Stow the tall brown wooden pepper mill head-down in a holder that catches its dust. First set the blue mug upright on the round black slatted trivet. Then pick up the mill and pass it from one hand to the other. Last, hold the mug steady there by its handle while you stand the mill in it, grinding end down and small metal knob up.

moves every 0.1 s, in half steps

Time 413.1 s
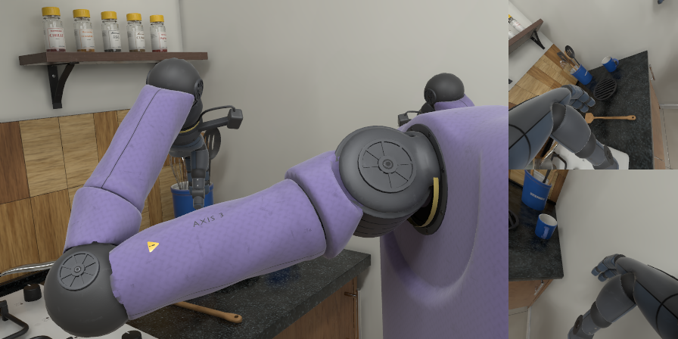C511 R581558507501600499489501599083t517489604i526592607m507592607e618569448 L474545439500600500510500400082t517511604i526408607m507408607e457549362

R503498497 L503496497t500502499i500497499m500497499
Lt499510496i500487496m500487496
hold
Li500490497m500490497
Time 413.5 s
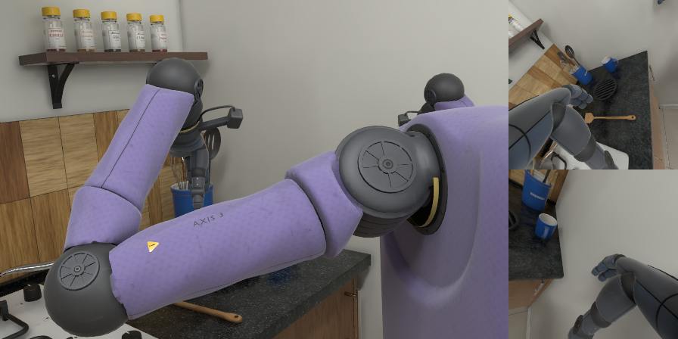C511 R581558506501600499489501599083t517489604i526592607m507592607e618569448 L474545439500600500510500401082t516517602i526399604m507399604e456549362

hold
Lt500502499
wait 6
L503496497
L505494496
hold
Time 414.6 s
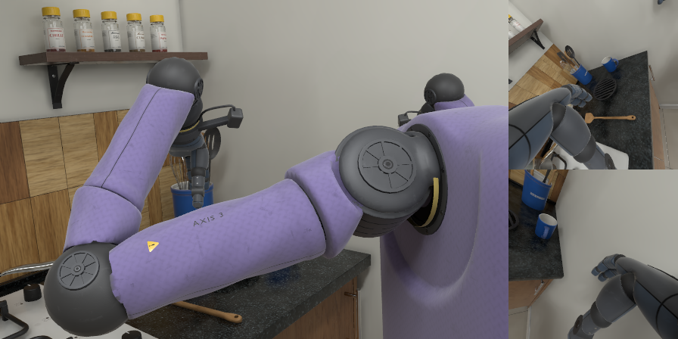C511 R581558507501600499489501599083t517489604i526592607m507592607e618569448 L474544439500600500510500401082t516521600i526395603m507395603e456549362

hold
L503498497
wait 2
Re515498511
Re524496519
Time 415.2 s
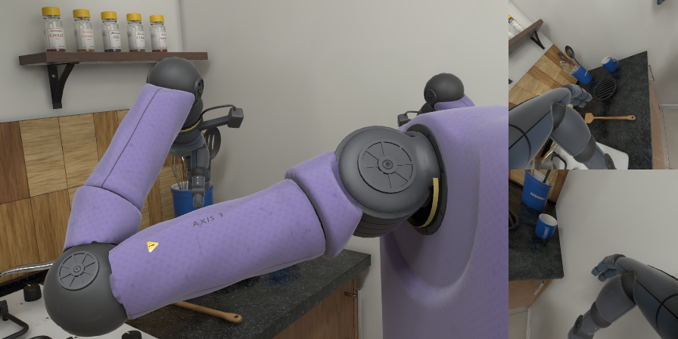C511 R581558506501600499489501599083t517489604i526592607m507592607e619569449 L474544439500600500510500401082t516521600i526395603m507395603e456549362

R499502493501502504500e522504511 L502500506504500499500
R484520471504512520500e518532488 L499512527514498491500
R469536453506520536500e517556468 L495526548526494484500
R458542449509524542500e518562459 L493536563533492480500
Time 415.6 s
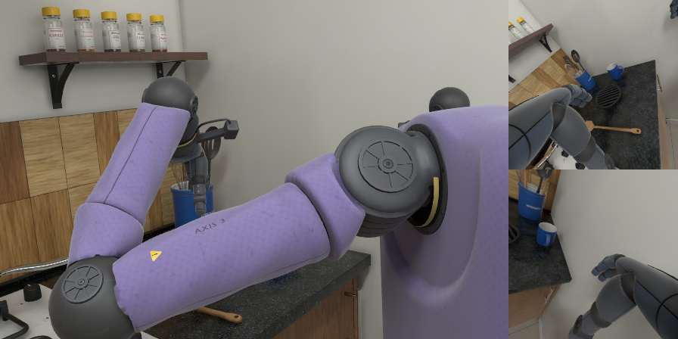C511 R576563500483598504500496600083t517489604i526592607m507592607e623576447 L473549447508599514513513402082t516521600i526395603m507395603e458553360

R453538456507526543500e518554462 L493538576538492477500
R448532465506524542500e514540470 L493540583542492476500
R445526478506522536500e511526478 L492542584542492476500
R447518486505518532500e504514486 L490542586542492476500
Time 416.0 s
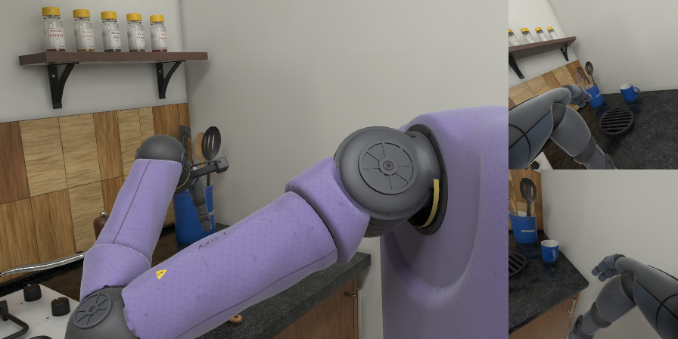C511 R563570494457589514519494598083t517489604i526592607m507592607e627585440 L471558466524587543523537410082t516521600i526395603m507395603e461561359

R458512493503514526500e501506492 L492540587538490477500
R479506497501508514500e500502497 L493536586526486478500
L495530582510482484500
L498522567494478489500
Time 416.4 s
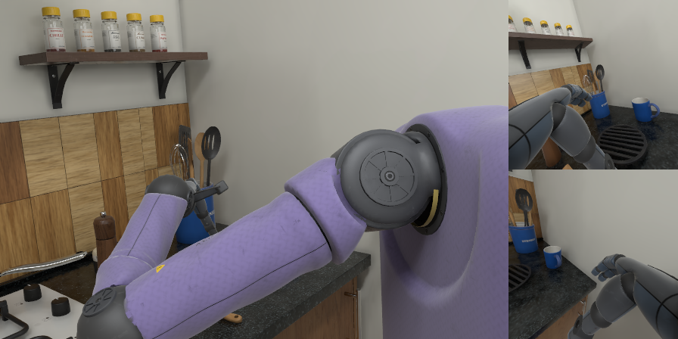C511 R558571493450585517525495597083t517489604i526592607m507592607e627586439 L469566485529577557539545420082t516521600i526395603m507395603e461564367

R503496497 L498514554482476494500
L498512548478474495500
L497510544479476497500
L496510542479478497500
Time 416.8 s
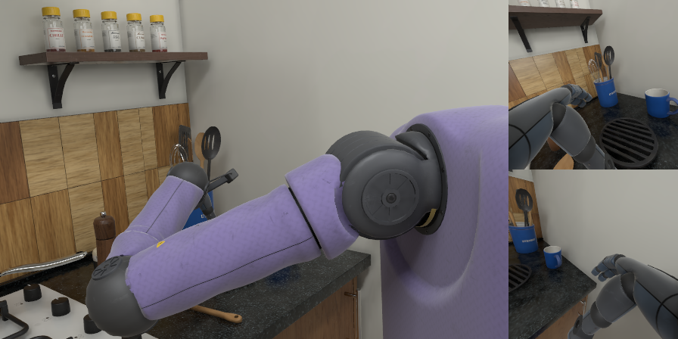C511 R558571493450585517525495597083t517489604i526592607m507592607e627586439 L468569495523583550553532422082t516521600i526395603m507395603e458561382

L496508542479478497500e522530583
L498510548477478498500e540548596
L497514562471472496500e559546622
L496514573466468494500e575528641
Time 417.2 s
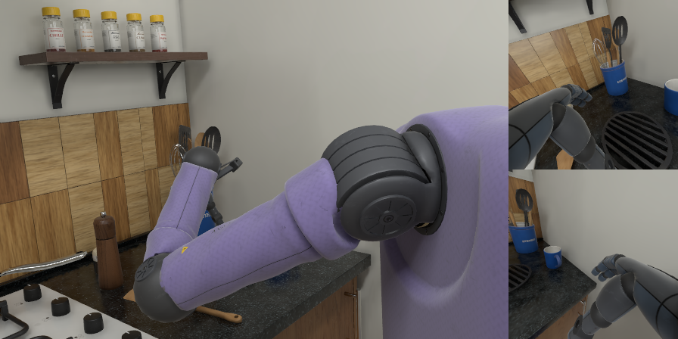C511 R558571493450585517525495597083t517489604i526592607m507592607e627586439 L465574508518592535571513431082t516521600i526395603m507395603e466568403

L497516578466466494500e574498636
L496514576468466495500
L494510565471470496500
L495510556475474495500
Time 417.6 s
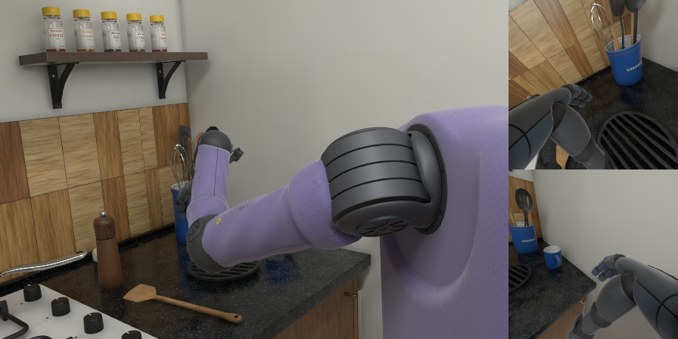C511 R558571493450585517525495597083t517489604i526592607m507592607e627586439 L463578523517597516586494449082t516521600i526395603m507395603e480563430

L494508546479478497500
L496506539483482498500
L497504528487486500500
L500502513493492501500
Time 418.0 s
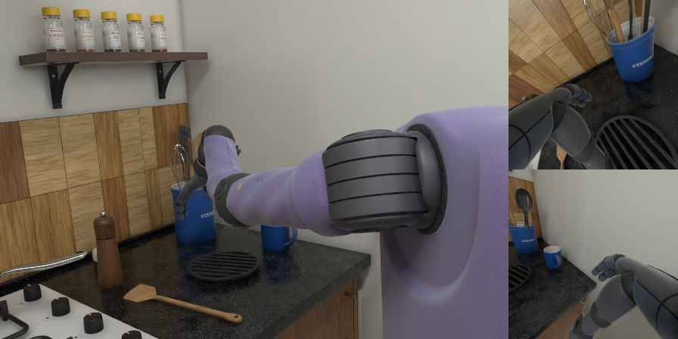C511 R558571493450585517525495597083t517489604i526592607m507592607e627586439 L462580531517598506591486461082t516521600i526395603m507395603e491550445

hold
hold
hold
hold
hold
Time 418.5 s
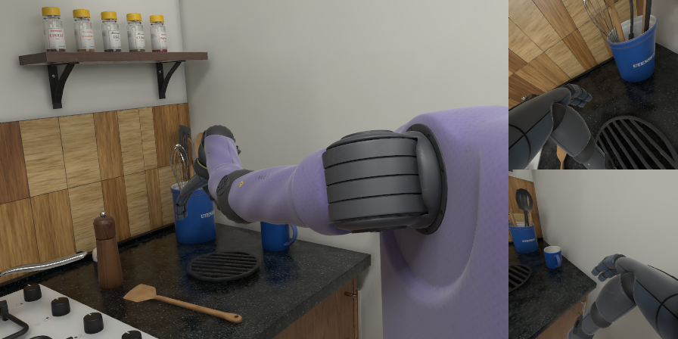C511 R558571493450585517525495597083t517489604i526592607m507592607e627586439 L462580531517598506591486461082t516521600i526395603m507395603e492549446

R506496498
hold
hold
hold
R503502497e511500517 L502502496
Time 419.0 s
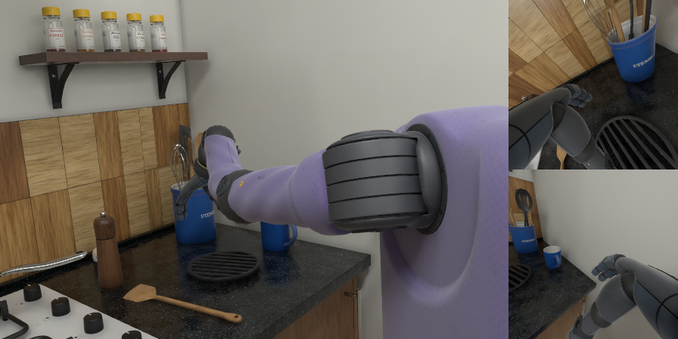C511 R559571493450585517525495597083t517489604i526592607m507592607e627586439 L462580531517598506591486461082t516521600i526395603m507395603e492549445

R502516499e528504537 L503516497e508522506
R502534499e535512549 L503534497e510544510
R503546500e538518549 L504546499e508556509
R502550499e535520546 L503550497500500500500e506560508
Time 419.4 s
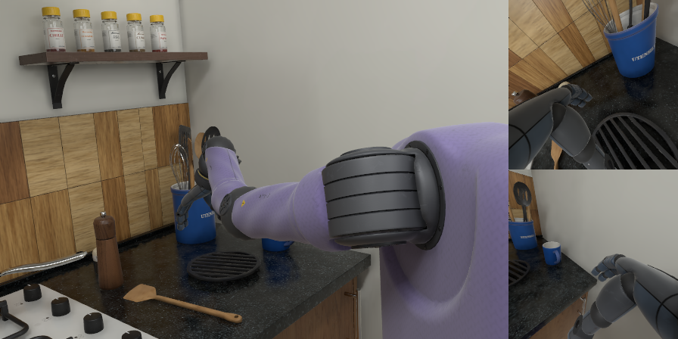C511 R559579494450585517525495597083t517489604i526592607m507592607e634589448 L462588531517598506591486461082t516521600i526395603m507395603e493558446

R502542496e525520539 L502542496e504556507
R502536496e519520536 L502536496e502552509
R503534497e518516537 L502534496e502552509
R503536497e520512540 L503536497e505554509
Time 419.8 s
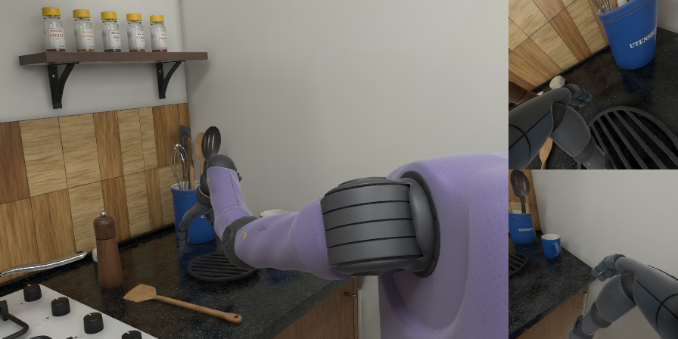C511 R559588494450585517525495597083t517489604i526592607m507592607e639593456 L462598531517598506591486461082t516521600i526395603m507395603e493572447

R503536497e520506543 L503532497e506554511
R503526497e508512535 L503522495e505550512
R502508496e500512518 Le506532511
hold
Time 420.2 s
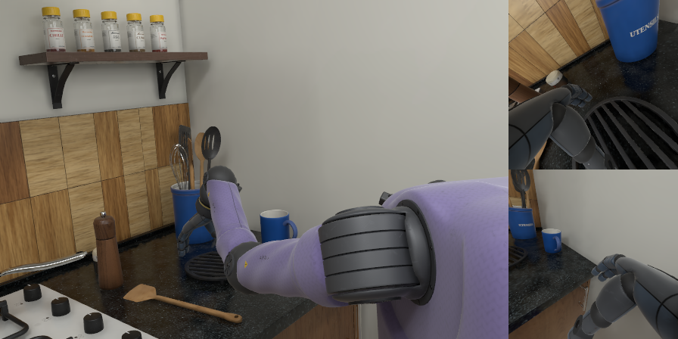C511 R558594492450585517525495597083t517489604i526592607m507592607e642596463 L462602530517598506591486461082t516521600i526395603m507395603e494581449

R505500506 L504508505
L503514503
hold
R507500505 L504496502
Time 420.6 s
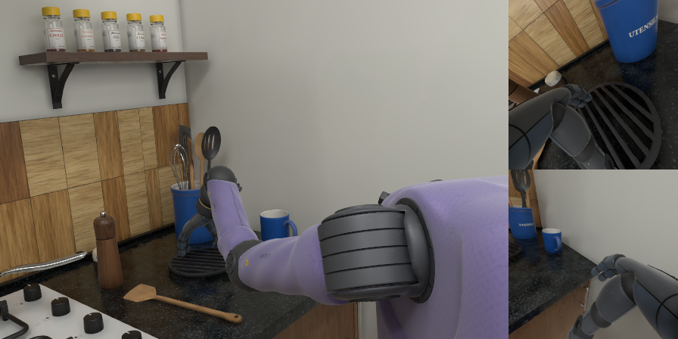C511 R558594492450585517524495597083t517489604i526592607m507592607e642595462 L462603530517598506591486461082t516521600i526395603m507395603e495581449

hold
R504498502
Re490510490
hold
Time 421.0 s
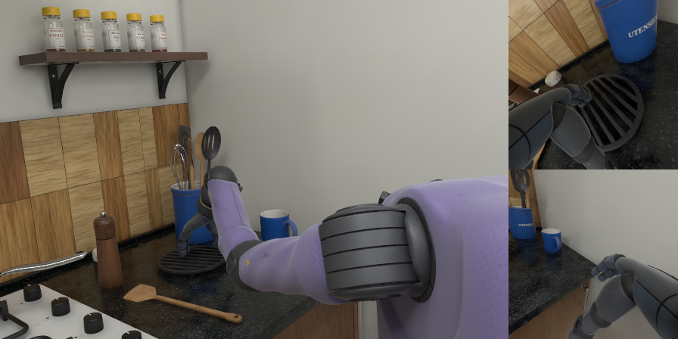C511 R559594493450585517525495597083t517489604i526592607m507592607e641596462 L462603531517598506591486461082t516521600i526395603m507395603e494581449

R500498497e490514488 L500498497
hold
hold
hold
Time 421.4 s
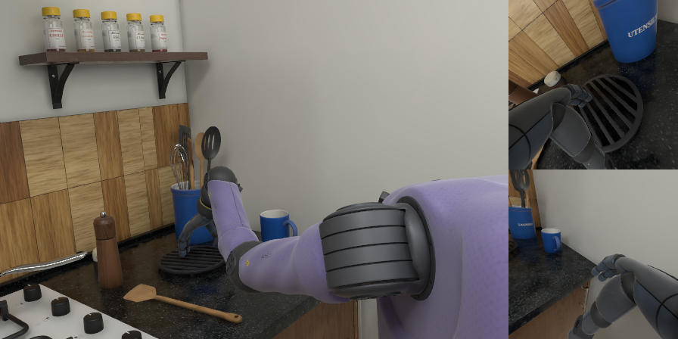C511 R558594493450585517525495597083t517489604i526592607m507592607e640598460 L462603531517598506591486461082t516521600i526395603m507395603e494582449

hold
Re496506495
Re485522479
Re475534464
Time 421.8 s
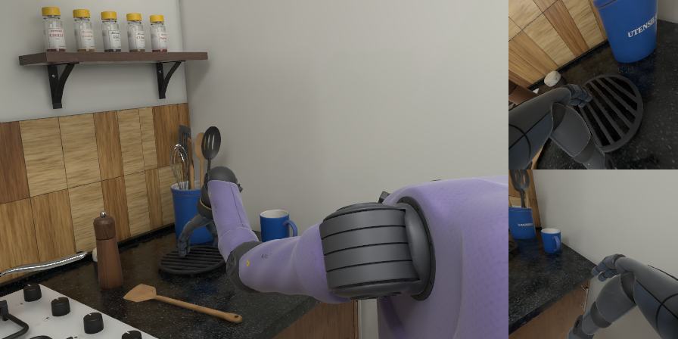C511 R558594493450585517525495597083t517489604i526592607m507592607e638600458 L462603531517598506591486461082t516521600i526395603m507395603e494582449

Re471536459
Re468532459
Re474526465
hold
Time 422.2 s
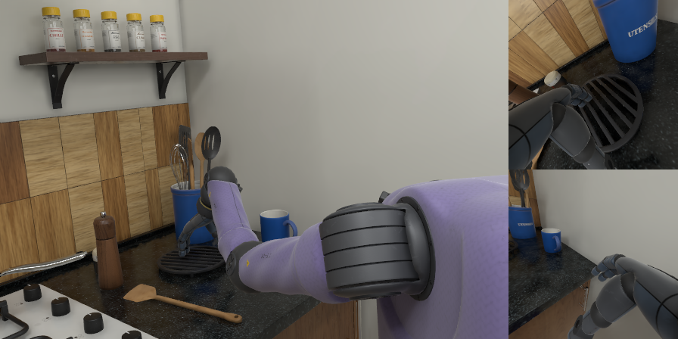C511 R558594493450585517525495597083t517489604i526592607m507592607e632607449 L462603531517598506591486461082t516521600i526395603m507395603e494582449

hold
hold
hold
L487494506512498493500
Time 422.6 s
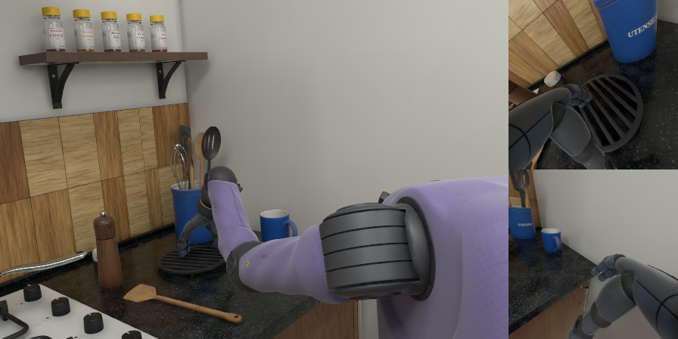C511 R558594493450585517525495597083t517489604i526592607m507592607e631607449 L462603531518598507591486461082t516521600i526395603m507395603e494582449

L469490515524496485500
L457490523533494480500
L453488528539494478500
L449488529542494476500
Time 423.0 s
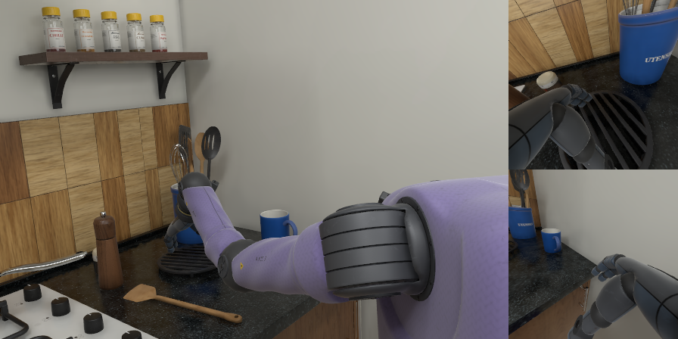C511 R558594493450585517525495597083t517489604i526592607m507592607e631607449 L452601538532589533590482461082t516521600i526395603m507395603e491580447

L449488529544494474500
L456492526542494476500
L463496521537494479500
L471506516525496487500
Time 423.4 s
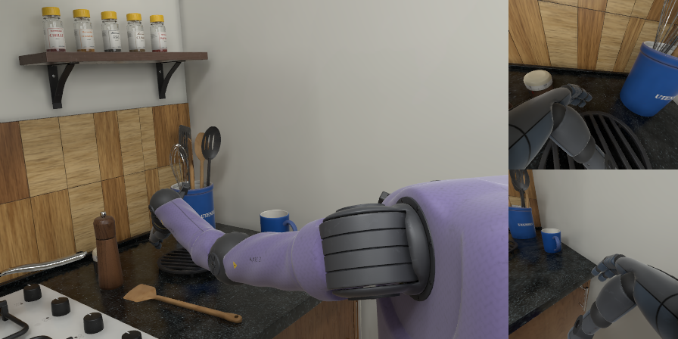C511 R558594493450585517525495597083t517489604i526592607m507592607e631607449 L443600544543571556589479459082t516521600i526395603m507395603e487576446

L483518511513498494500
L494526505506498498500
L500526497
L511514491498498501500
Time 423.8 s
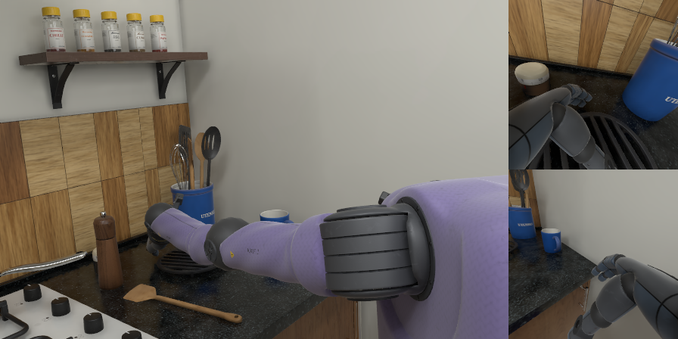C511 R558594493450585517525495597083t517489604i526592607m507592607e631607449 L440606546544566561589479459082t516521600i526395603m507395603e485570447

L523502487497498503500
L536498484494498502500
L543496483493498504500
L549496481491496505500
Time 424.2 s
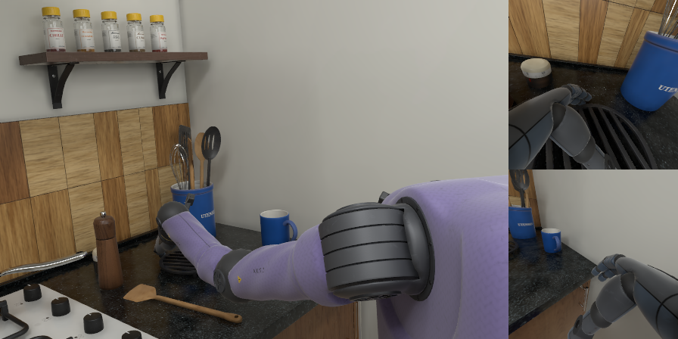C511 R558594493450585517525495597083t517489604i526592607m507592607e631607449 L446606544542569559590479461082t516521600i526393602m507393602e489584444

L556498480491496505500
L554496481491496505500i500502501m500502501
L552496481490496503500i500503501m500503501
L547496482490496503500i500504502m500504502
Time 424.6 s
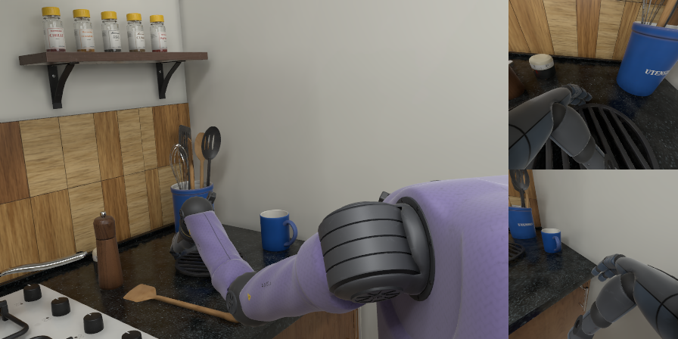C511 R558594493450585517525495597083t517489604i526592607m507592607e631607449 L458607539537575554592479466082t516521600i526394602m507394602e494593442

L541498484491496505500i500504502m500504502
L538498487491498505500
L532496489493498504500
L522496492i500501501m500501501
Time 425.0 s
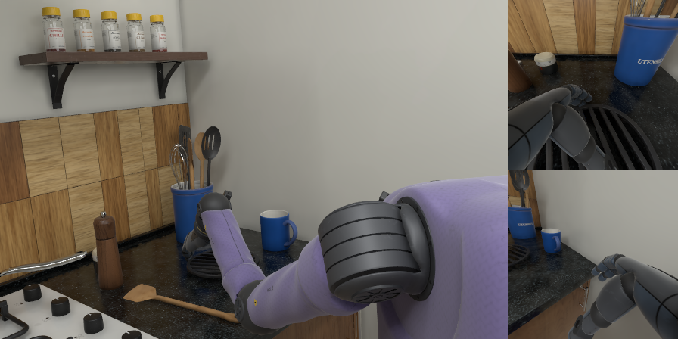C511 R558594493450585517525495597083t517489604i526592607m507592607e631607449 L465607537533580550593480469082t516521600i526396603m507396603e497597441

L509496495498500501500i500499500m500499500
Li500498499m500498499
Li500497498m500497498
hold
Li500500499m500500499
Li500501501m500501501
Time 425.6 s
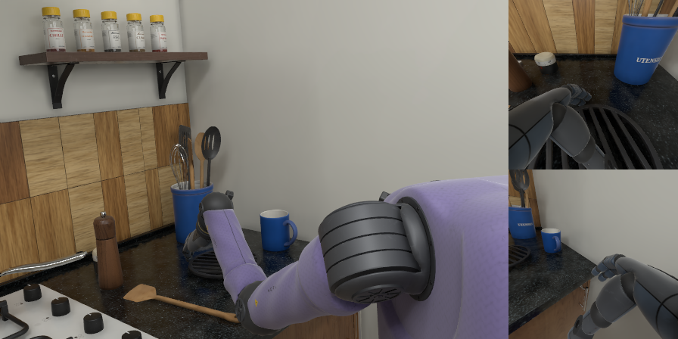C511 R558594493450585517525495597083t517489604i526592607m507592607e631607449 L465607537533580550593481469082t516521600i526393602m507393602e497597441

L499496498
hold
hold
hold
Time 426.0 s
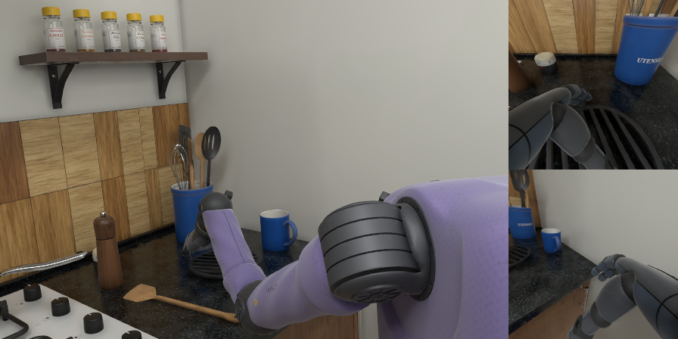C511 R558594493450585517525495597083t517489604i526592607m507592607e631607449 L465607537533580550593481469082t516521600i526394603m507394603e497597441

L518496493497498503500e500500500
L532496489493496504500
L543496486491496505500m500501500
L554498484488496505500i500503500m500503500
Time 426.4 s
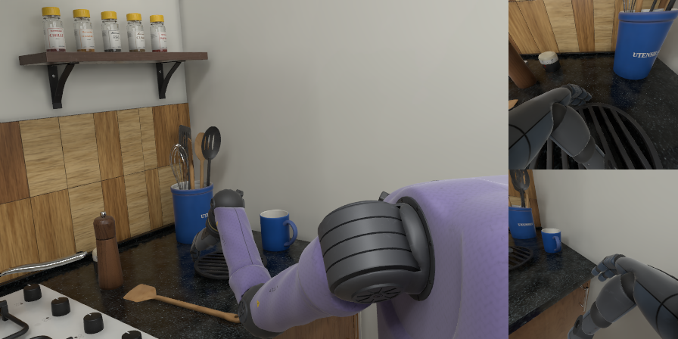C511 R558594493450585517525495597083t517489604i526592607m507592607e631607449 L471607535529584546595482473082t516521600i526393602m507393602e499598441

L560498482487496506500i500504501m500504501
L564498481485496507500i500505501m500505501
L562498480487496506500i500505502m500505502
L557498481491496505500
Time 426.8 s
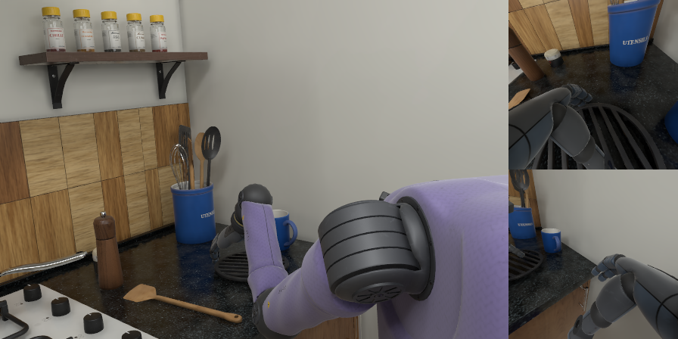C511 R558594493450585517525495597083t517489604i526592607m507592607e631607449 L484608531524589538596484478082t516521600i526396602m507396602e504601442

L551498484493498504500i500502502m500502502
L547498485494498502500i500500502m500500502
L541498487494498502500i500499501
L537498488494498502500i500498500m500498500e504498502
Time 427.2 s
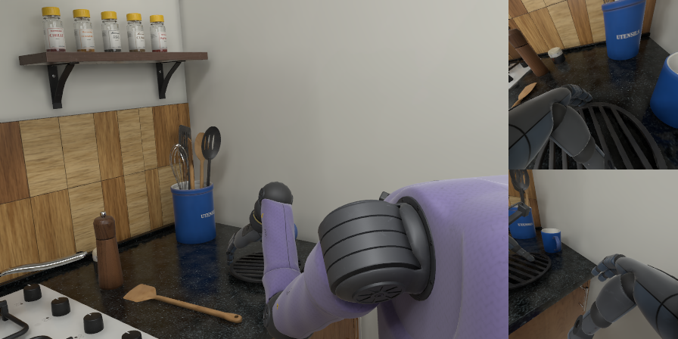C511 R558594493450585517525495597083t517489604i526592607m507592607e631607449 L493608529521591535597485480082t516521600i526394603m507394603e509603442

L530498489i500498499m500499499e493496501
L522498489496500501500i500500499e494498499
L515498493e500498503
L509496498500500500500i500502500m500503500e500498503
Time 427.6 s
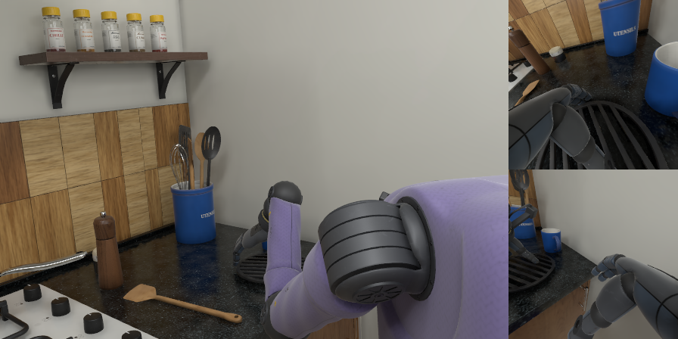C511 R558594493450585517525495597083t517489604i526592607m507592607e631607449 L497608527520592533597485480082t516521600i526392601m507392601e508603442

Li500504501m500504501
Li500505501m500505501
Li500506502m500506502
Li500505502m500506502
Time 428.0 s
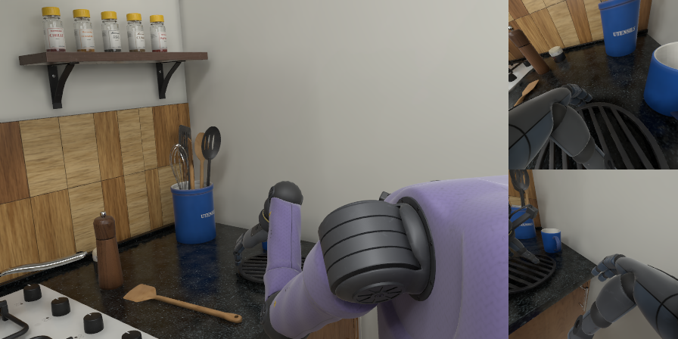C511 R558594493450585517525495597083t517489604i526592607m507592607e631607449 L497608527521592533597485480082t516521600i526396602m507396602e508603442

Li500503503m500503503
Li500501502m500501502
Lm500500502
L499496498i500496499m500496499
L493492501i500493497m500493497
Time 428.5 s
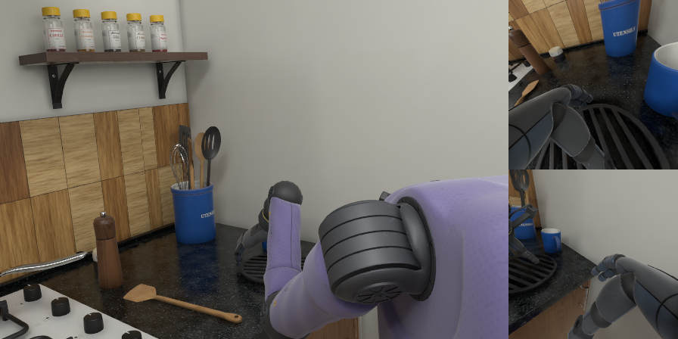C511 R558594493450585517525495597083t517489604i526592607m507592607e631607449 L497608527521592533597485480082t516521600i526396604m507396604e508603442

L493470501m500494497
L496446501i500498499m500499499
L501424507i500502500
L506410516501498502500
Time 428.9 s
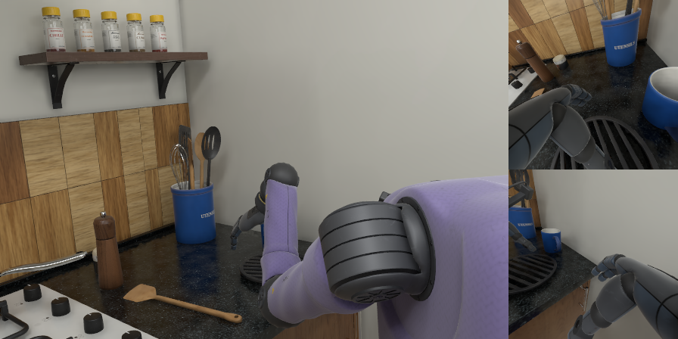C511 R558594493450585517525495597083t517489604i526592607m507592607e631607449 L495595529520592533597485481082t516521600i526393602m507393602e507597446

L514412535507496505500
L522424555510494510500m500501500
L526446566512494511500
L528468568512494511500
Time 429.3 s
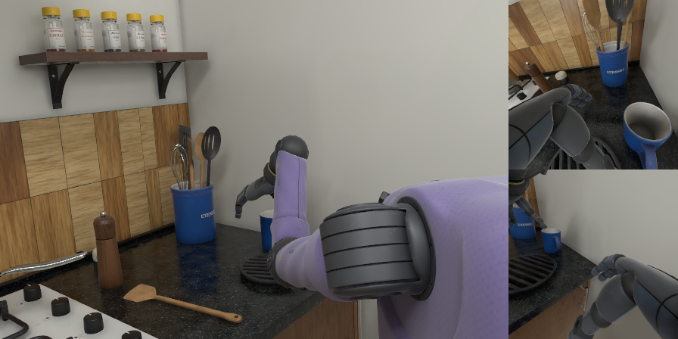C511 R558594493450585517525495597083t517489604i526592607m507592607e631607449 L499582540514591539598492484082t516521600i526394602m507394602e512583455

L525490562510494510500
L523506553509496508500
L518512544508498506500
L515510534507498505500
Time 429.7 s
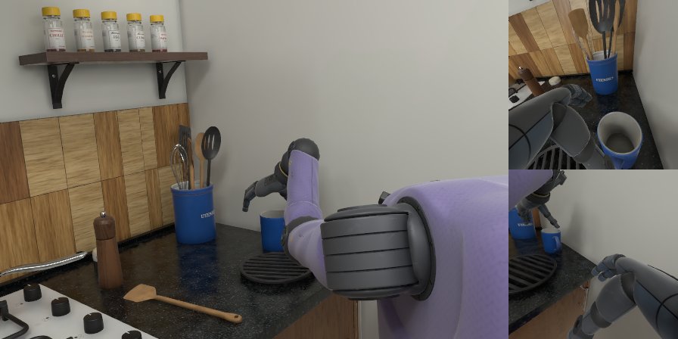C511 R558594493450585517525495597083t517489604i526592607m507592607e631607449 L503583554507589545599499487082t516521600i526394602m507394602e519575460

L510504518
hold
hold
hold
L500498497
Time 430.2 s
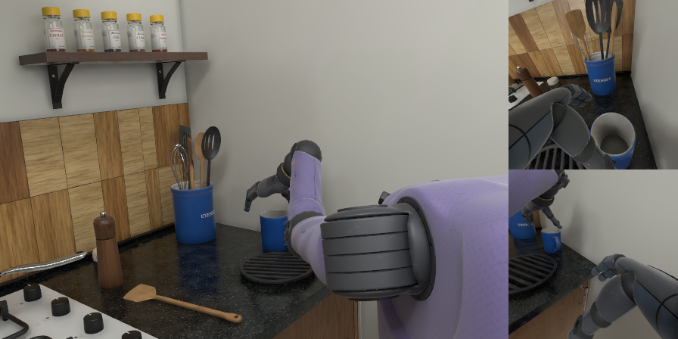C511 R558594493450585517525495597083t517489604i526592607m507592607e631607449 L504584556506588546599500487082t516521600i526394602m507394602e521573460

L502502499503496500500
L503510497509488498500
L506520501512482498500
L505530509510486500500
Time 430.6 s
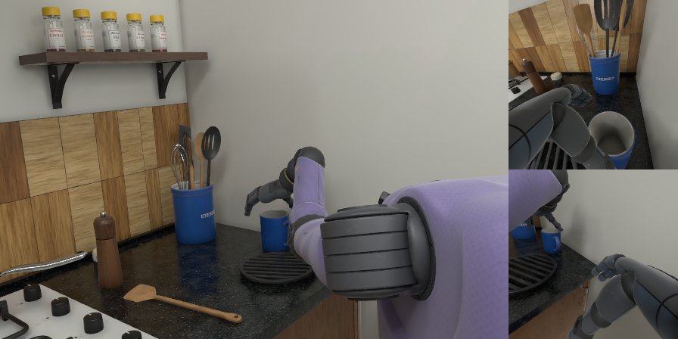C511 R558594493450585517525495597083t517489604i526592607m507592607e631607449 L504588557502585552600500496082t516521600i526394602m507394602e522574460

L504534515506492501500
L503532516
L501526514
L502522512
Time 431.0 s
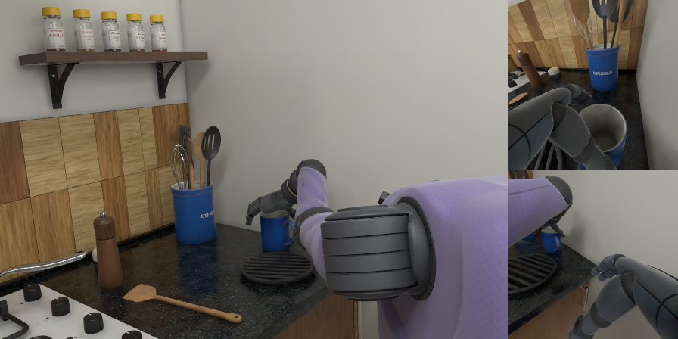C511 R558594493450585517525495597083t517489604i526592607m507592607e631607449 L504595561501585553600500499082t516521600i526394602m507394602e525571461

L502514506
L503504500
Lt498500500
Lt496498500
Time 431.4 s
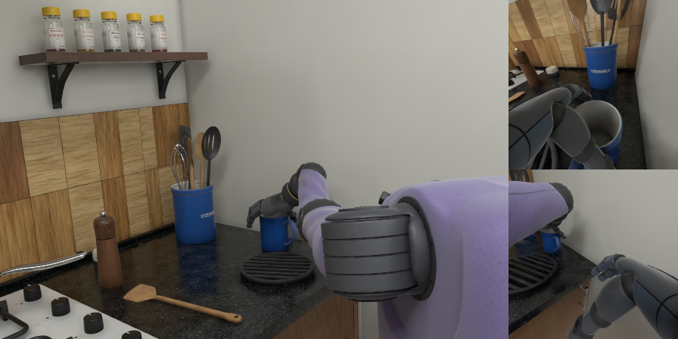C511 R558594493450585517525495597083t517489604i526592607m507592607e631607449 L505597562501585553600500499082t515520600i526394602m507394602e526568462

Lt495497501
Lt494497500
hold
L501498492t496499499
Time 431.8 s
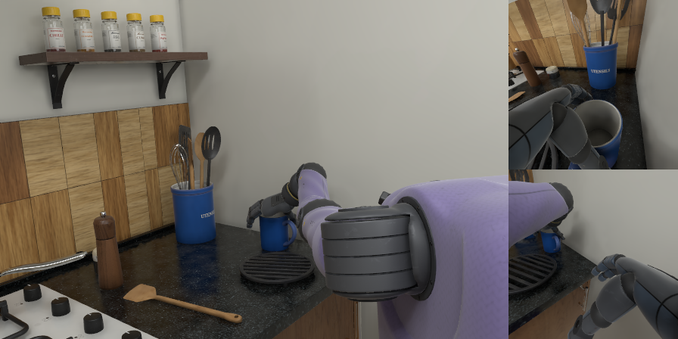C511 R558594493450585517525495597083t517489604i526592607m507592607e631607449 L505597562501585553600500499082t509518600i526394602m507394602e526568462

Lt501501500
Lt506503500
Lt507503500
hold
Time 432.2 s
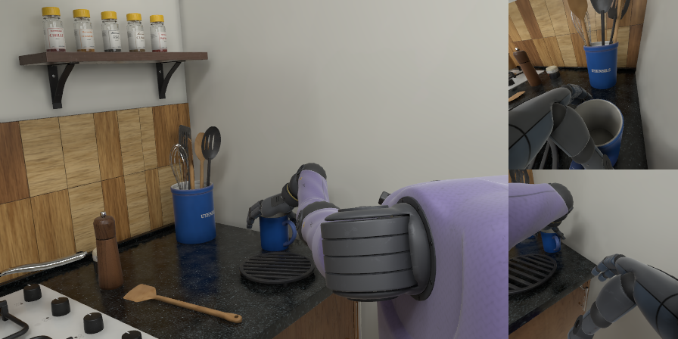C511 R558594493450585517525495597083t517489604i526592607m507592607e631607449 L504597562501585553600500499082t514520600i526394602m507394602e526569462

Lt503499501i500504502m500504502
Lt503490505i500514505m500514505
Lt503483505i500518506m500518506
Lt500501500i500519505m500519505
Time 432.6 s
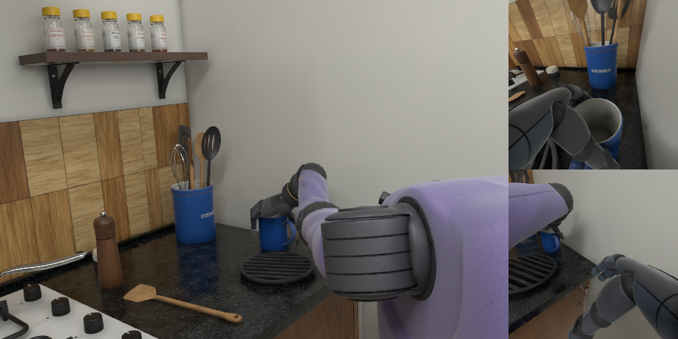C511 R558594493450585517525495597083t517489604i526592607m507592607e631607449 L505597562501585553600500499082t517513603i526406607m507406607e526569462

L499496493t499505498i500519503m500519503
Lt500499501i500519501m500519501
Lt503483503i500519500m500519500
Lt503479504i500519499m500519499
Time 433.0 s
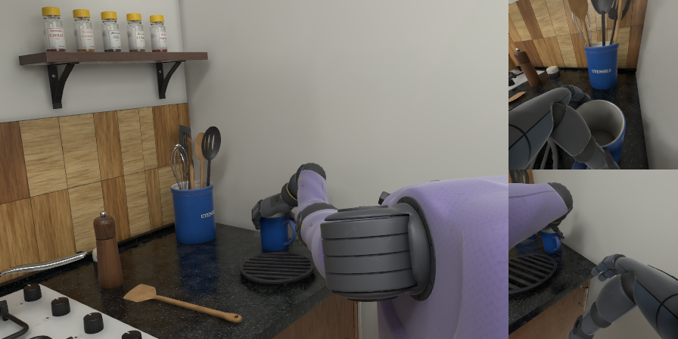C511 R558594493450585517525495597083t517489604i526592607m507592607e631607449 L504597562501585553600500499080t517516602i526420609m507420609e526570462

hold
Lt501488502i500520499m500520499
Lt499491501i500521498
L501498494
hold
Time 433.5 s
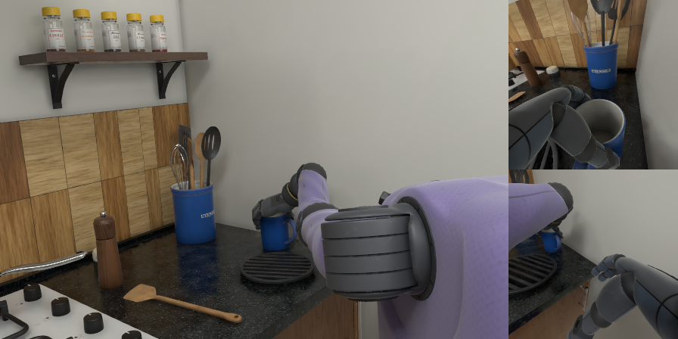C511 R558594493450585517525495597083t517489604i526592607m507592607e631607449 L505597562501585553600500499072t520507605i526419609m507419609e526570462

L501496494
L501480494
L499458493
L500440484503504500500
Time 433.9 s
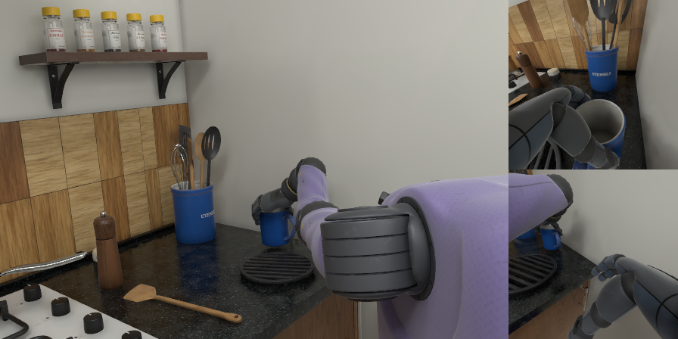C511 R558594493450585517525495597083t517489604i526592607m507592607e631607449 L504592562501585553600500498072t520507605i526419609m507419609e526569462

L500440469502508499500
L499454464500518500500
L499470470501538502500e454548479
L498484473501552502500e443550472
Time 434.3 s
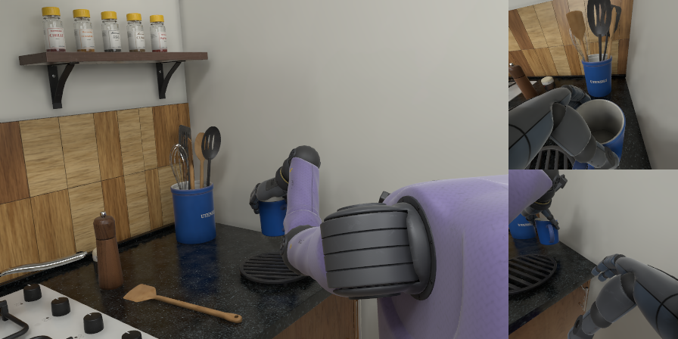C511 R558594493450585517525495597083t517489604i526592607m507592607e631607449 L504584555512584552597500478072t520507605i526419609m507419609e518579458

L497488471501556502500e433540469
L498492466501558502500e432532468
L497492461502558499500e441528466
L498492460502558499500e449522470
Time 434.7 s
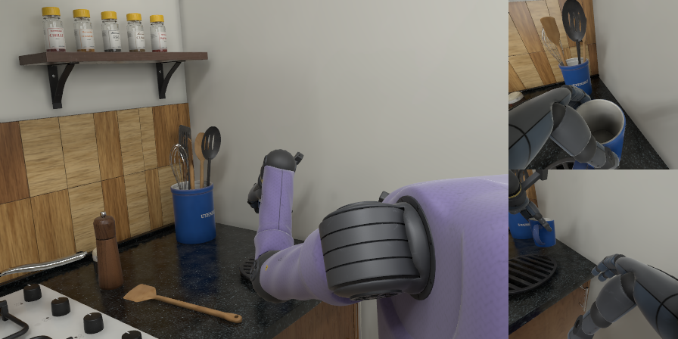C511 R558594493450585517525495597083t517489604i526592607m507592607e631607449 L504583548533584543579501438072t520507605i526419609m507419609e504587451

L500494459501558502500
L498494460501558502500
L498492460500558500500
L500494459500556500500
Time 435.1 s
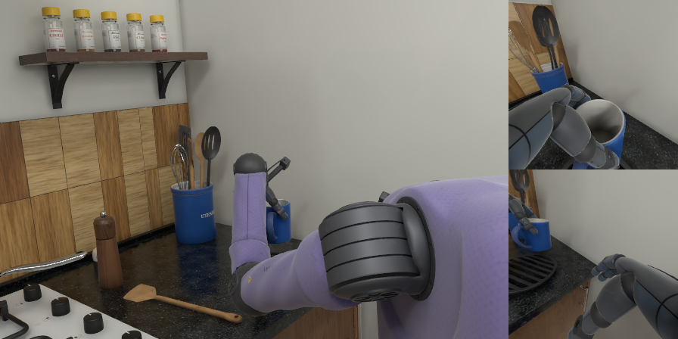C511 R558594493450585517525495597083t517489604i526592607m507592607e631607449 L504583539547584526545502411072t520507605i526419609m507419609e495590445

L500494459503556500500
L500494459503558500500
L501494460500558500500
L502492462500556500500
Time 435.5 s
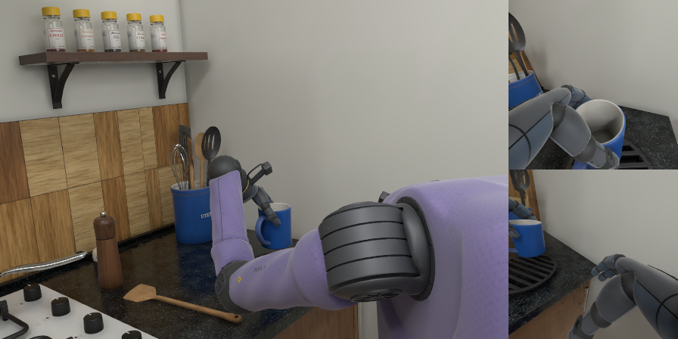C511 R558594493450585517525495597083t517489604i526592607m507592607e631607449 L504583530554584505503503400072t520507605i526419609m507419609e489588442

L504492463501556502500
L503494469501552502500
L502496477501546502500
L503502482501538502500
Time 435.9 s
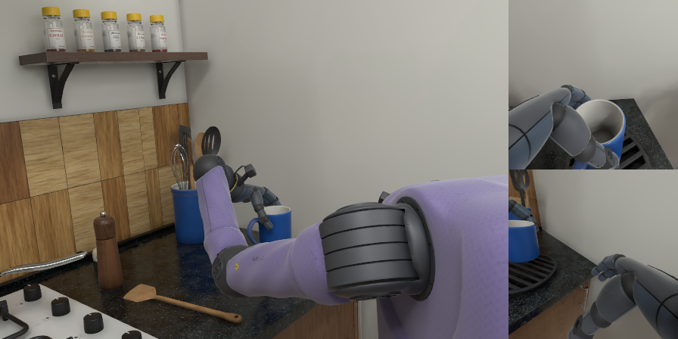C511 R558594493450585517525495597083t517489604i526592607m507592607e631607449 L504583524551585486467505406072t520507605i526419609m507419609e488582445

L503510479500526500500
L502518477500514500500
L502526483
L502524490
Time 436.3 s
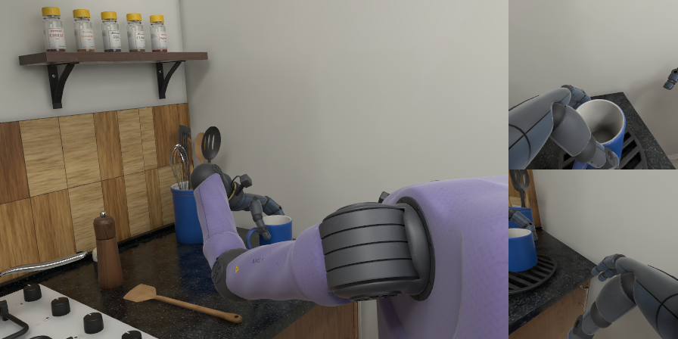C511 R558594493450585517525495597083t517489604i526592607m507592607e631607449 L504588520550585481458505409072t520507605i526419609m507419609e488583444

hold
hold
hold
hold
L502496499
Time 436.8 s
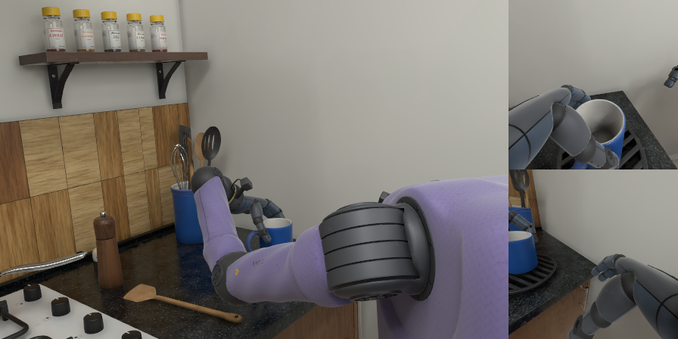C511 R558594493450585517525495597083t517489604i526592607m507592607e631607449 L504589520550585481458505409072t520507605i526419609m507419609e488584444

L503496500
hold
L504494499
hold
hold
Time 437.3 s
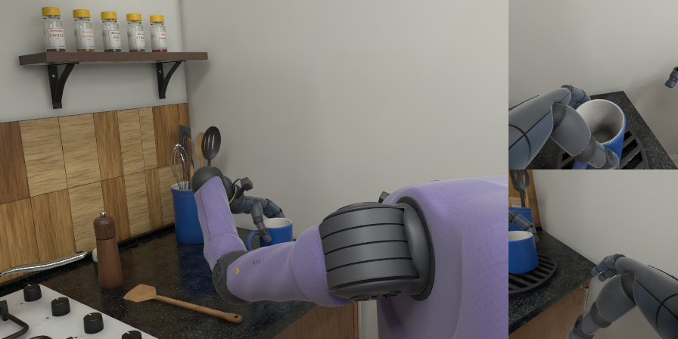C511 R558594493450585517525495597083t517489604i526592607m507592607e631607449 L504589521550585481458505409072t520507605i526419609m507419609e488584444

L503502497
L503508497
L502510496
L502506496
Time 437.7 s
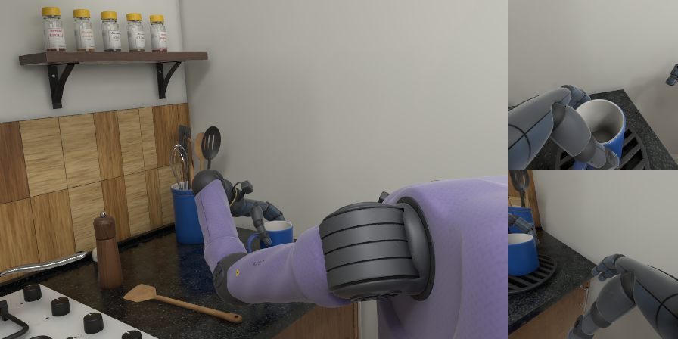C511 R558594493450585517525495597083t517489604i526592607m507592607e631607449 L504592521550585481458504409072t520507605i526419609m507419609e488585443

L502502499
hold
L503496497
hold
Lt498502500i500495500m500496500
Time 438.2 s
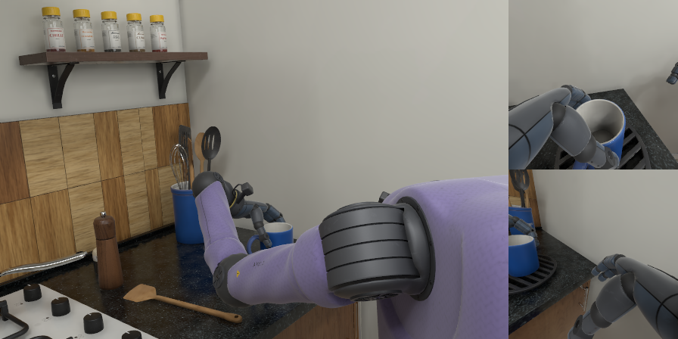C511 R558594493450585517525495597083t517489604i526592607m507592607e631607449 L504592521550585481458505409072t520507605i526419609m507419609e488585443

Lt496514495i500485497m500485497
Lt496514495i500481496m500481496
Lt497514493i500482494m500482494
L503500497t498509494i500485494m500485494
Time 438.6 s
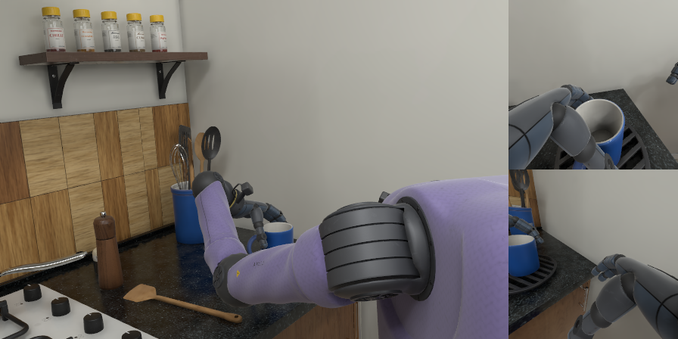C511 R558594493450585517525495597083t517489604i526592607m507592607e631607449 L504592521550585481458504409082t516521600i526401606m507401606e488585443

Lt499503498i500491496m500491496
Lt499498501i500497498m500497498
Lt500496503
Li500501500m500501500
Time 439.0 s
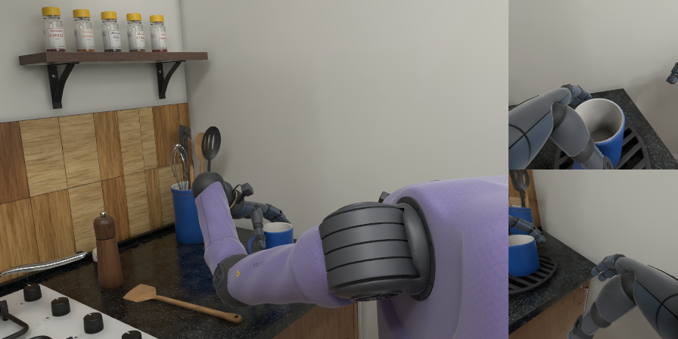C511 R558594493450585517525495597083t517489604i526592607m507592607e631607449 L504592521550585481458504409082t515523599i526394602m507394602e488585443

hold
hold
L486470501t502491504i500514505m500514505
L467446504
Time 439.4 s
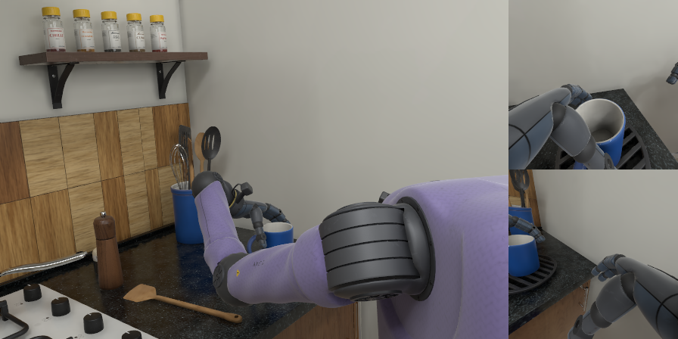C511 R558594493450585517525495597083t517489604i526592607m507592607e631607449 L504592521550584481458504409082t515520600i526394602m507394602e488584444

L452442501497492500500i500512503m500512503
L446456498494482499500
L455472496489466496500t500499500
L468488493486450493500
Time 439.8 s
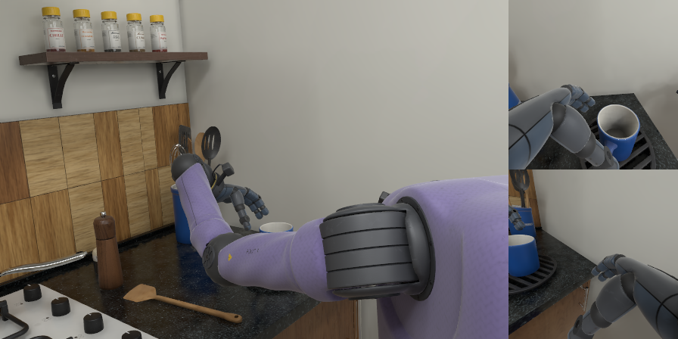C511 R558594493450585517525495597083t517489604i526592607m507592607e631607449 L492581521554583485471501404082t517511604i526408606m507408606e484577444

L474498490485444494500
L470498489485444494500
L467500488484444493500
L464502488485444491500
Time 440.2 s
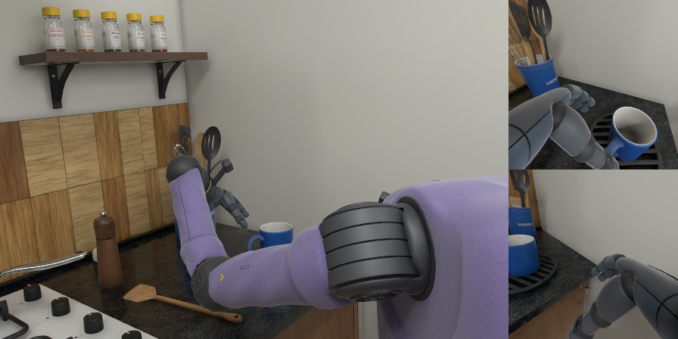C511 R558594493450585517525495597083t517489604i526592607m507592607e631607449 L485581520561579500513489401082t517511604i526408606m507408606e480584436

L464502488485444491500
L464500488484444493500
L465500490484444493500
L465500490484442493500
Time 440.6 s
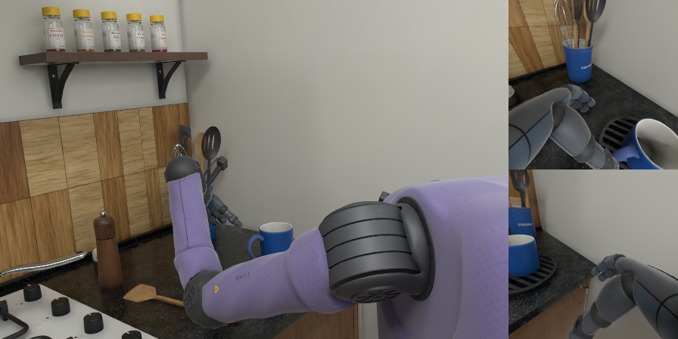C511 R558594493450585517525495597083t517489604i526592607m507592607e631607449 L478582519563576515547478415082t517511604i526408606m507408606e477588431

L467502488484444493500
L467500488484444493500
L467500488484444493500
L467500488484444493500
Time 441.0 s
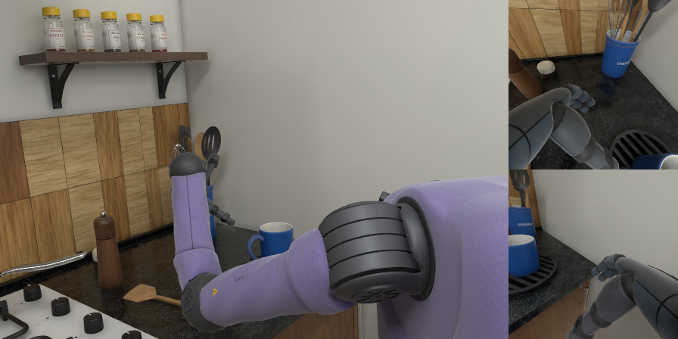C511 R558594493450585517525495597083t517489604i526592607m507592607e631607449 L469583517557576532576465446082t517511604i526408606m507408606e476588430

L467500488484444493500
L468500490485444494500
L468500490483444496500
L467498488485444494500
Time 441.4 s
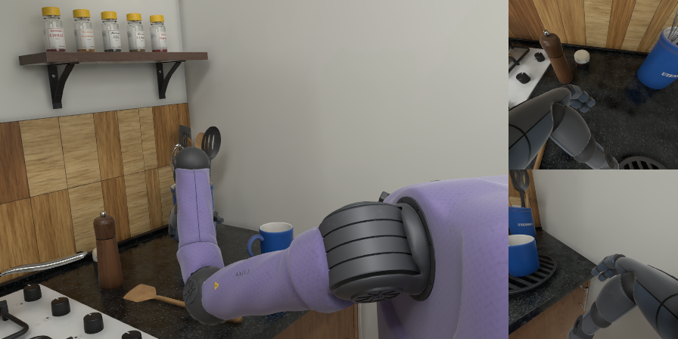C511 R558594493450585517525495597083t517489604i526592607m507592607e631607449 L460584515542578546589456492082t517511604i526408606m507408606e477586433

L463500487494446502500
L455502483503450516500
L448502481510454528500
L445502481516458536500
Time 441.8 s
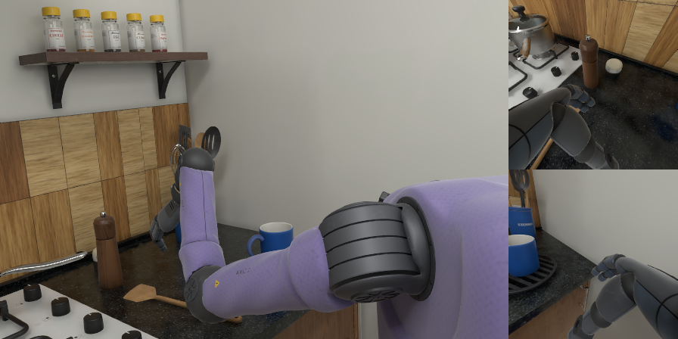C511 R558594493450585517525495597083t517489604i526592607m507592607e631607449 L449585512514580558589464527082t517511604i526408606m507408606e477587432

L444506479519460539500
L444506479518460537500e491518474
L448504481518460537500e495512481
L451504481516460536500e500512490
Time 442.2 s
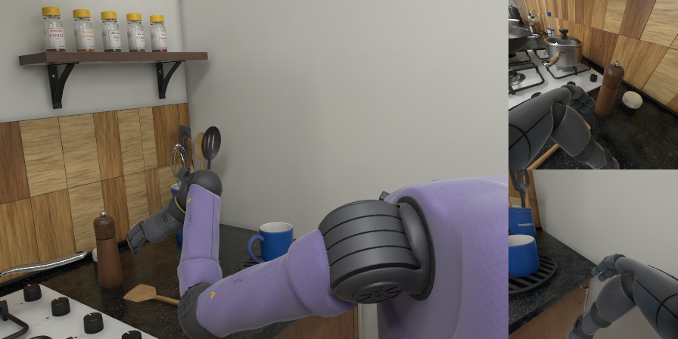C511 R558594493450585517525495597083t517489604i526592607m507592607e632607449 L435586508473570566585484551082t517511604i526408606m507408606e475591426

L455506483515464534500e503510497
L457504486513468531500
L464502488512472527500
L471502490511476522500
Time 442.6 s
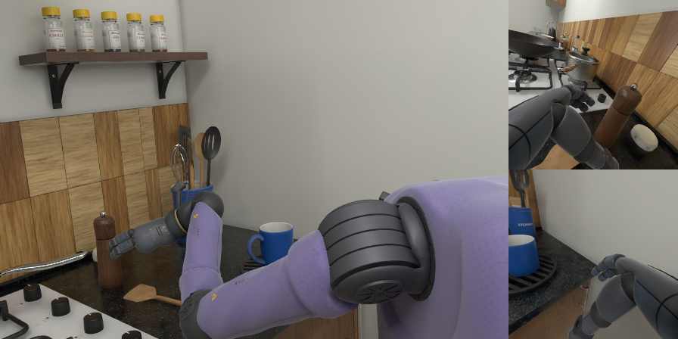C511 R558594493450585517525495597083t517489604i526592607m507592607e632607449 L424588505442553562572497570082t517511604i526408606m507408606e476593426

L477500491508482516500
L481500492506486513500
L491498495504492507500
hold
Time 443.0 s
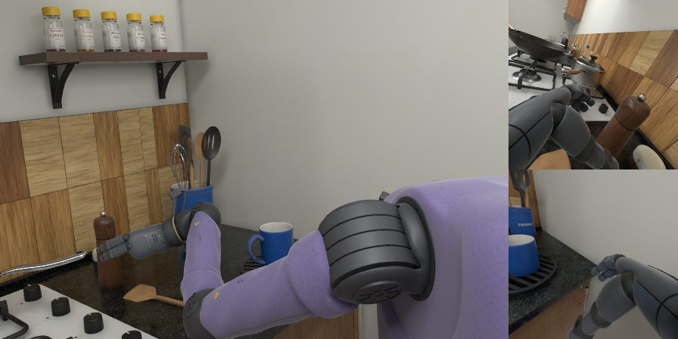C511 R558594493450585517525495597083t517489604i526592607m507592607e632607449 L420588504431544557564501577082t517511604i526408606m507408606e477593427

hold
hold
hold
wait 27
R481484505501500502500e492478519 L485508513t500495501i500504500m500504500
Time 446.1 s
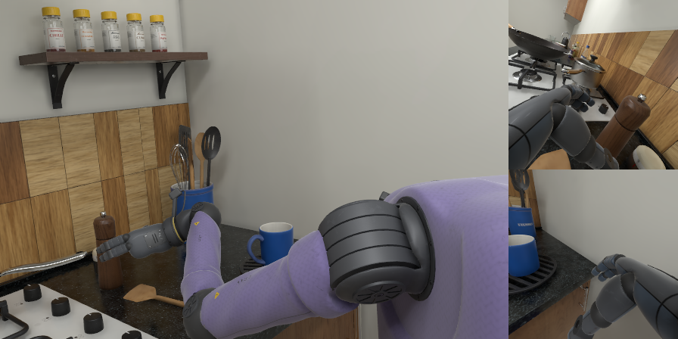C511 R558594493450585517525495597083t517489604i526592607m507592607e632607449 L419588504431544557564500577082t517511604i526409606m507409606e477593427

R459468516503498503500e486452540 L465520529501498502500t500492503i500503501m500502501
R444458523504498505500e482430551 L460524533t500489503i500506501m500503501
R437452524504498505500e479418553 L465520529t500499501i500502500m500502500
R437446524505496506500e477412548 L472514523
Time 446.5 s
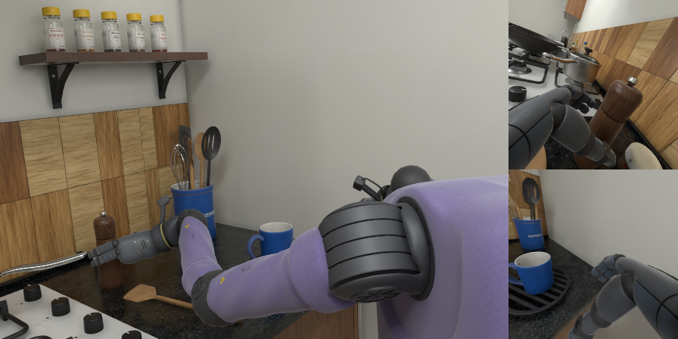C511 R546586498448583519524493597083t517489604i526592607m507592607e627593459 L411594510430544556563500578074t517503606i526413607m507413607e480588434

R439444524506496508500e478410539 L480510517
R445446525506496508500e477414529 L491502508
R451452522504498507500e480424519
R458456519504498507500e478434511
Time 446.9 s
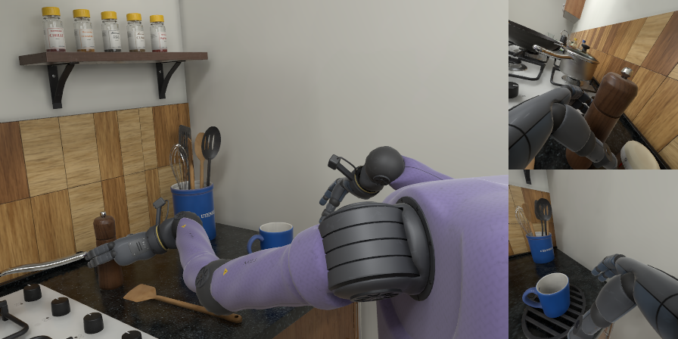C511 R532574504443579521522491597083t517489604i526592607m507592607e622575466 L408596513430544557563500578078t517506606i526413606m507413606e481585438

R466460515504498507500e481448505
R481476508e488470502
hold
hold
hold
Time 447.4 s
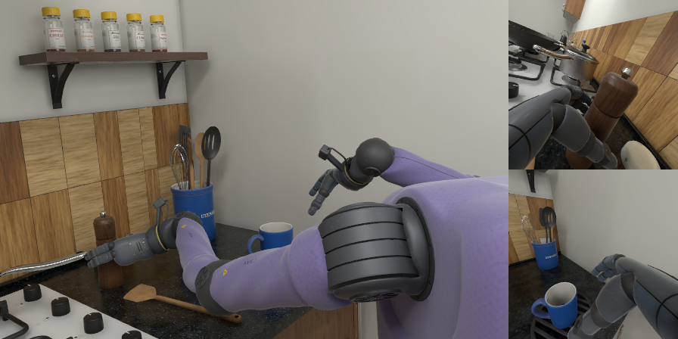C511 R528570506440577521521490597083t517489604i526592607m507592607e620567466 L408596513430544557563500578078t517506606i526413606m507413606e481585438

R503496497
hold
hold
R503496497
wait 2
R491486502501498507500e498486501 Lt500496500i500505500m500505500
R479474509501494514500e498472504
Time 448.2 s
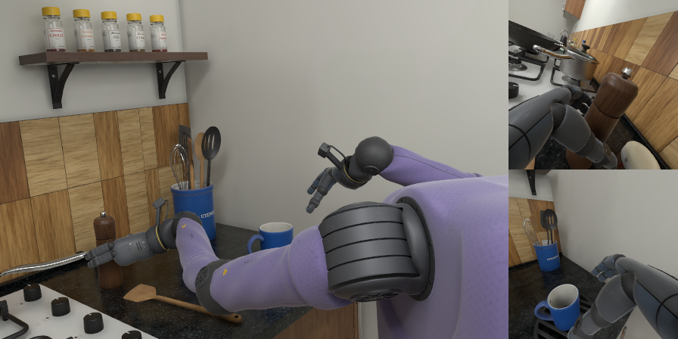C511 R526568507437575520521491597083t517489604i526592607m507592607e620566466 L408595513430544557563500578073t517504606i526415606m507415606e481585438

R473464514501494520500e499464506 Lt500496500i500505500m500505500
R471462516498494523500e501460504 Lt500496500i500505500m500505500
R471454519499492527500e501458504 Lt500496500i500505500m500505500
R471450521500492528500e498460501 Lt500496500i500505500m500505500
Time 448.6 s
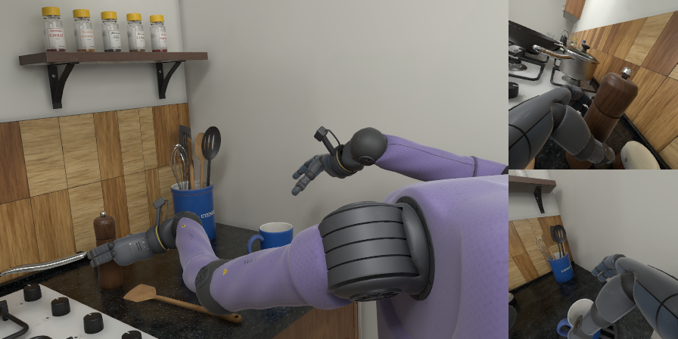C511 R519560511424563516517495598083t517489604i526592607m507592607e620558468 L408596513430544557563500578062t517499606i526421606m507421606e481585438

R477450522501492530500e501468502 Lt500496500i500505500m500505500
R481454518501492530500e506478501 Lt500496500i500505500m500505500
R488458517500492528500e504484502 Lt500496500i500505500m500505500
R491460515499492527500e504484502 Li500505500m500505500
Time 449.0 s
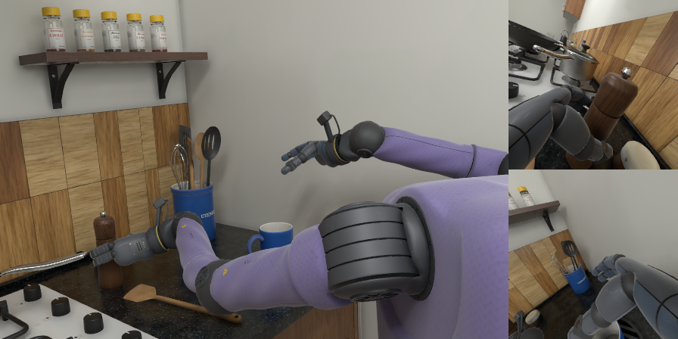C511 R514551515412547512512498599083t517489604i526592607m507592607e621552468 L408596513430544557563500578053t517495606i526426606m507426606e481585438

R495466512501494523500e503484500 Lt500497500i500505500m500505500
R495470509501494520500e502484499 Lt500497500i500505500m500505500
R499472508500494518500e500488500 Lt500496500i500505500m500499500
R501478507500496516500e500494500 Lt500500499i500505500
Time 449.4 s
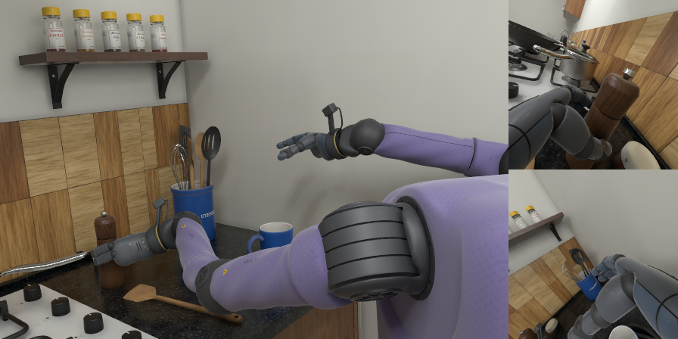C511 R512543518405531507507500600083t517489604i526592607m507592607e622548468 L408596513430544557563500578046t517493606i526431607m507431607e481585437

R503486503 Lt500501500i500505500
hold
hold
hold
Li500505500
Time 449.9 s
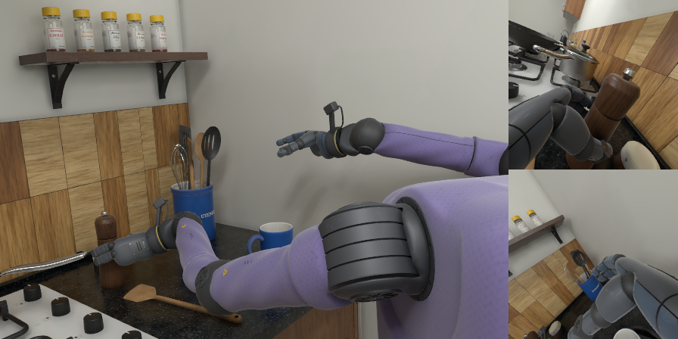C511 R512543519405529507507500600083t517489604i526592607m507592607e622548469 L408596513430544557563500578047t517494606i526431607m507431607e481585438

Lt500499500i500501500m500501500
Lt500486499i500509498m500505499
Lt501473496i500518495m500510498
Lt502465492i500523492m500512497
Lm500512497
Lt502466491i500525491m500515496
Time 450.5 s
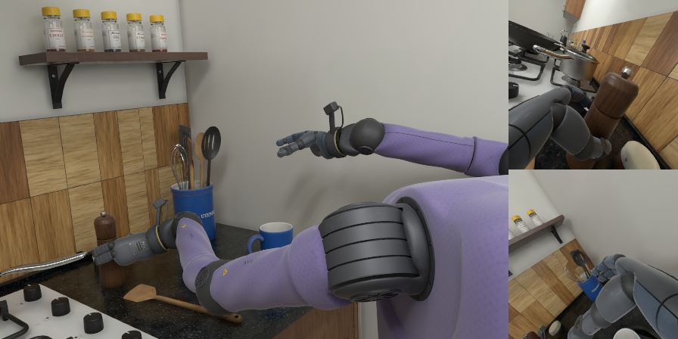C511 R512543519405529507507500600083t517489604i526592607m507592607e622548469 L408596513430544557563500578042t518491606i526433606m507433606e481585438

hold
R502498496
hold
hold
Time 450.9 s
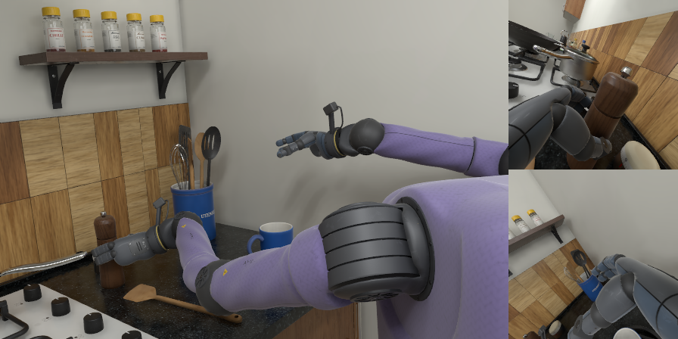C511 R512543518405529507507500600083t517489604i526592607m507592607e622548468 L408595513430544557563500578042t518491606i526433606m507433606e481585438

hold
L503474497
L505448496
L515424496
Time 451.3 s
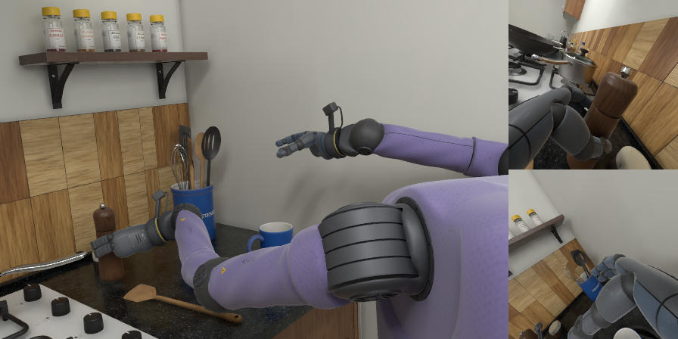C511 R512543519405529507507500600083t517489604i526592607m507592607e622548468 L408589513430544556563500578042t518491606i526433606m507433606e481584438

L529416497500504500500
L540428498500518500500
L549444496500534500500e471518459
L565458493500546500500t500466492i500524492m500514497e466526443
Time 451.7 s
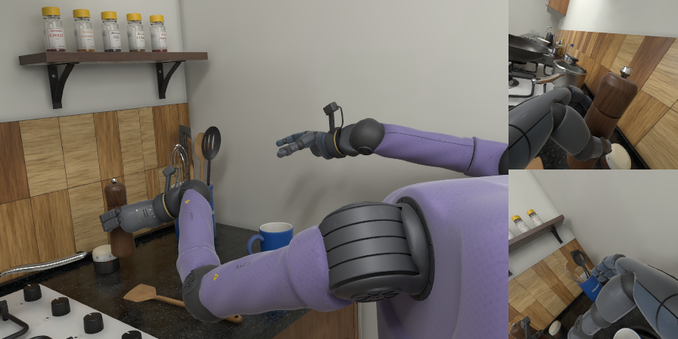C511 R512543519405529507507500600083t517489604i526592607m507592607e622548468 L418575513441544568576500565042t518491606i526433606m507433606e477585433

L581464495501554502500e470528439
L594470498501558502500e474524444
L601472500500558500500e478516451
L601474500500556500500e483510460
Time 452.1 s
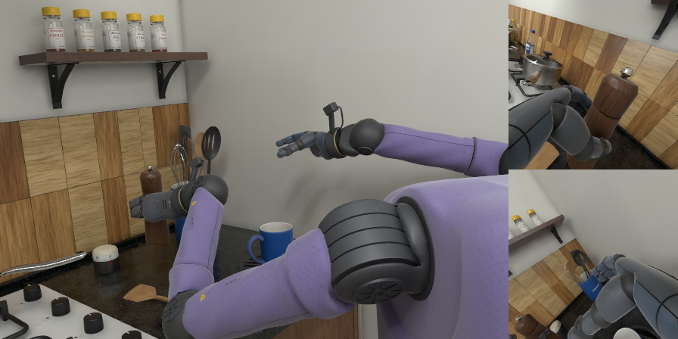C511 R512543519405529507507500600083t517489604i526592607m507592607e622548468 L439570514475544586596501528042t518491606i526434607m507434607e471591420

L597476501500554500500e485504466
L592478502502556499500e483500470
L591480503502558499500e483496473
L592480505500560500500e485492479
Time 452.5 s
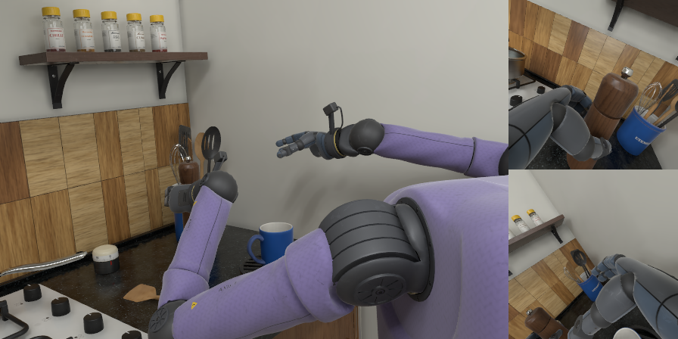C511 R512543518405529507507500600083t517489604i526592607m507592607e622548469 L460566516513544589599501485042t517491606i526434607m507434607e467591412

L595478505500560500500e489488486
L598480505500558500500e491486495
L596480506500556500500
L588480506502552499500
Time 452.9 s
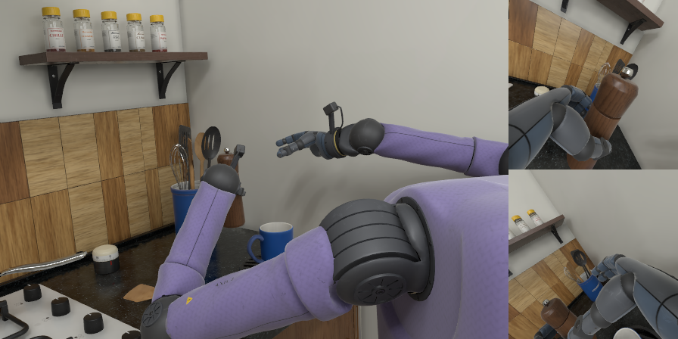C511 R512543518405529507507500600083t517489604i526592607m507592607e622548468 L479563517545545577586501449042t517491606i526434607m507434607e465588411

L578482506502546499500
L569486505500540500500
L561486504500534500500
L549488503500528500500
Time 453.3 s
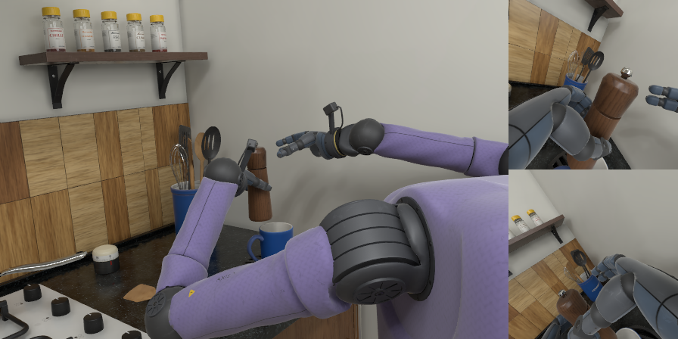C511 R512543518405529507507500600083t517489604i526592607m507592607e622548468 L496560518568544558565501424042t518491606i526434607m507434607e465586414

L541488503500524500500
L526492500500514500500
hold
L503496497
Lt500465491
Rt500503501i500497500m500497500
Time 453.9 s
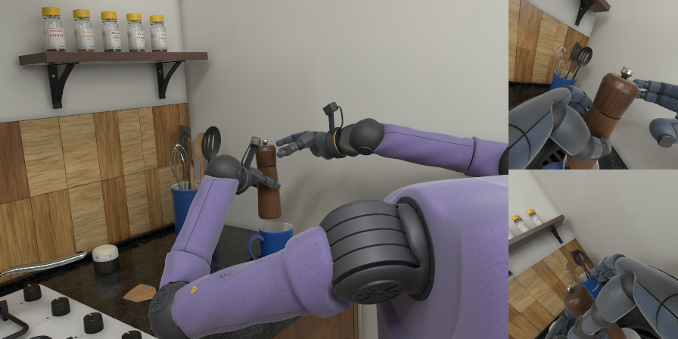C511 R512543518405529507507500600083t517489604i526592607m507592607e622548468 L501560519573544552558501418042t517491606i526434607m507434607e466586417

R500498497497500500500t500504501i500495500m500495500 L515492496
R495498497496498498500t500504501i500495500m500495500 L532488495
R496498498497498497500t500505501i500495500m500495500e488486492 L536486494
R500498497499500498500t500506500i500495500m500495500 L533488493
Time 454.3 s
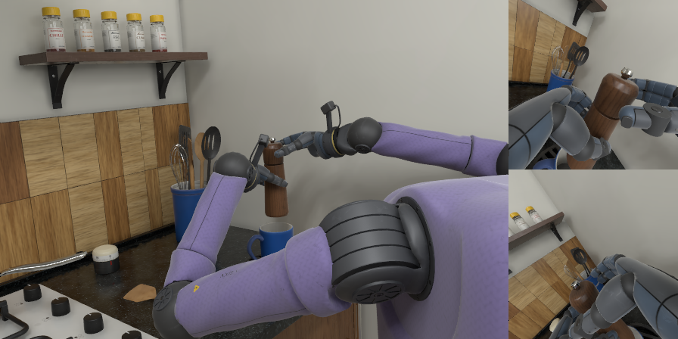C511 R511543518405530505506502600078t517493605i526587607m507587607e620546468 L505559518573544552558501418042t517491606i526434607m507434607e468586419

Ri500495500m500495500 L520490496
Rt500504500i500495500m500495500 L509494498
Rt500505500i500495500m500495500
Rt500506500i500495500m500495500
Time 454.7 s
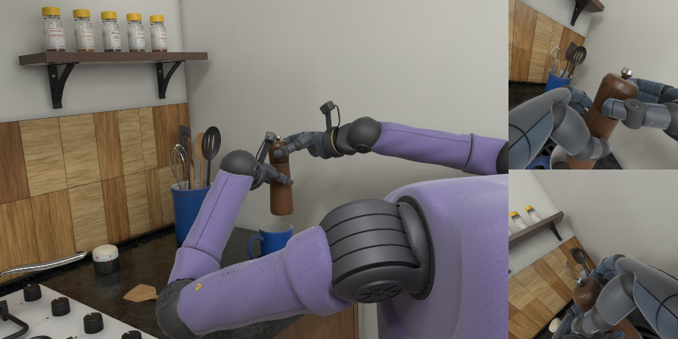C511 R511543519405531506506502600065t517500606i526581607m507581607e620546467 L508558518573544552558501419042t517491606i526434607m507434607e468586420

Ri500495500m500495500
R505496496t500505500i500495500m500495500
Rt500505500i500495500m500495500
Rt500505500i500495500m500495500
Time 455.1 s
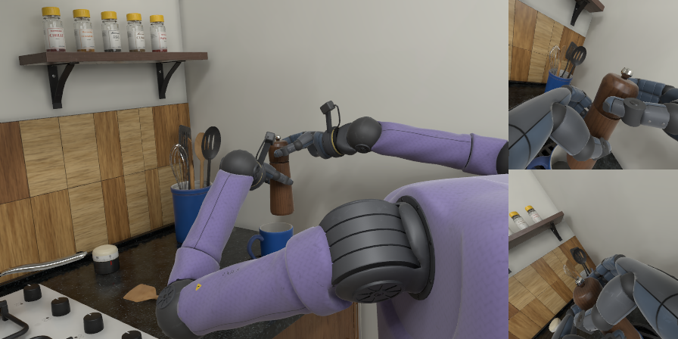C511 R511543518405531506506502600053t517506606i526575607m507575607e620546467 L508558518573544552558501419042t517491606i526434607m507434607e468586420

Rt500505500i500495500m500495500
Rt500504500i500495500m500495500
Rt500504500i500495500m500495500
Rt500499500i500498500m500495500
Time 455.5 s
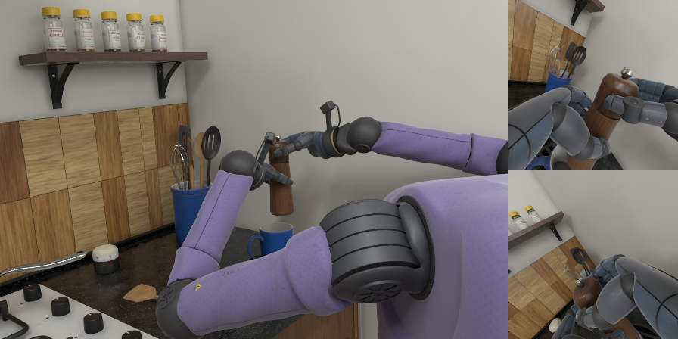C511 R511543519405531506506502600044t517510606i526569607m507569607e620546467 L508558518573544552558501419042t517491606i526434607m507434607e468586420

Rt500503500i500498500m500499500
Rt501517498i500490498m500495499
Rt502530494i500482495m500491498
Rt503534491i500477493m500488497
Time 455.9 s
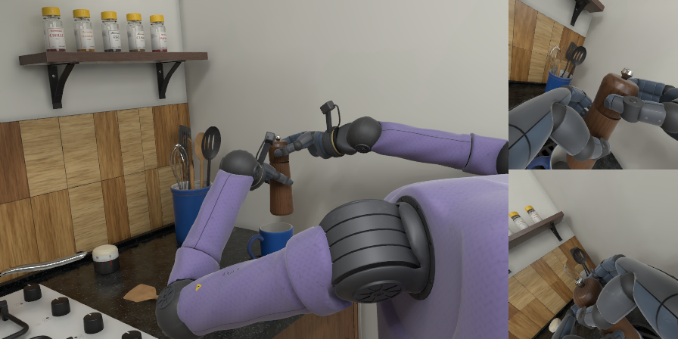C511 R511543518405531506506502600040t517512606i526568607m507568607e620546467 L508558518573544552558501419042t517491606i526434607m507434607e468586420

hold
Rt503533490i500475492m500485497
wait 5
Lt500478497i500515496m500508498
Lt500496500i500503500m500501500
Lt500502500i500498500m500498500
Lt500503500i500496500m500496500
Lt500506500i500492500m500492500
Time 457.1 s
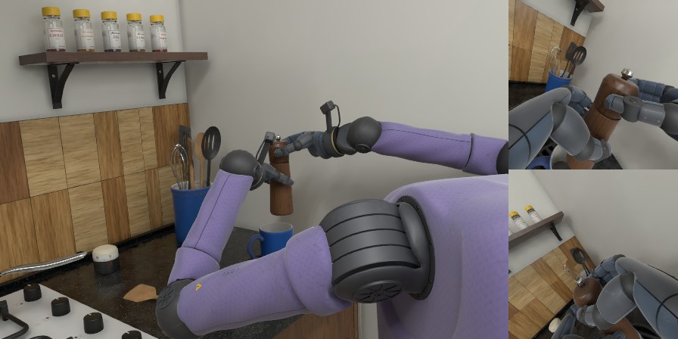C511 R511543518405531506507502600039t517512606i526568607m507568607e620546467 L508558518573544552558501419047t517494606i526431607m507431607e468586420

Lt500508499i500491499m500488499
Lt500505500i500493500m500492500
Lt500501500m500496500
hold
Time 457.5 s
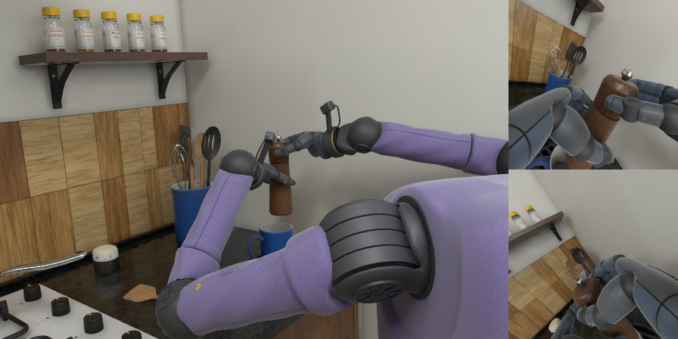C511 R511543519405531506506502600039t517512606i526568607m507568607e620546467 L508558518573544552558501419062t517500605i526422607m507422607e468586420

Lt500498500
hold
L503498497
L496498493
L482496481
L463496471
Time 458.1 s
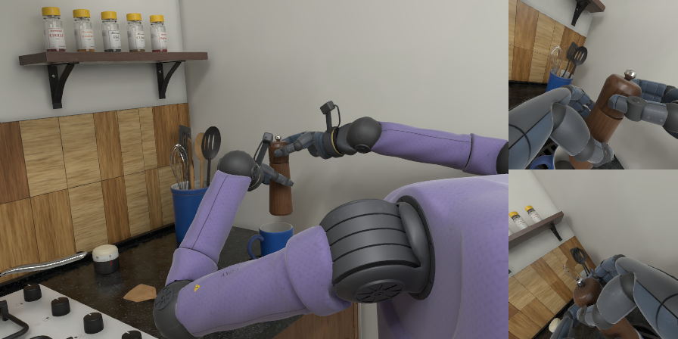C511 R511543519405531506506502600039t517512606i526568607m507568607e620546467 L506558517573545552558501419061t517498606i526422607m507422607e467586418

L447500461
L436508457503500503500
L431524461503498510500
L432542471502494519500
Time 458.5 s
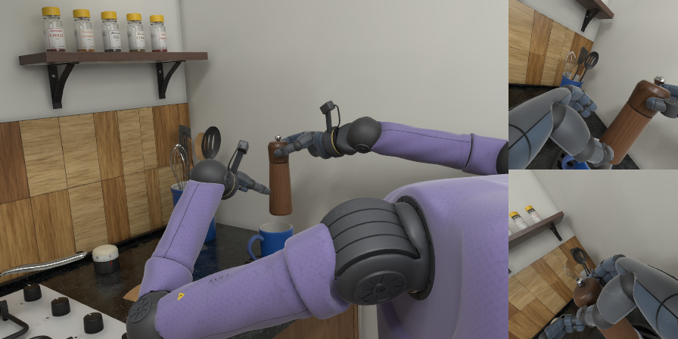C511 R511543518405531506506502600039t517512606i526568607m507568607e620546467 L492561508571546553558504419061t517498606i526422607m507422607e460584404

L442558486503490526500e485496447
L456564497504488530500
L466562502505488532500
L477554503506490526500
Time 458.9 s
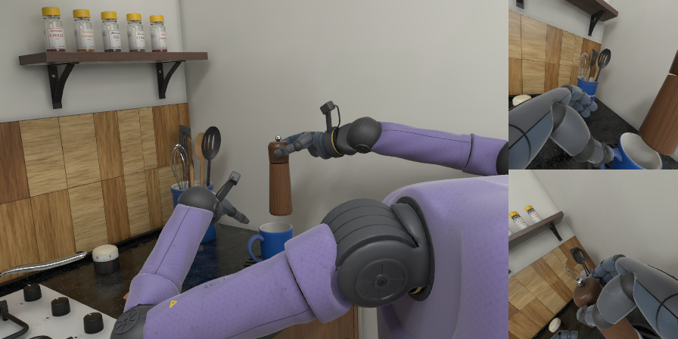C511 R511543519405531506506502600039t517512606i526568607m507568607e620546468 L481575507555558560562519424061t517498606i526422607m507422607e459584395

L494548505503494516500
L509540508501496507500
L518530509501498504500
L519520508
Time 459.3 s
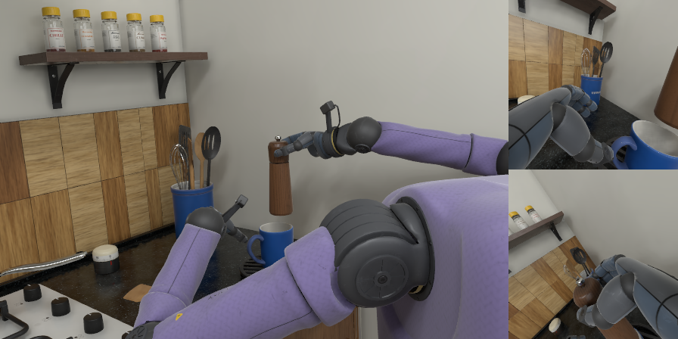C511 R511543519405531506506502600039t517512606i526568607m507568607e620546468 L481585509548562562563525427061t517498606i526422607m507422607e462590395

L513508503
hold
hold
L517506502t500495500i500505500m500505500
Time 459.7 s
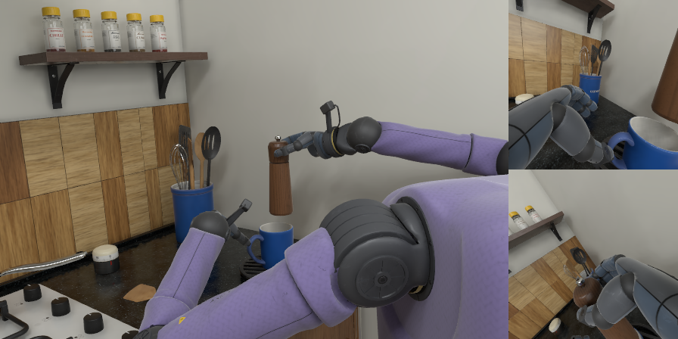C511 R511543518405531506506502600039t517512606i526568607m507568607e620546468 L482586510548562563563526427061t517498606i526422607m507422607e463592395

L529516507
L533520509t500495500i500505500m500505500
L529516507500498500500t500495500i500505500m500505500
L525514505t500495500i500505500m500505500
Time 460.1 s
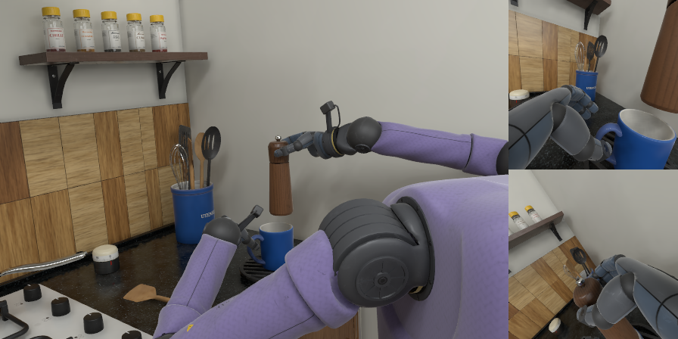C511 R511543519405531506506502600039t517512606i526568607m507568607e620546468 L488591512548562563563525427050t517493606i526427607m507427607e467597398

R502498496 L519510505i500505500m500505500
R497510500501500502500e492498496 L511504501t500496500i500505500m500505500
R494520502503500503500e491500495 Lt500496500i500505500m500505500
R494520502503500503500e488502495 Lt500496500i500505500m500505500
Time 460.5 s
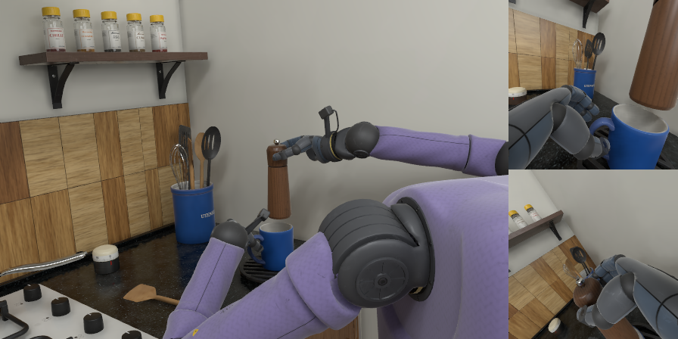C511 R510546519405530506506501600039t517512606i526568607m507568607e619546467 L490592513548562563563525427039t517488606i526434607m507434607e468599399

R496516501e489504493 Lt500496500i500506500m500506500
R499508498501502502500e491504495 Lt500496500i500506500m500506500
Lt500496500i500506500m500506500
Lt500496500i500506500m500506500
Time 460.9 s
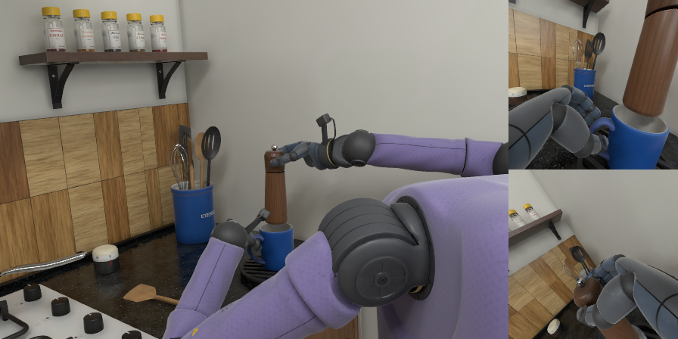C511 R508548520404529507507500600039t517512606i526568607m507568607e618546466 L490592513548562563563525427029t517484606i526440607m507440607e468599399

Lt500496500i500506500m500506500
Lt500496500i500506500m500506500
Lt500495500i500506500m500506500
Lt500495500i500506500m500506500
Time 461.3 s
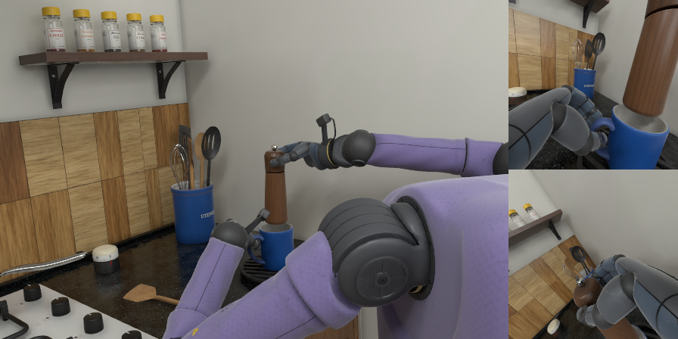C511 R508548520404529507507500600039t517512606i526568607m507568607e618546466 L490592513548562563563525427016t517479606i526448607m507448607e468599399

Lt500495500i500506500m500506500
Lt500495500i500506500m500506500
Lt500499500i500501500m500503500
Rt504534490i500476492m500486497 Lt500495499i500503498m500501499
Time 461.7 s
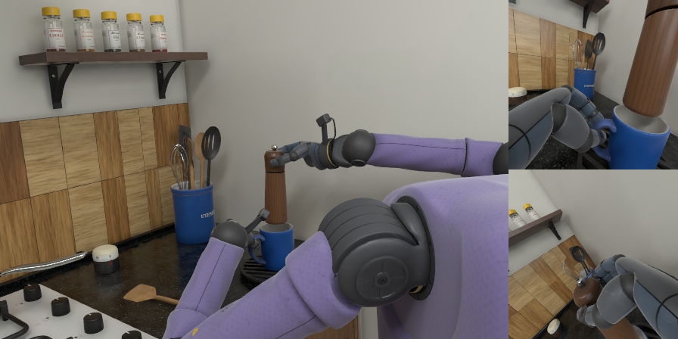C511 R508548520404529507507500600039t517512606i526568607m507568607e618546466 L490592513548562563563525427007t517475606i526452607m507452607e468599399

Lt500491498i500505497m500502498
Lt501489497i500507496m500504498
hold
Lt501489497i500508496m500505498
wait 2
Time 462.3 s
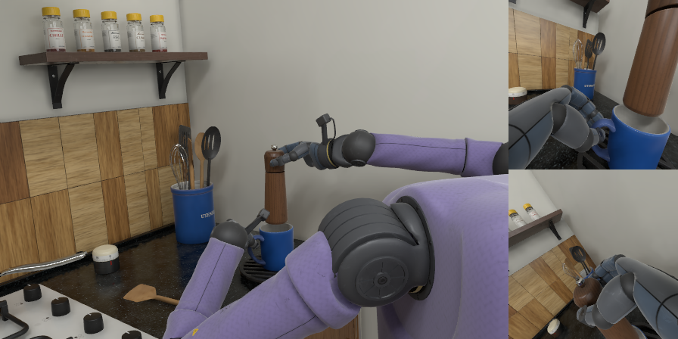C511 R508548520404529507507500600039t517512606i526568607m507568607e618546466 L490593513548562563564525427005t517474605i526453607m507453607e468599399

hold
R506496498
hold
R506496498
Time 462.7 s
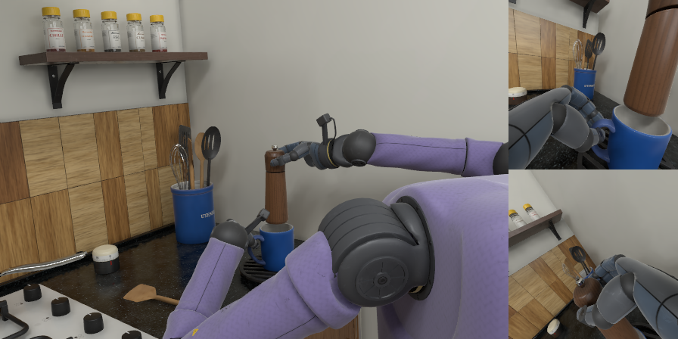C511 R509548520404529507507500600039t517512606i526568607m507568607e619546467 L490592513548562563564525427005t517474605i526453606m507453606e468599399

hold
hold
hold
R505510493
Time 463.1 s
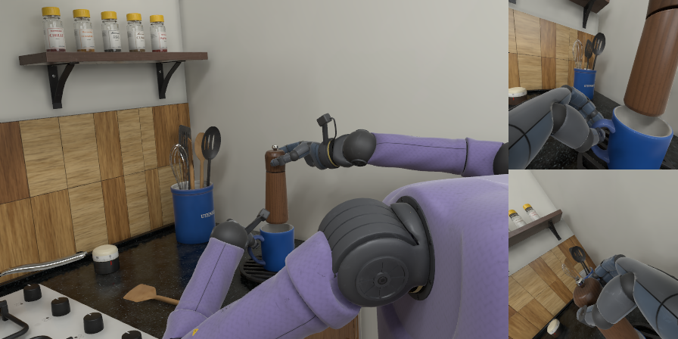C511 R509548520404529507507500600039t517512606i526568607m507568607e619546467 L490592513548562563563525427005t517474605i526453606m507453606e468599399

R507524489
R505538491
R502546496
R500552497499500498500
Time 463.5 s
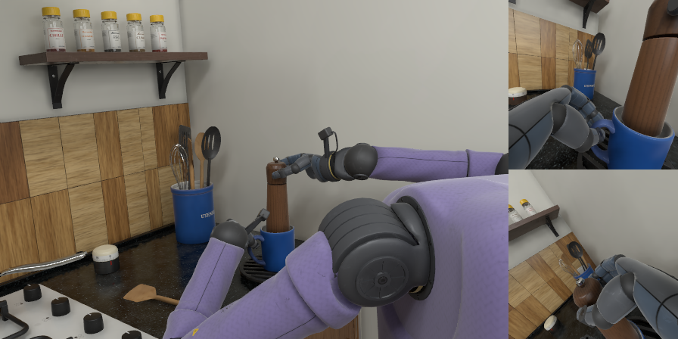C511 R509555519404529507507500600039t517512606i526568607m507568607e620552467 L490592513548562563563525427004t517474605i526453606m507453606e468599399

R500552497e495526497
R502548499499500498500
R502542499
R502536499
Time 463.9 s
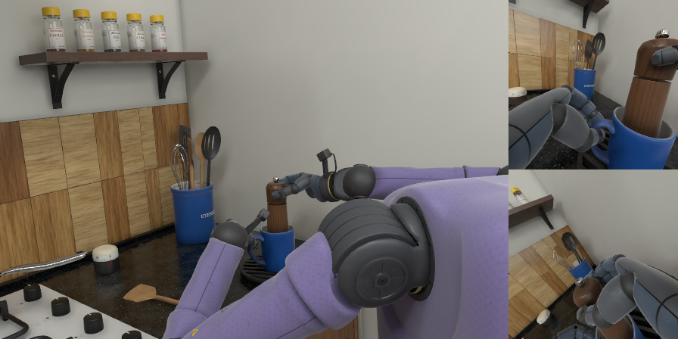C511 R508568519405530507507501600039t517512606i526568607m507568607e619558467 L490592513548562563563525427004t517473605i526454606m507454606e468599399

R502528499500500497500
R502522499
R502514496
R503508497
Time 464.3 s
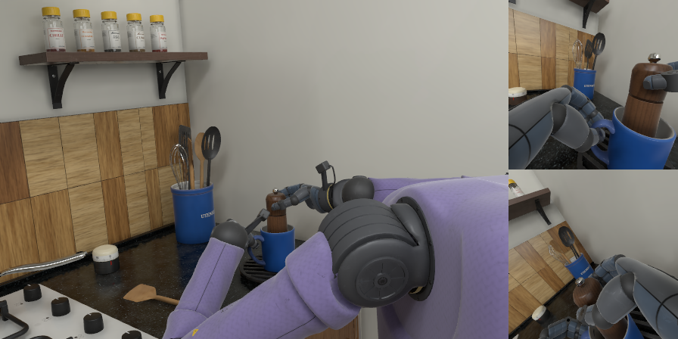C511 R508574519405531506507501600040t517512606i526568607m507568607e618562466 L490592513548562563563525427004t517473605i526454606m507454606e468599399

R503500497
hold
hold
Rt498492499i500513500m500513500
Rt496481499i500518500m500518500
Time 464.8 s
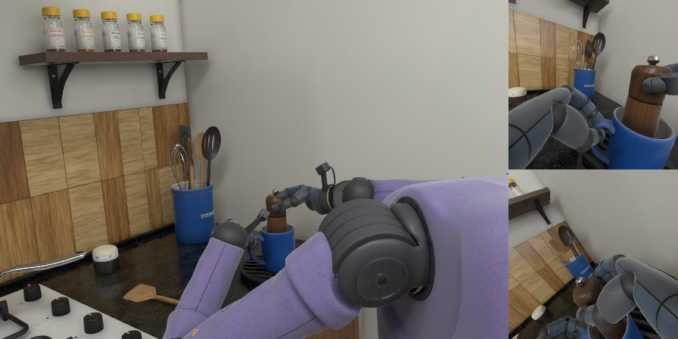C511 R508574519405531506507501600045t517511605i526572607m507572607e618562466 L490593513548562563563525427004t517473605i526454606m507454606e468599399

Rt495479499i500518500m500518500
Rt496481498i500518498m500518498
Rt497487497i500509499m500509499
Rt499497499i500503500m500503500
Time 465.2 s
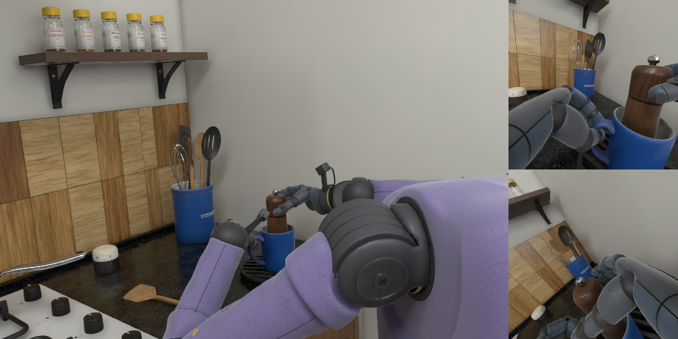C511 R508575519405531506507501600083t512488603i526591606m507591606e618562466 L490593513548562563563525427004t517473605i526454606m507454606e468599399

Rt500501501i500498501m500498501
Rt500504501
hold
hold
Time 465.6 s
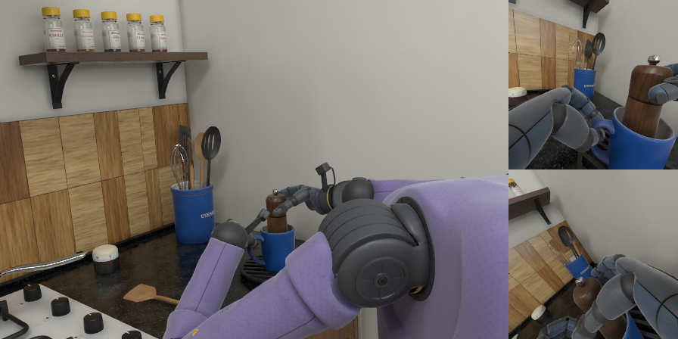C511 R508574519405531506507501600082t512491604i526589607m507589607e618562466 L490593513548562563563525427004t517473605i526454606m507454606e468599399

hold
R507474496t500501501 Lt501495499i500503499m500502500
R509450495e508466506 Lt500499500i500501500m500501500
R512428495e509452508 Lt500502500i500498500m500498500
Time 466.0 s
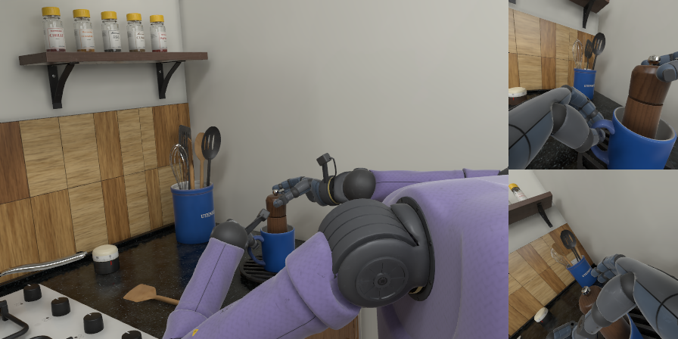C511 R509570519405531507507501600081t512493605i526589607m507589607e619559467 L490593513548562563563525427005t517474605i526453607m507453607e468599399

R512416495e507448505 Lt500504500i500496500m500496500
R509408492e503446500 Lt500510500i500486500m500488500
R507406489e500444497 L502494496t501524499i500475500m500477500
R503412487500498500500e496448493 L492486484t501532499i500467500m500472501
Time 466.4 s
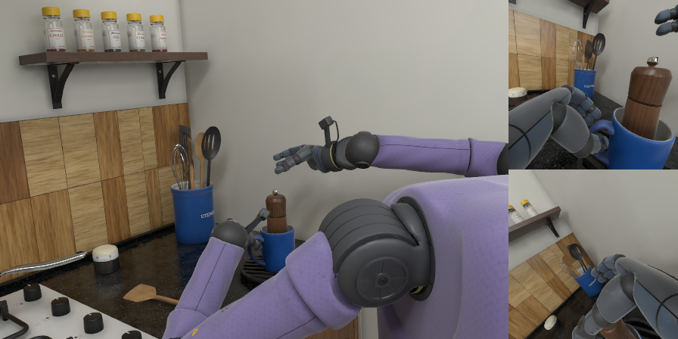C511 R510548518405531506507501600081t512493605i526589607m507589607e621546468 L490592513548562563563525427038t517490606i526436607m507436607e468599399

R501422486e494448489 L484474471499498498500t500527498i500467499m500469499
R500432484e491446486 L491470461499492496500m500478499
R501444489 L509478454498484491500
R503466495 L537496457497470484500m500495500
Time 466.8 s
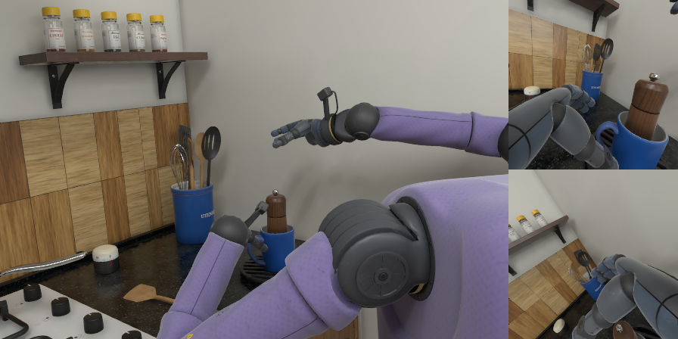C511 R509535516405531506507501600081t512493605i526589607m507589607e620536465 L489587504545560566571521433082t517511604i526409606m507409606e466598394

L562510462498458478500
L574518465497452474500e588584531
L577518465497450474500e597574542
L577518470497450474500e607564551
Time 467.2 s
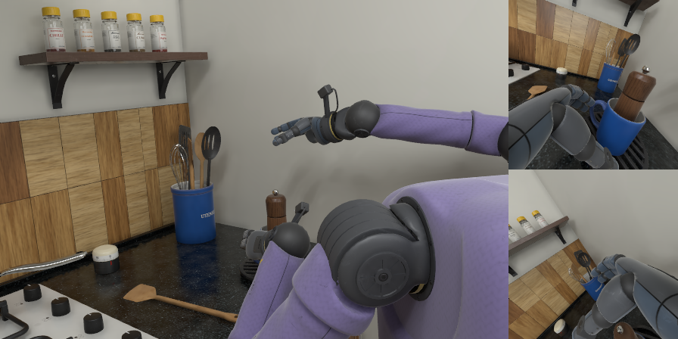C511 R510535516405531506507501600081t512493605i526589607m507589607e620535465 L505592497530554579593504463082t517511604i526408606m507408606e484615399

L577518480497450474500e615552558
L580518491495456478500e613534562
L583518504493464482500e605518561
L583516519491476489500e592504561
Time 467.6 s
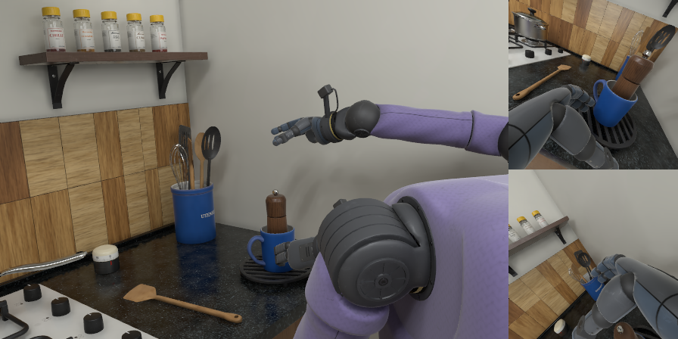C511 R510535516405531506507501600081t512493605i526589607m507589607e619535465 L522597497513554583599487493082t517511604i526408606m507408606e508623412

R502496496 L584514532489488496500e578494557
L573512538490492498500e566486552
L564510540490494498500e557484547
L553508536492496499500e547482539
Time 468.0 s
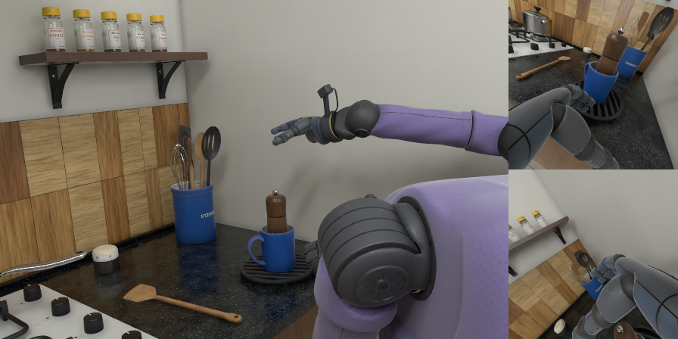C511 R510535516405531506507501600081t512493605i526589607m507589607e619535465 L537600506509560580599485500082t517511604i526408606m507408606e524621423

L545506533494496499500e541482531
L537504526496496498500e534484526
L529504520496498498500
R503498497 L517502512
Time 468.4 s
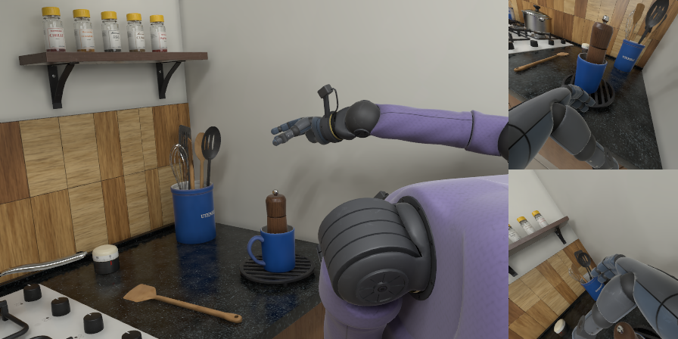C511 R510535516405531506507501600081t512493605i526589607m507589607e619535465 L544602512508563578599484503082t517511604i526408606m507408606e531618429

L507498502
hold
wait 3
R502498499 L499498498
hold
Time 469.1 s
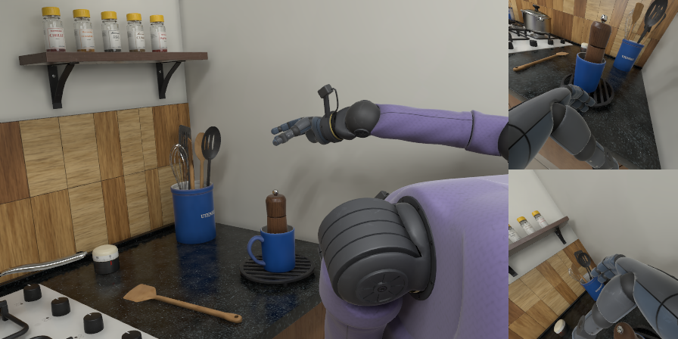C511 R510535516405531506507501600081t512493605i526589607m507589607e619535465 L544602512508562578599484503082t517511604i526408606m507408606e532618429

hold
R502498496
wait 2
L499510493
L497520490
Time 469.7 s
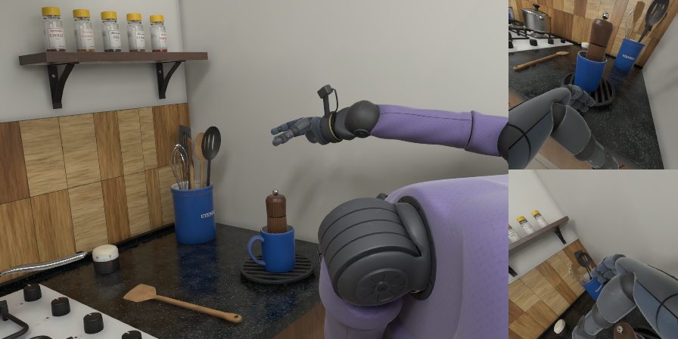C511 R510535516405531506507501600081t512493605i526589607m507589607e619535465 L544603512508563578599484503082t517511604i526408606m507408606e531618428

L497520490
L496516495
L493512501
L490506503
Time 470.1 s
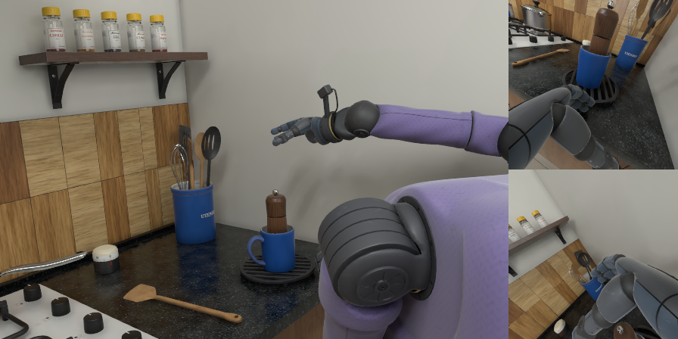C511 R510535516405531506507501600081t512493605i526589607m507589607e619535465 L542607511508562578599484503082t517511604i526408606m507408606e530620425

L487500503
L485498504
L482496507500498500500
L479496507
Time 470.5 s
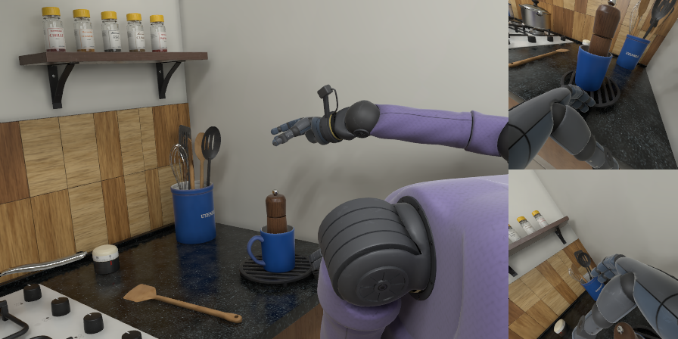C511 R510535516405531506507501600081t512493605i526589607m507589607e619535465 L539608512508563578599484503082t517511604i526409607m507409607e529620425

L476498509501498502500
L470498511500496503500e481494508
L466498512500496503500m500497499e478492511
L462498513500496503500m500496499
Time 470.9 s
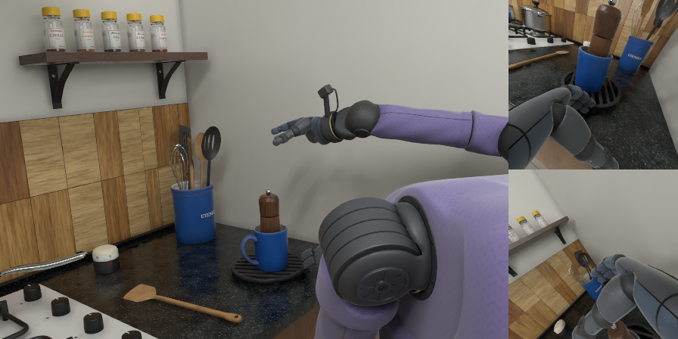C511 R510535516405531506507501600081t512493605i526589607m507589607e619535465 L533608515505563578599485506082t517511604i526411607m507411607e525619427

L457498514500496503500
L454498517500496503500m500495499
L456498516500496503500m500494499
L456498516501494502500
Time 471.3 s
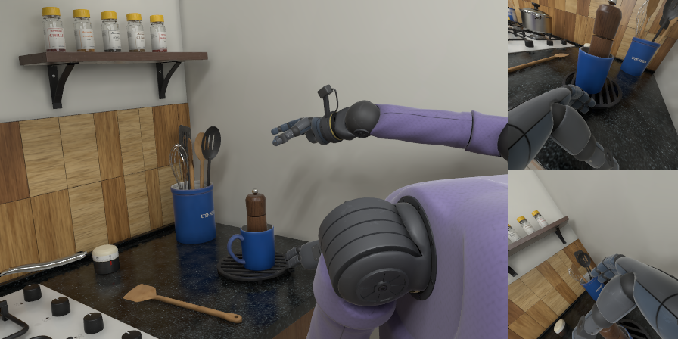C511 R510535516405531506507501600081t512493605i526589607m507589607e619535465 L524608519502563577599486509082t517511604i526411607m507411607e522618428

L460496515501494502500m500493499
L465496511500496503500
L471496509500498503500
L477496506m500493498
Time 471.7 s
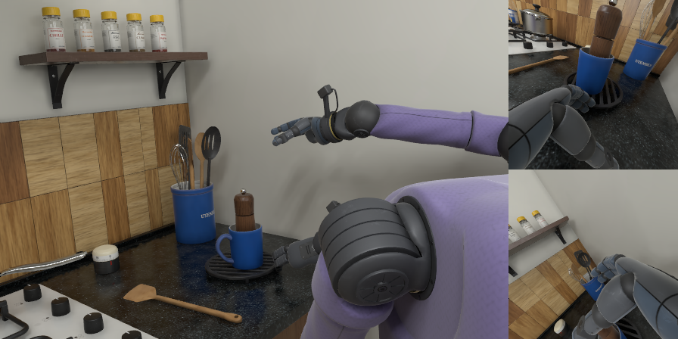C511 R510535516405531506507501600081t512493605i526589607m507589607e619535465 L517608521499563577599487511082t517511604i526409607m507409607e519617429

L485496504501498502500
Li500499500m500493498
hold
hold
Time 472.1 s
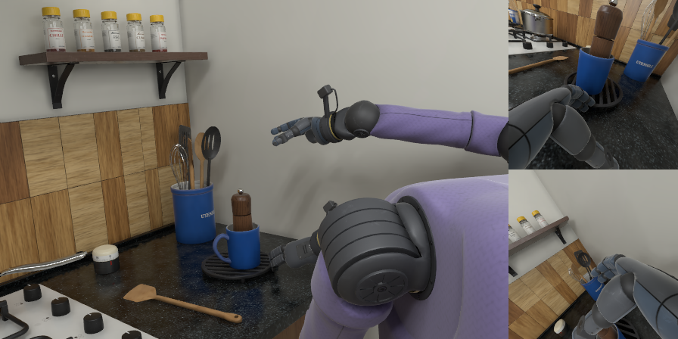C511 R510535516405531506507501600081t512493605i526589607m507589607e619535465 L516608522499563577598487512082t517511604i526407606m507407606e519617429

hold
hold
hold
Lm500496499
hold
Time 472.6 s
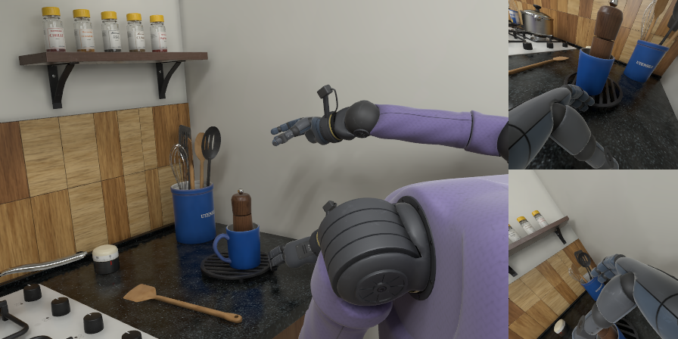C511 R509535516405531506507501600081t512493605i526589607m507589607e619535465 L516608522498563578598488512082t516511604i526406606m507406606e519617429

L497498500m500497499e491496505
L490496503500500503500
L481496505500498503500m500498499
L474496509m500497499
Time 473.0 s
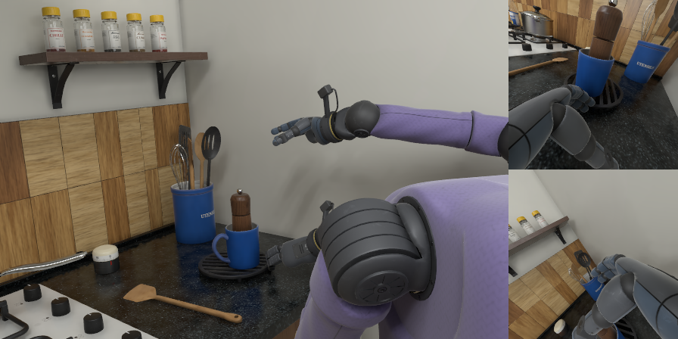C511 R510535516405531506507501600081t512493605i526589607m507589607e619535465 L514608522498563577599488513082t516511604i526408607m507408607e517616430

L466498512500496503500
L460498515500496503500
L456498516500496503500e473484512
L454498517500496503500e469482513
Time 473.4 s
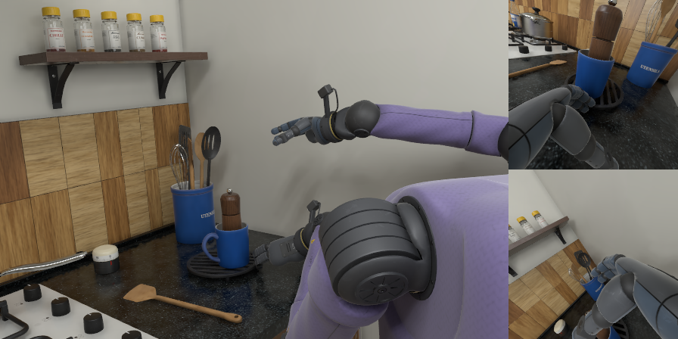C511 R510535516405531506507501600081t512493605i526589607m507589607e619535465 L505608526494564577598490516082t517511604i526409607m507409607e513614431

L454498517500494503500m500494498e476484512
L456498516
L457496514500496503500m500493498
L463498512500496503500
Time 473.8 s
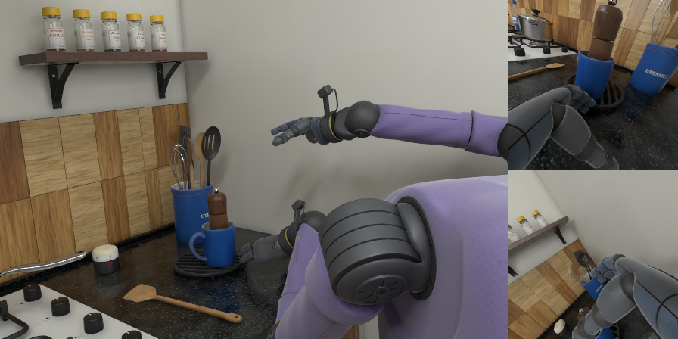C511 R510535516405531506507501600081t512493605i526589607m507589607e619535465 L496608530491564576598491519082t517511604i526409607m507409607e509611433

L469496510
L475496508501498502500m500493498
L481496505501498502500
L487498503m500493498
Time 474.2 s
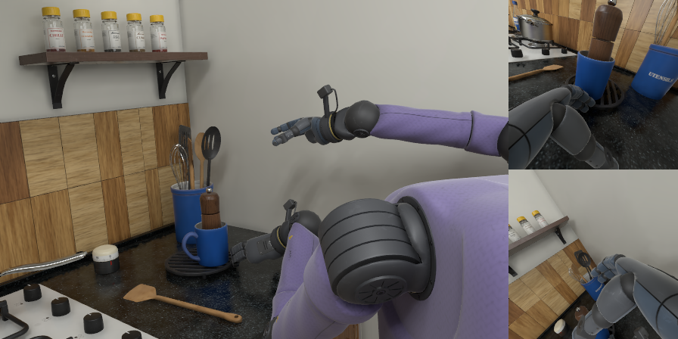C511 R510535516405531506507501600081t512493605i526589607m507589607e619535465 L492608531489564576597492521082t517511604i526409607m507409607e508610434

L491498502
hold
Lm500493498
hold
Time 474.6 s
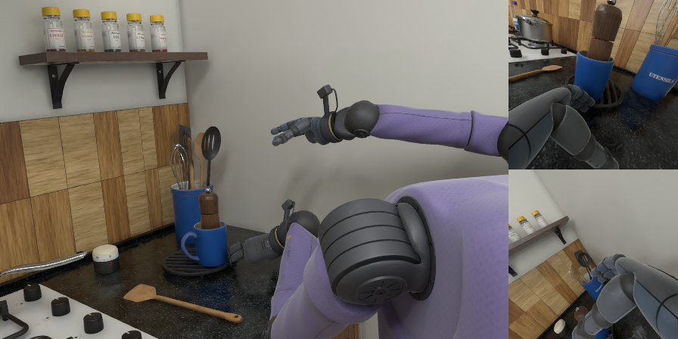C511 R509535516405531506507501600081t512493605i526589607m507589607e619535465 L491609532489564576597492521082t517511604i526407606m507407606e508609435

hold
L500496497
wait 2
Lm500496498
L505494496m500497499
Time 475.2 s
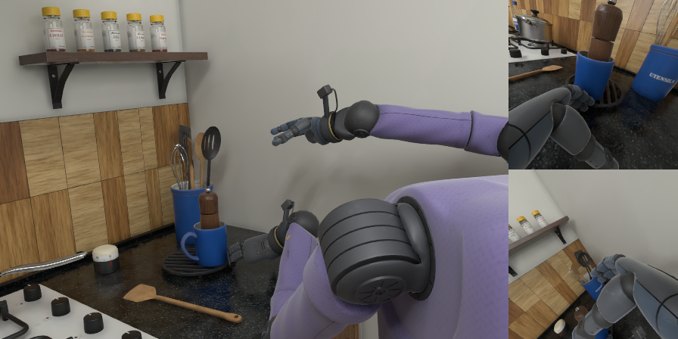C511 R509535516405531506507501600081t512493605i526589607m507589607e619535465 L490608532489564576597492521082t516511604i526406606m507406606e508610434

L511492494m500498499
L514486486m500501500
L513478471m500502500
L502478462
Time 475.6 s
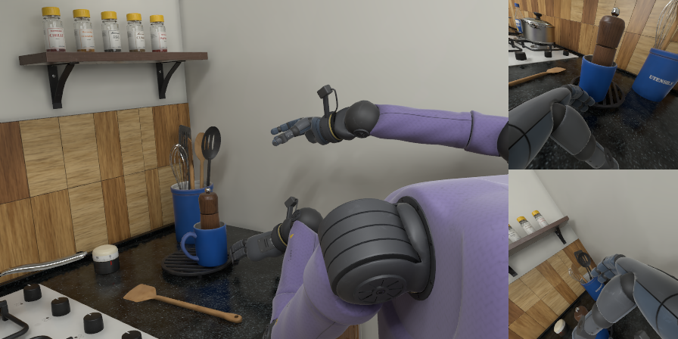C511 R509535516405531506507501600081t512493605i526589607m507589607e619535465 L492606528489564576598492521082t516511604i526407606m507407606e508611433

L489486462m500501500
L484492474e481502487
L484496493e485496497
L485496504
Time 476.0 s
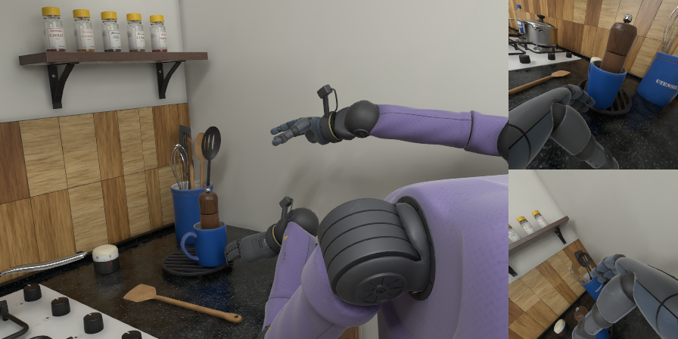C511 R509535516405531506507501600081t512493605i526589607m507589607e619535465 L489605524489564576598492521082t517511604i526408606m507408606e504612430

L486496509
L486496509
L484496508
L480496511
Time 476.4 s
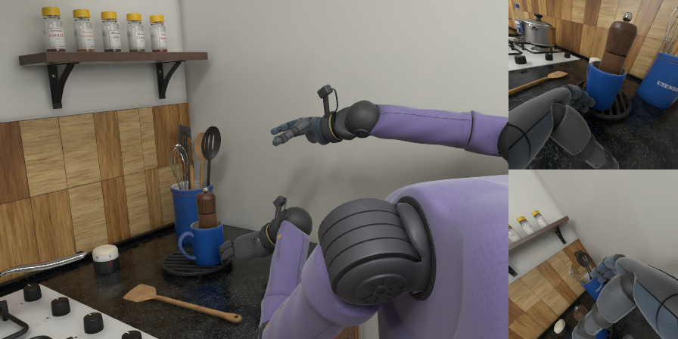C511 R509535516405531506507501600081t512493605i526589607m507589607e619535465 L485604526489564576597492521082t517511604i526409607m507409607e503611431

L479496512i500499500m500499500
L482496512
L483496511
L485496510i500499500
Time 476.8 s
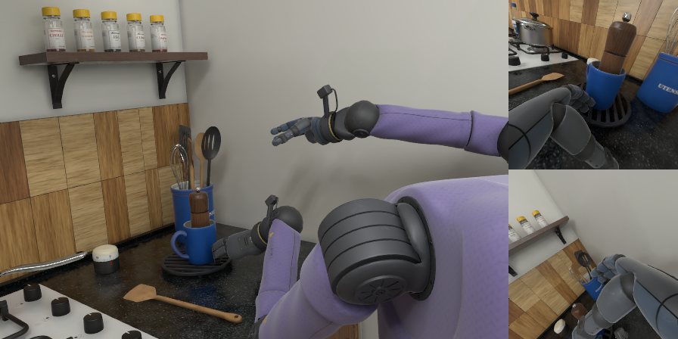C511 R509535516405531506507501600081t512493605i526589607m507589607e619535465 L481604529489564576597492521082t517511604i526409607m507409607e502609432

L486496509
L489496506
L493496504
Li500498499
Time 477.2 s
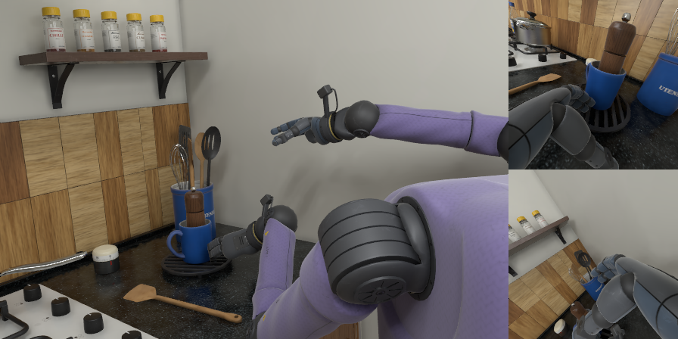C511 R509535516405531506507501600081t512493605i526589607m507589607e619535465 L478604531489564576597492521082t517511604i526409607m507409607e501608433

L499496498
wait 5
L503496497
hold
hold
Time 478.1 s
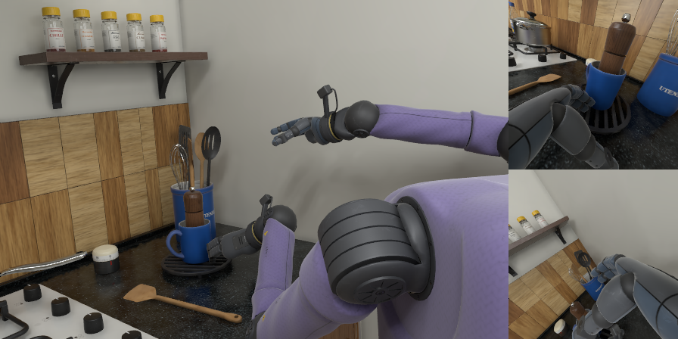C511 R509535516405531506507501600081t512493605i526589607m507589607e619535465 L478604531489564576597492521082t517511604i526408606m507408606e501608433

L525488492i500499500
L548478486i500501500
L564464483i500501500e521498513
L568454482e521492519
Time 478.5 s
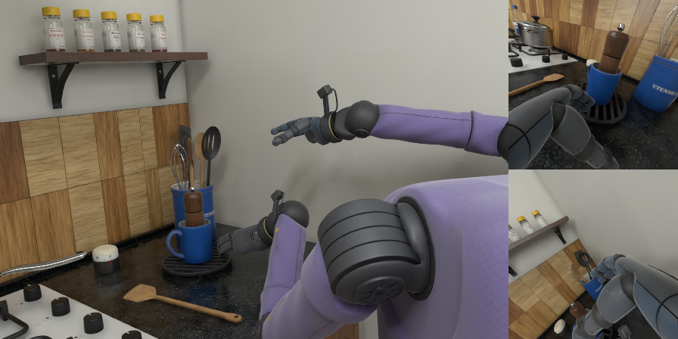C511 R509535516405531506507501600081t512493605i526589607m507589607e619535465 L485602529489564576597492521082t517511604i526408606m507408606e504608434

L563448482
L556452483
L547456487
L538462489
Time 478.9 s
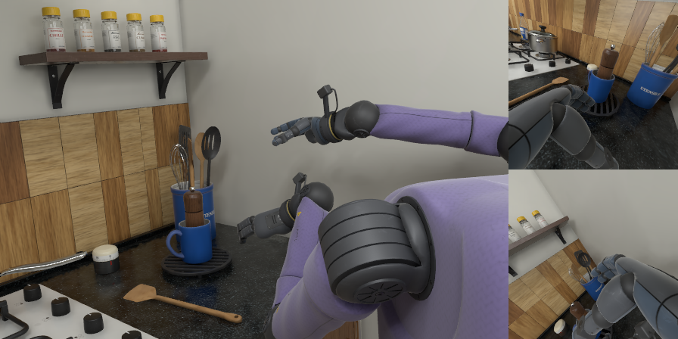C511 R509535516405531506507501600081t512493605i526589607m507589607e619535465 L498591526489564576597492521082t517511604i526408606m507408606e509606439

L523476494
L510490497
hold
hold
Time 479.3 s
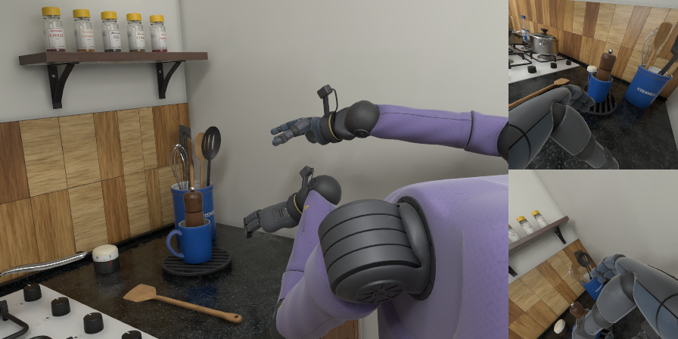C511 R509535516405531506507501600081t512493605i526589607m507589607e619535465 L501588525489564576597492521082t517511604i526408606m507408606e511605440

hold
hold
hold
hold
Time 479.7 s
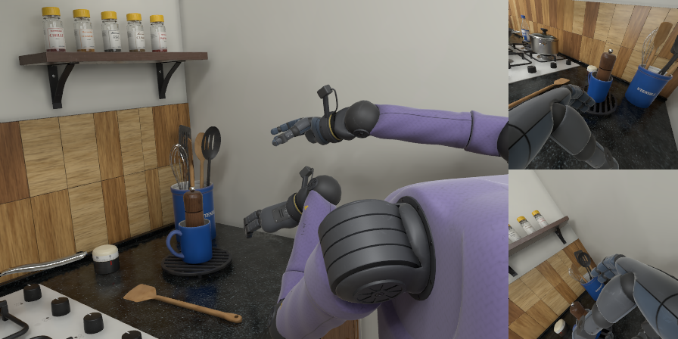C511 R509535516405531506507501600081t512493605i526589607m507589607e619535465 L501588525489564576598492521082t517511604i526408606m507408606e511605440

hold
hold
hold
hold
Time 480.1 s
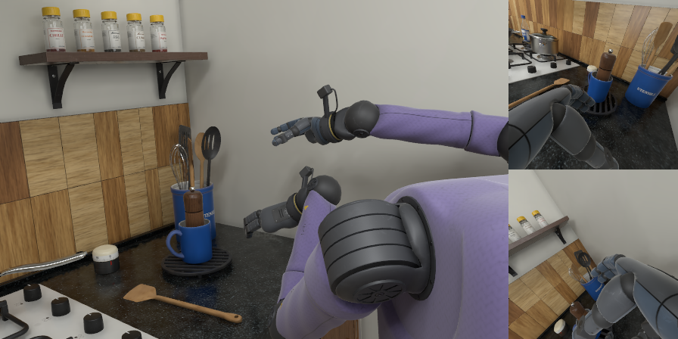C511 R509535516405531506507501600081t512493605i526589607m507589607e619535465 L501588525489564576597492521082t517511604i526408606m507408606e511605440

done
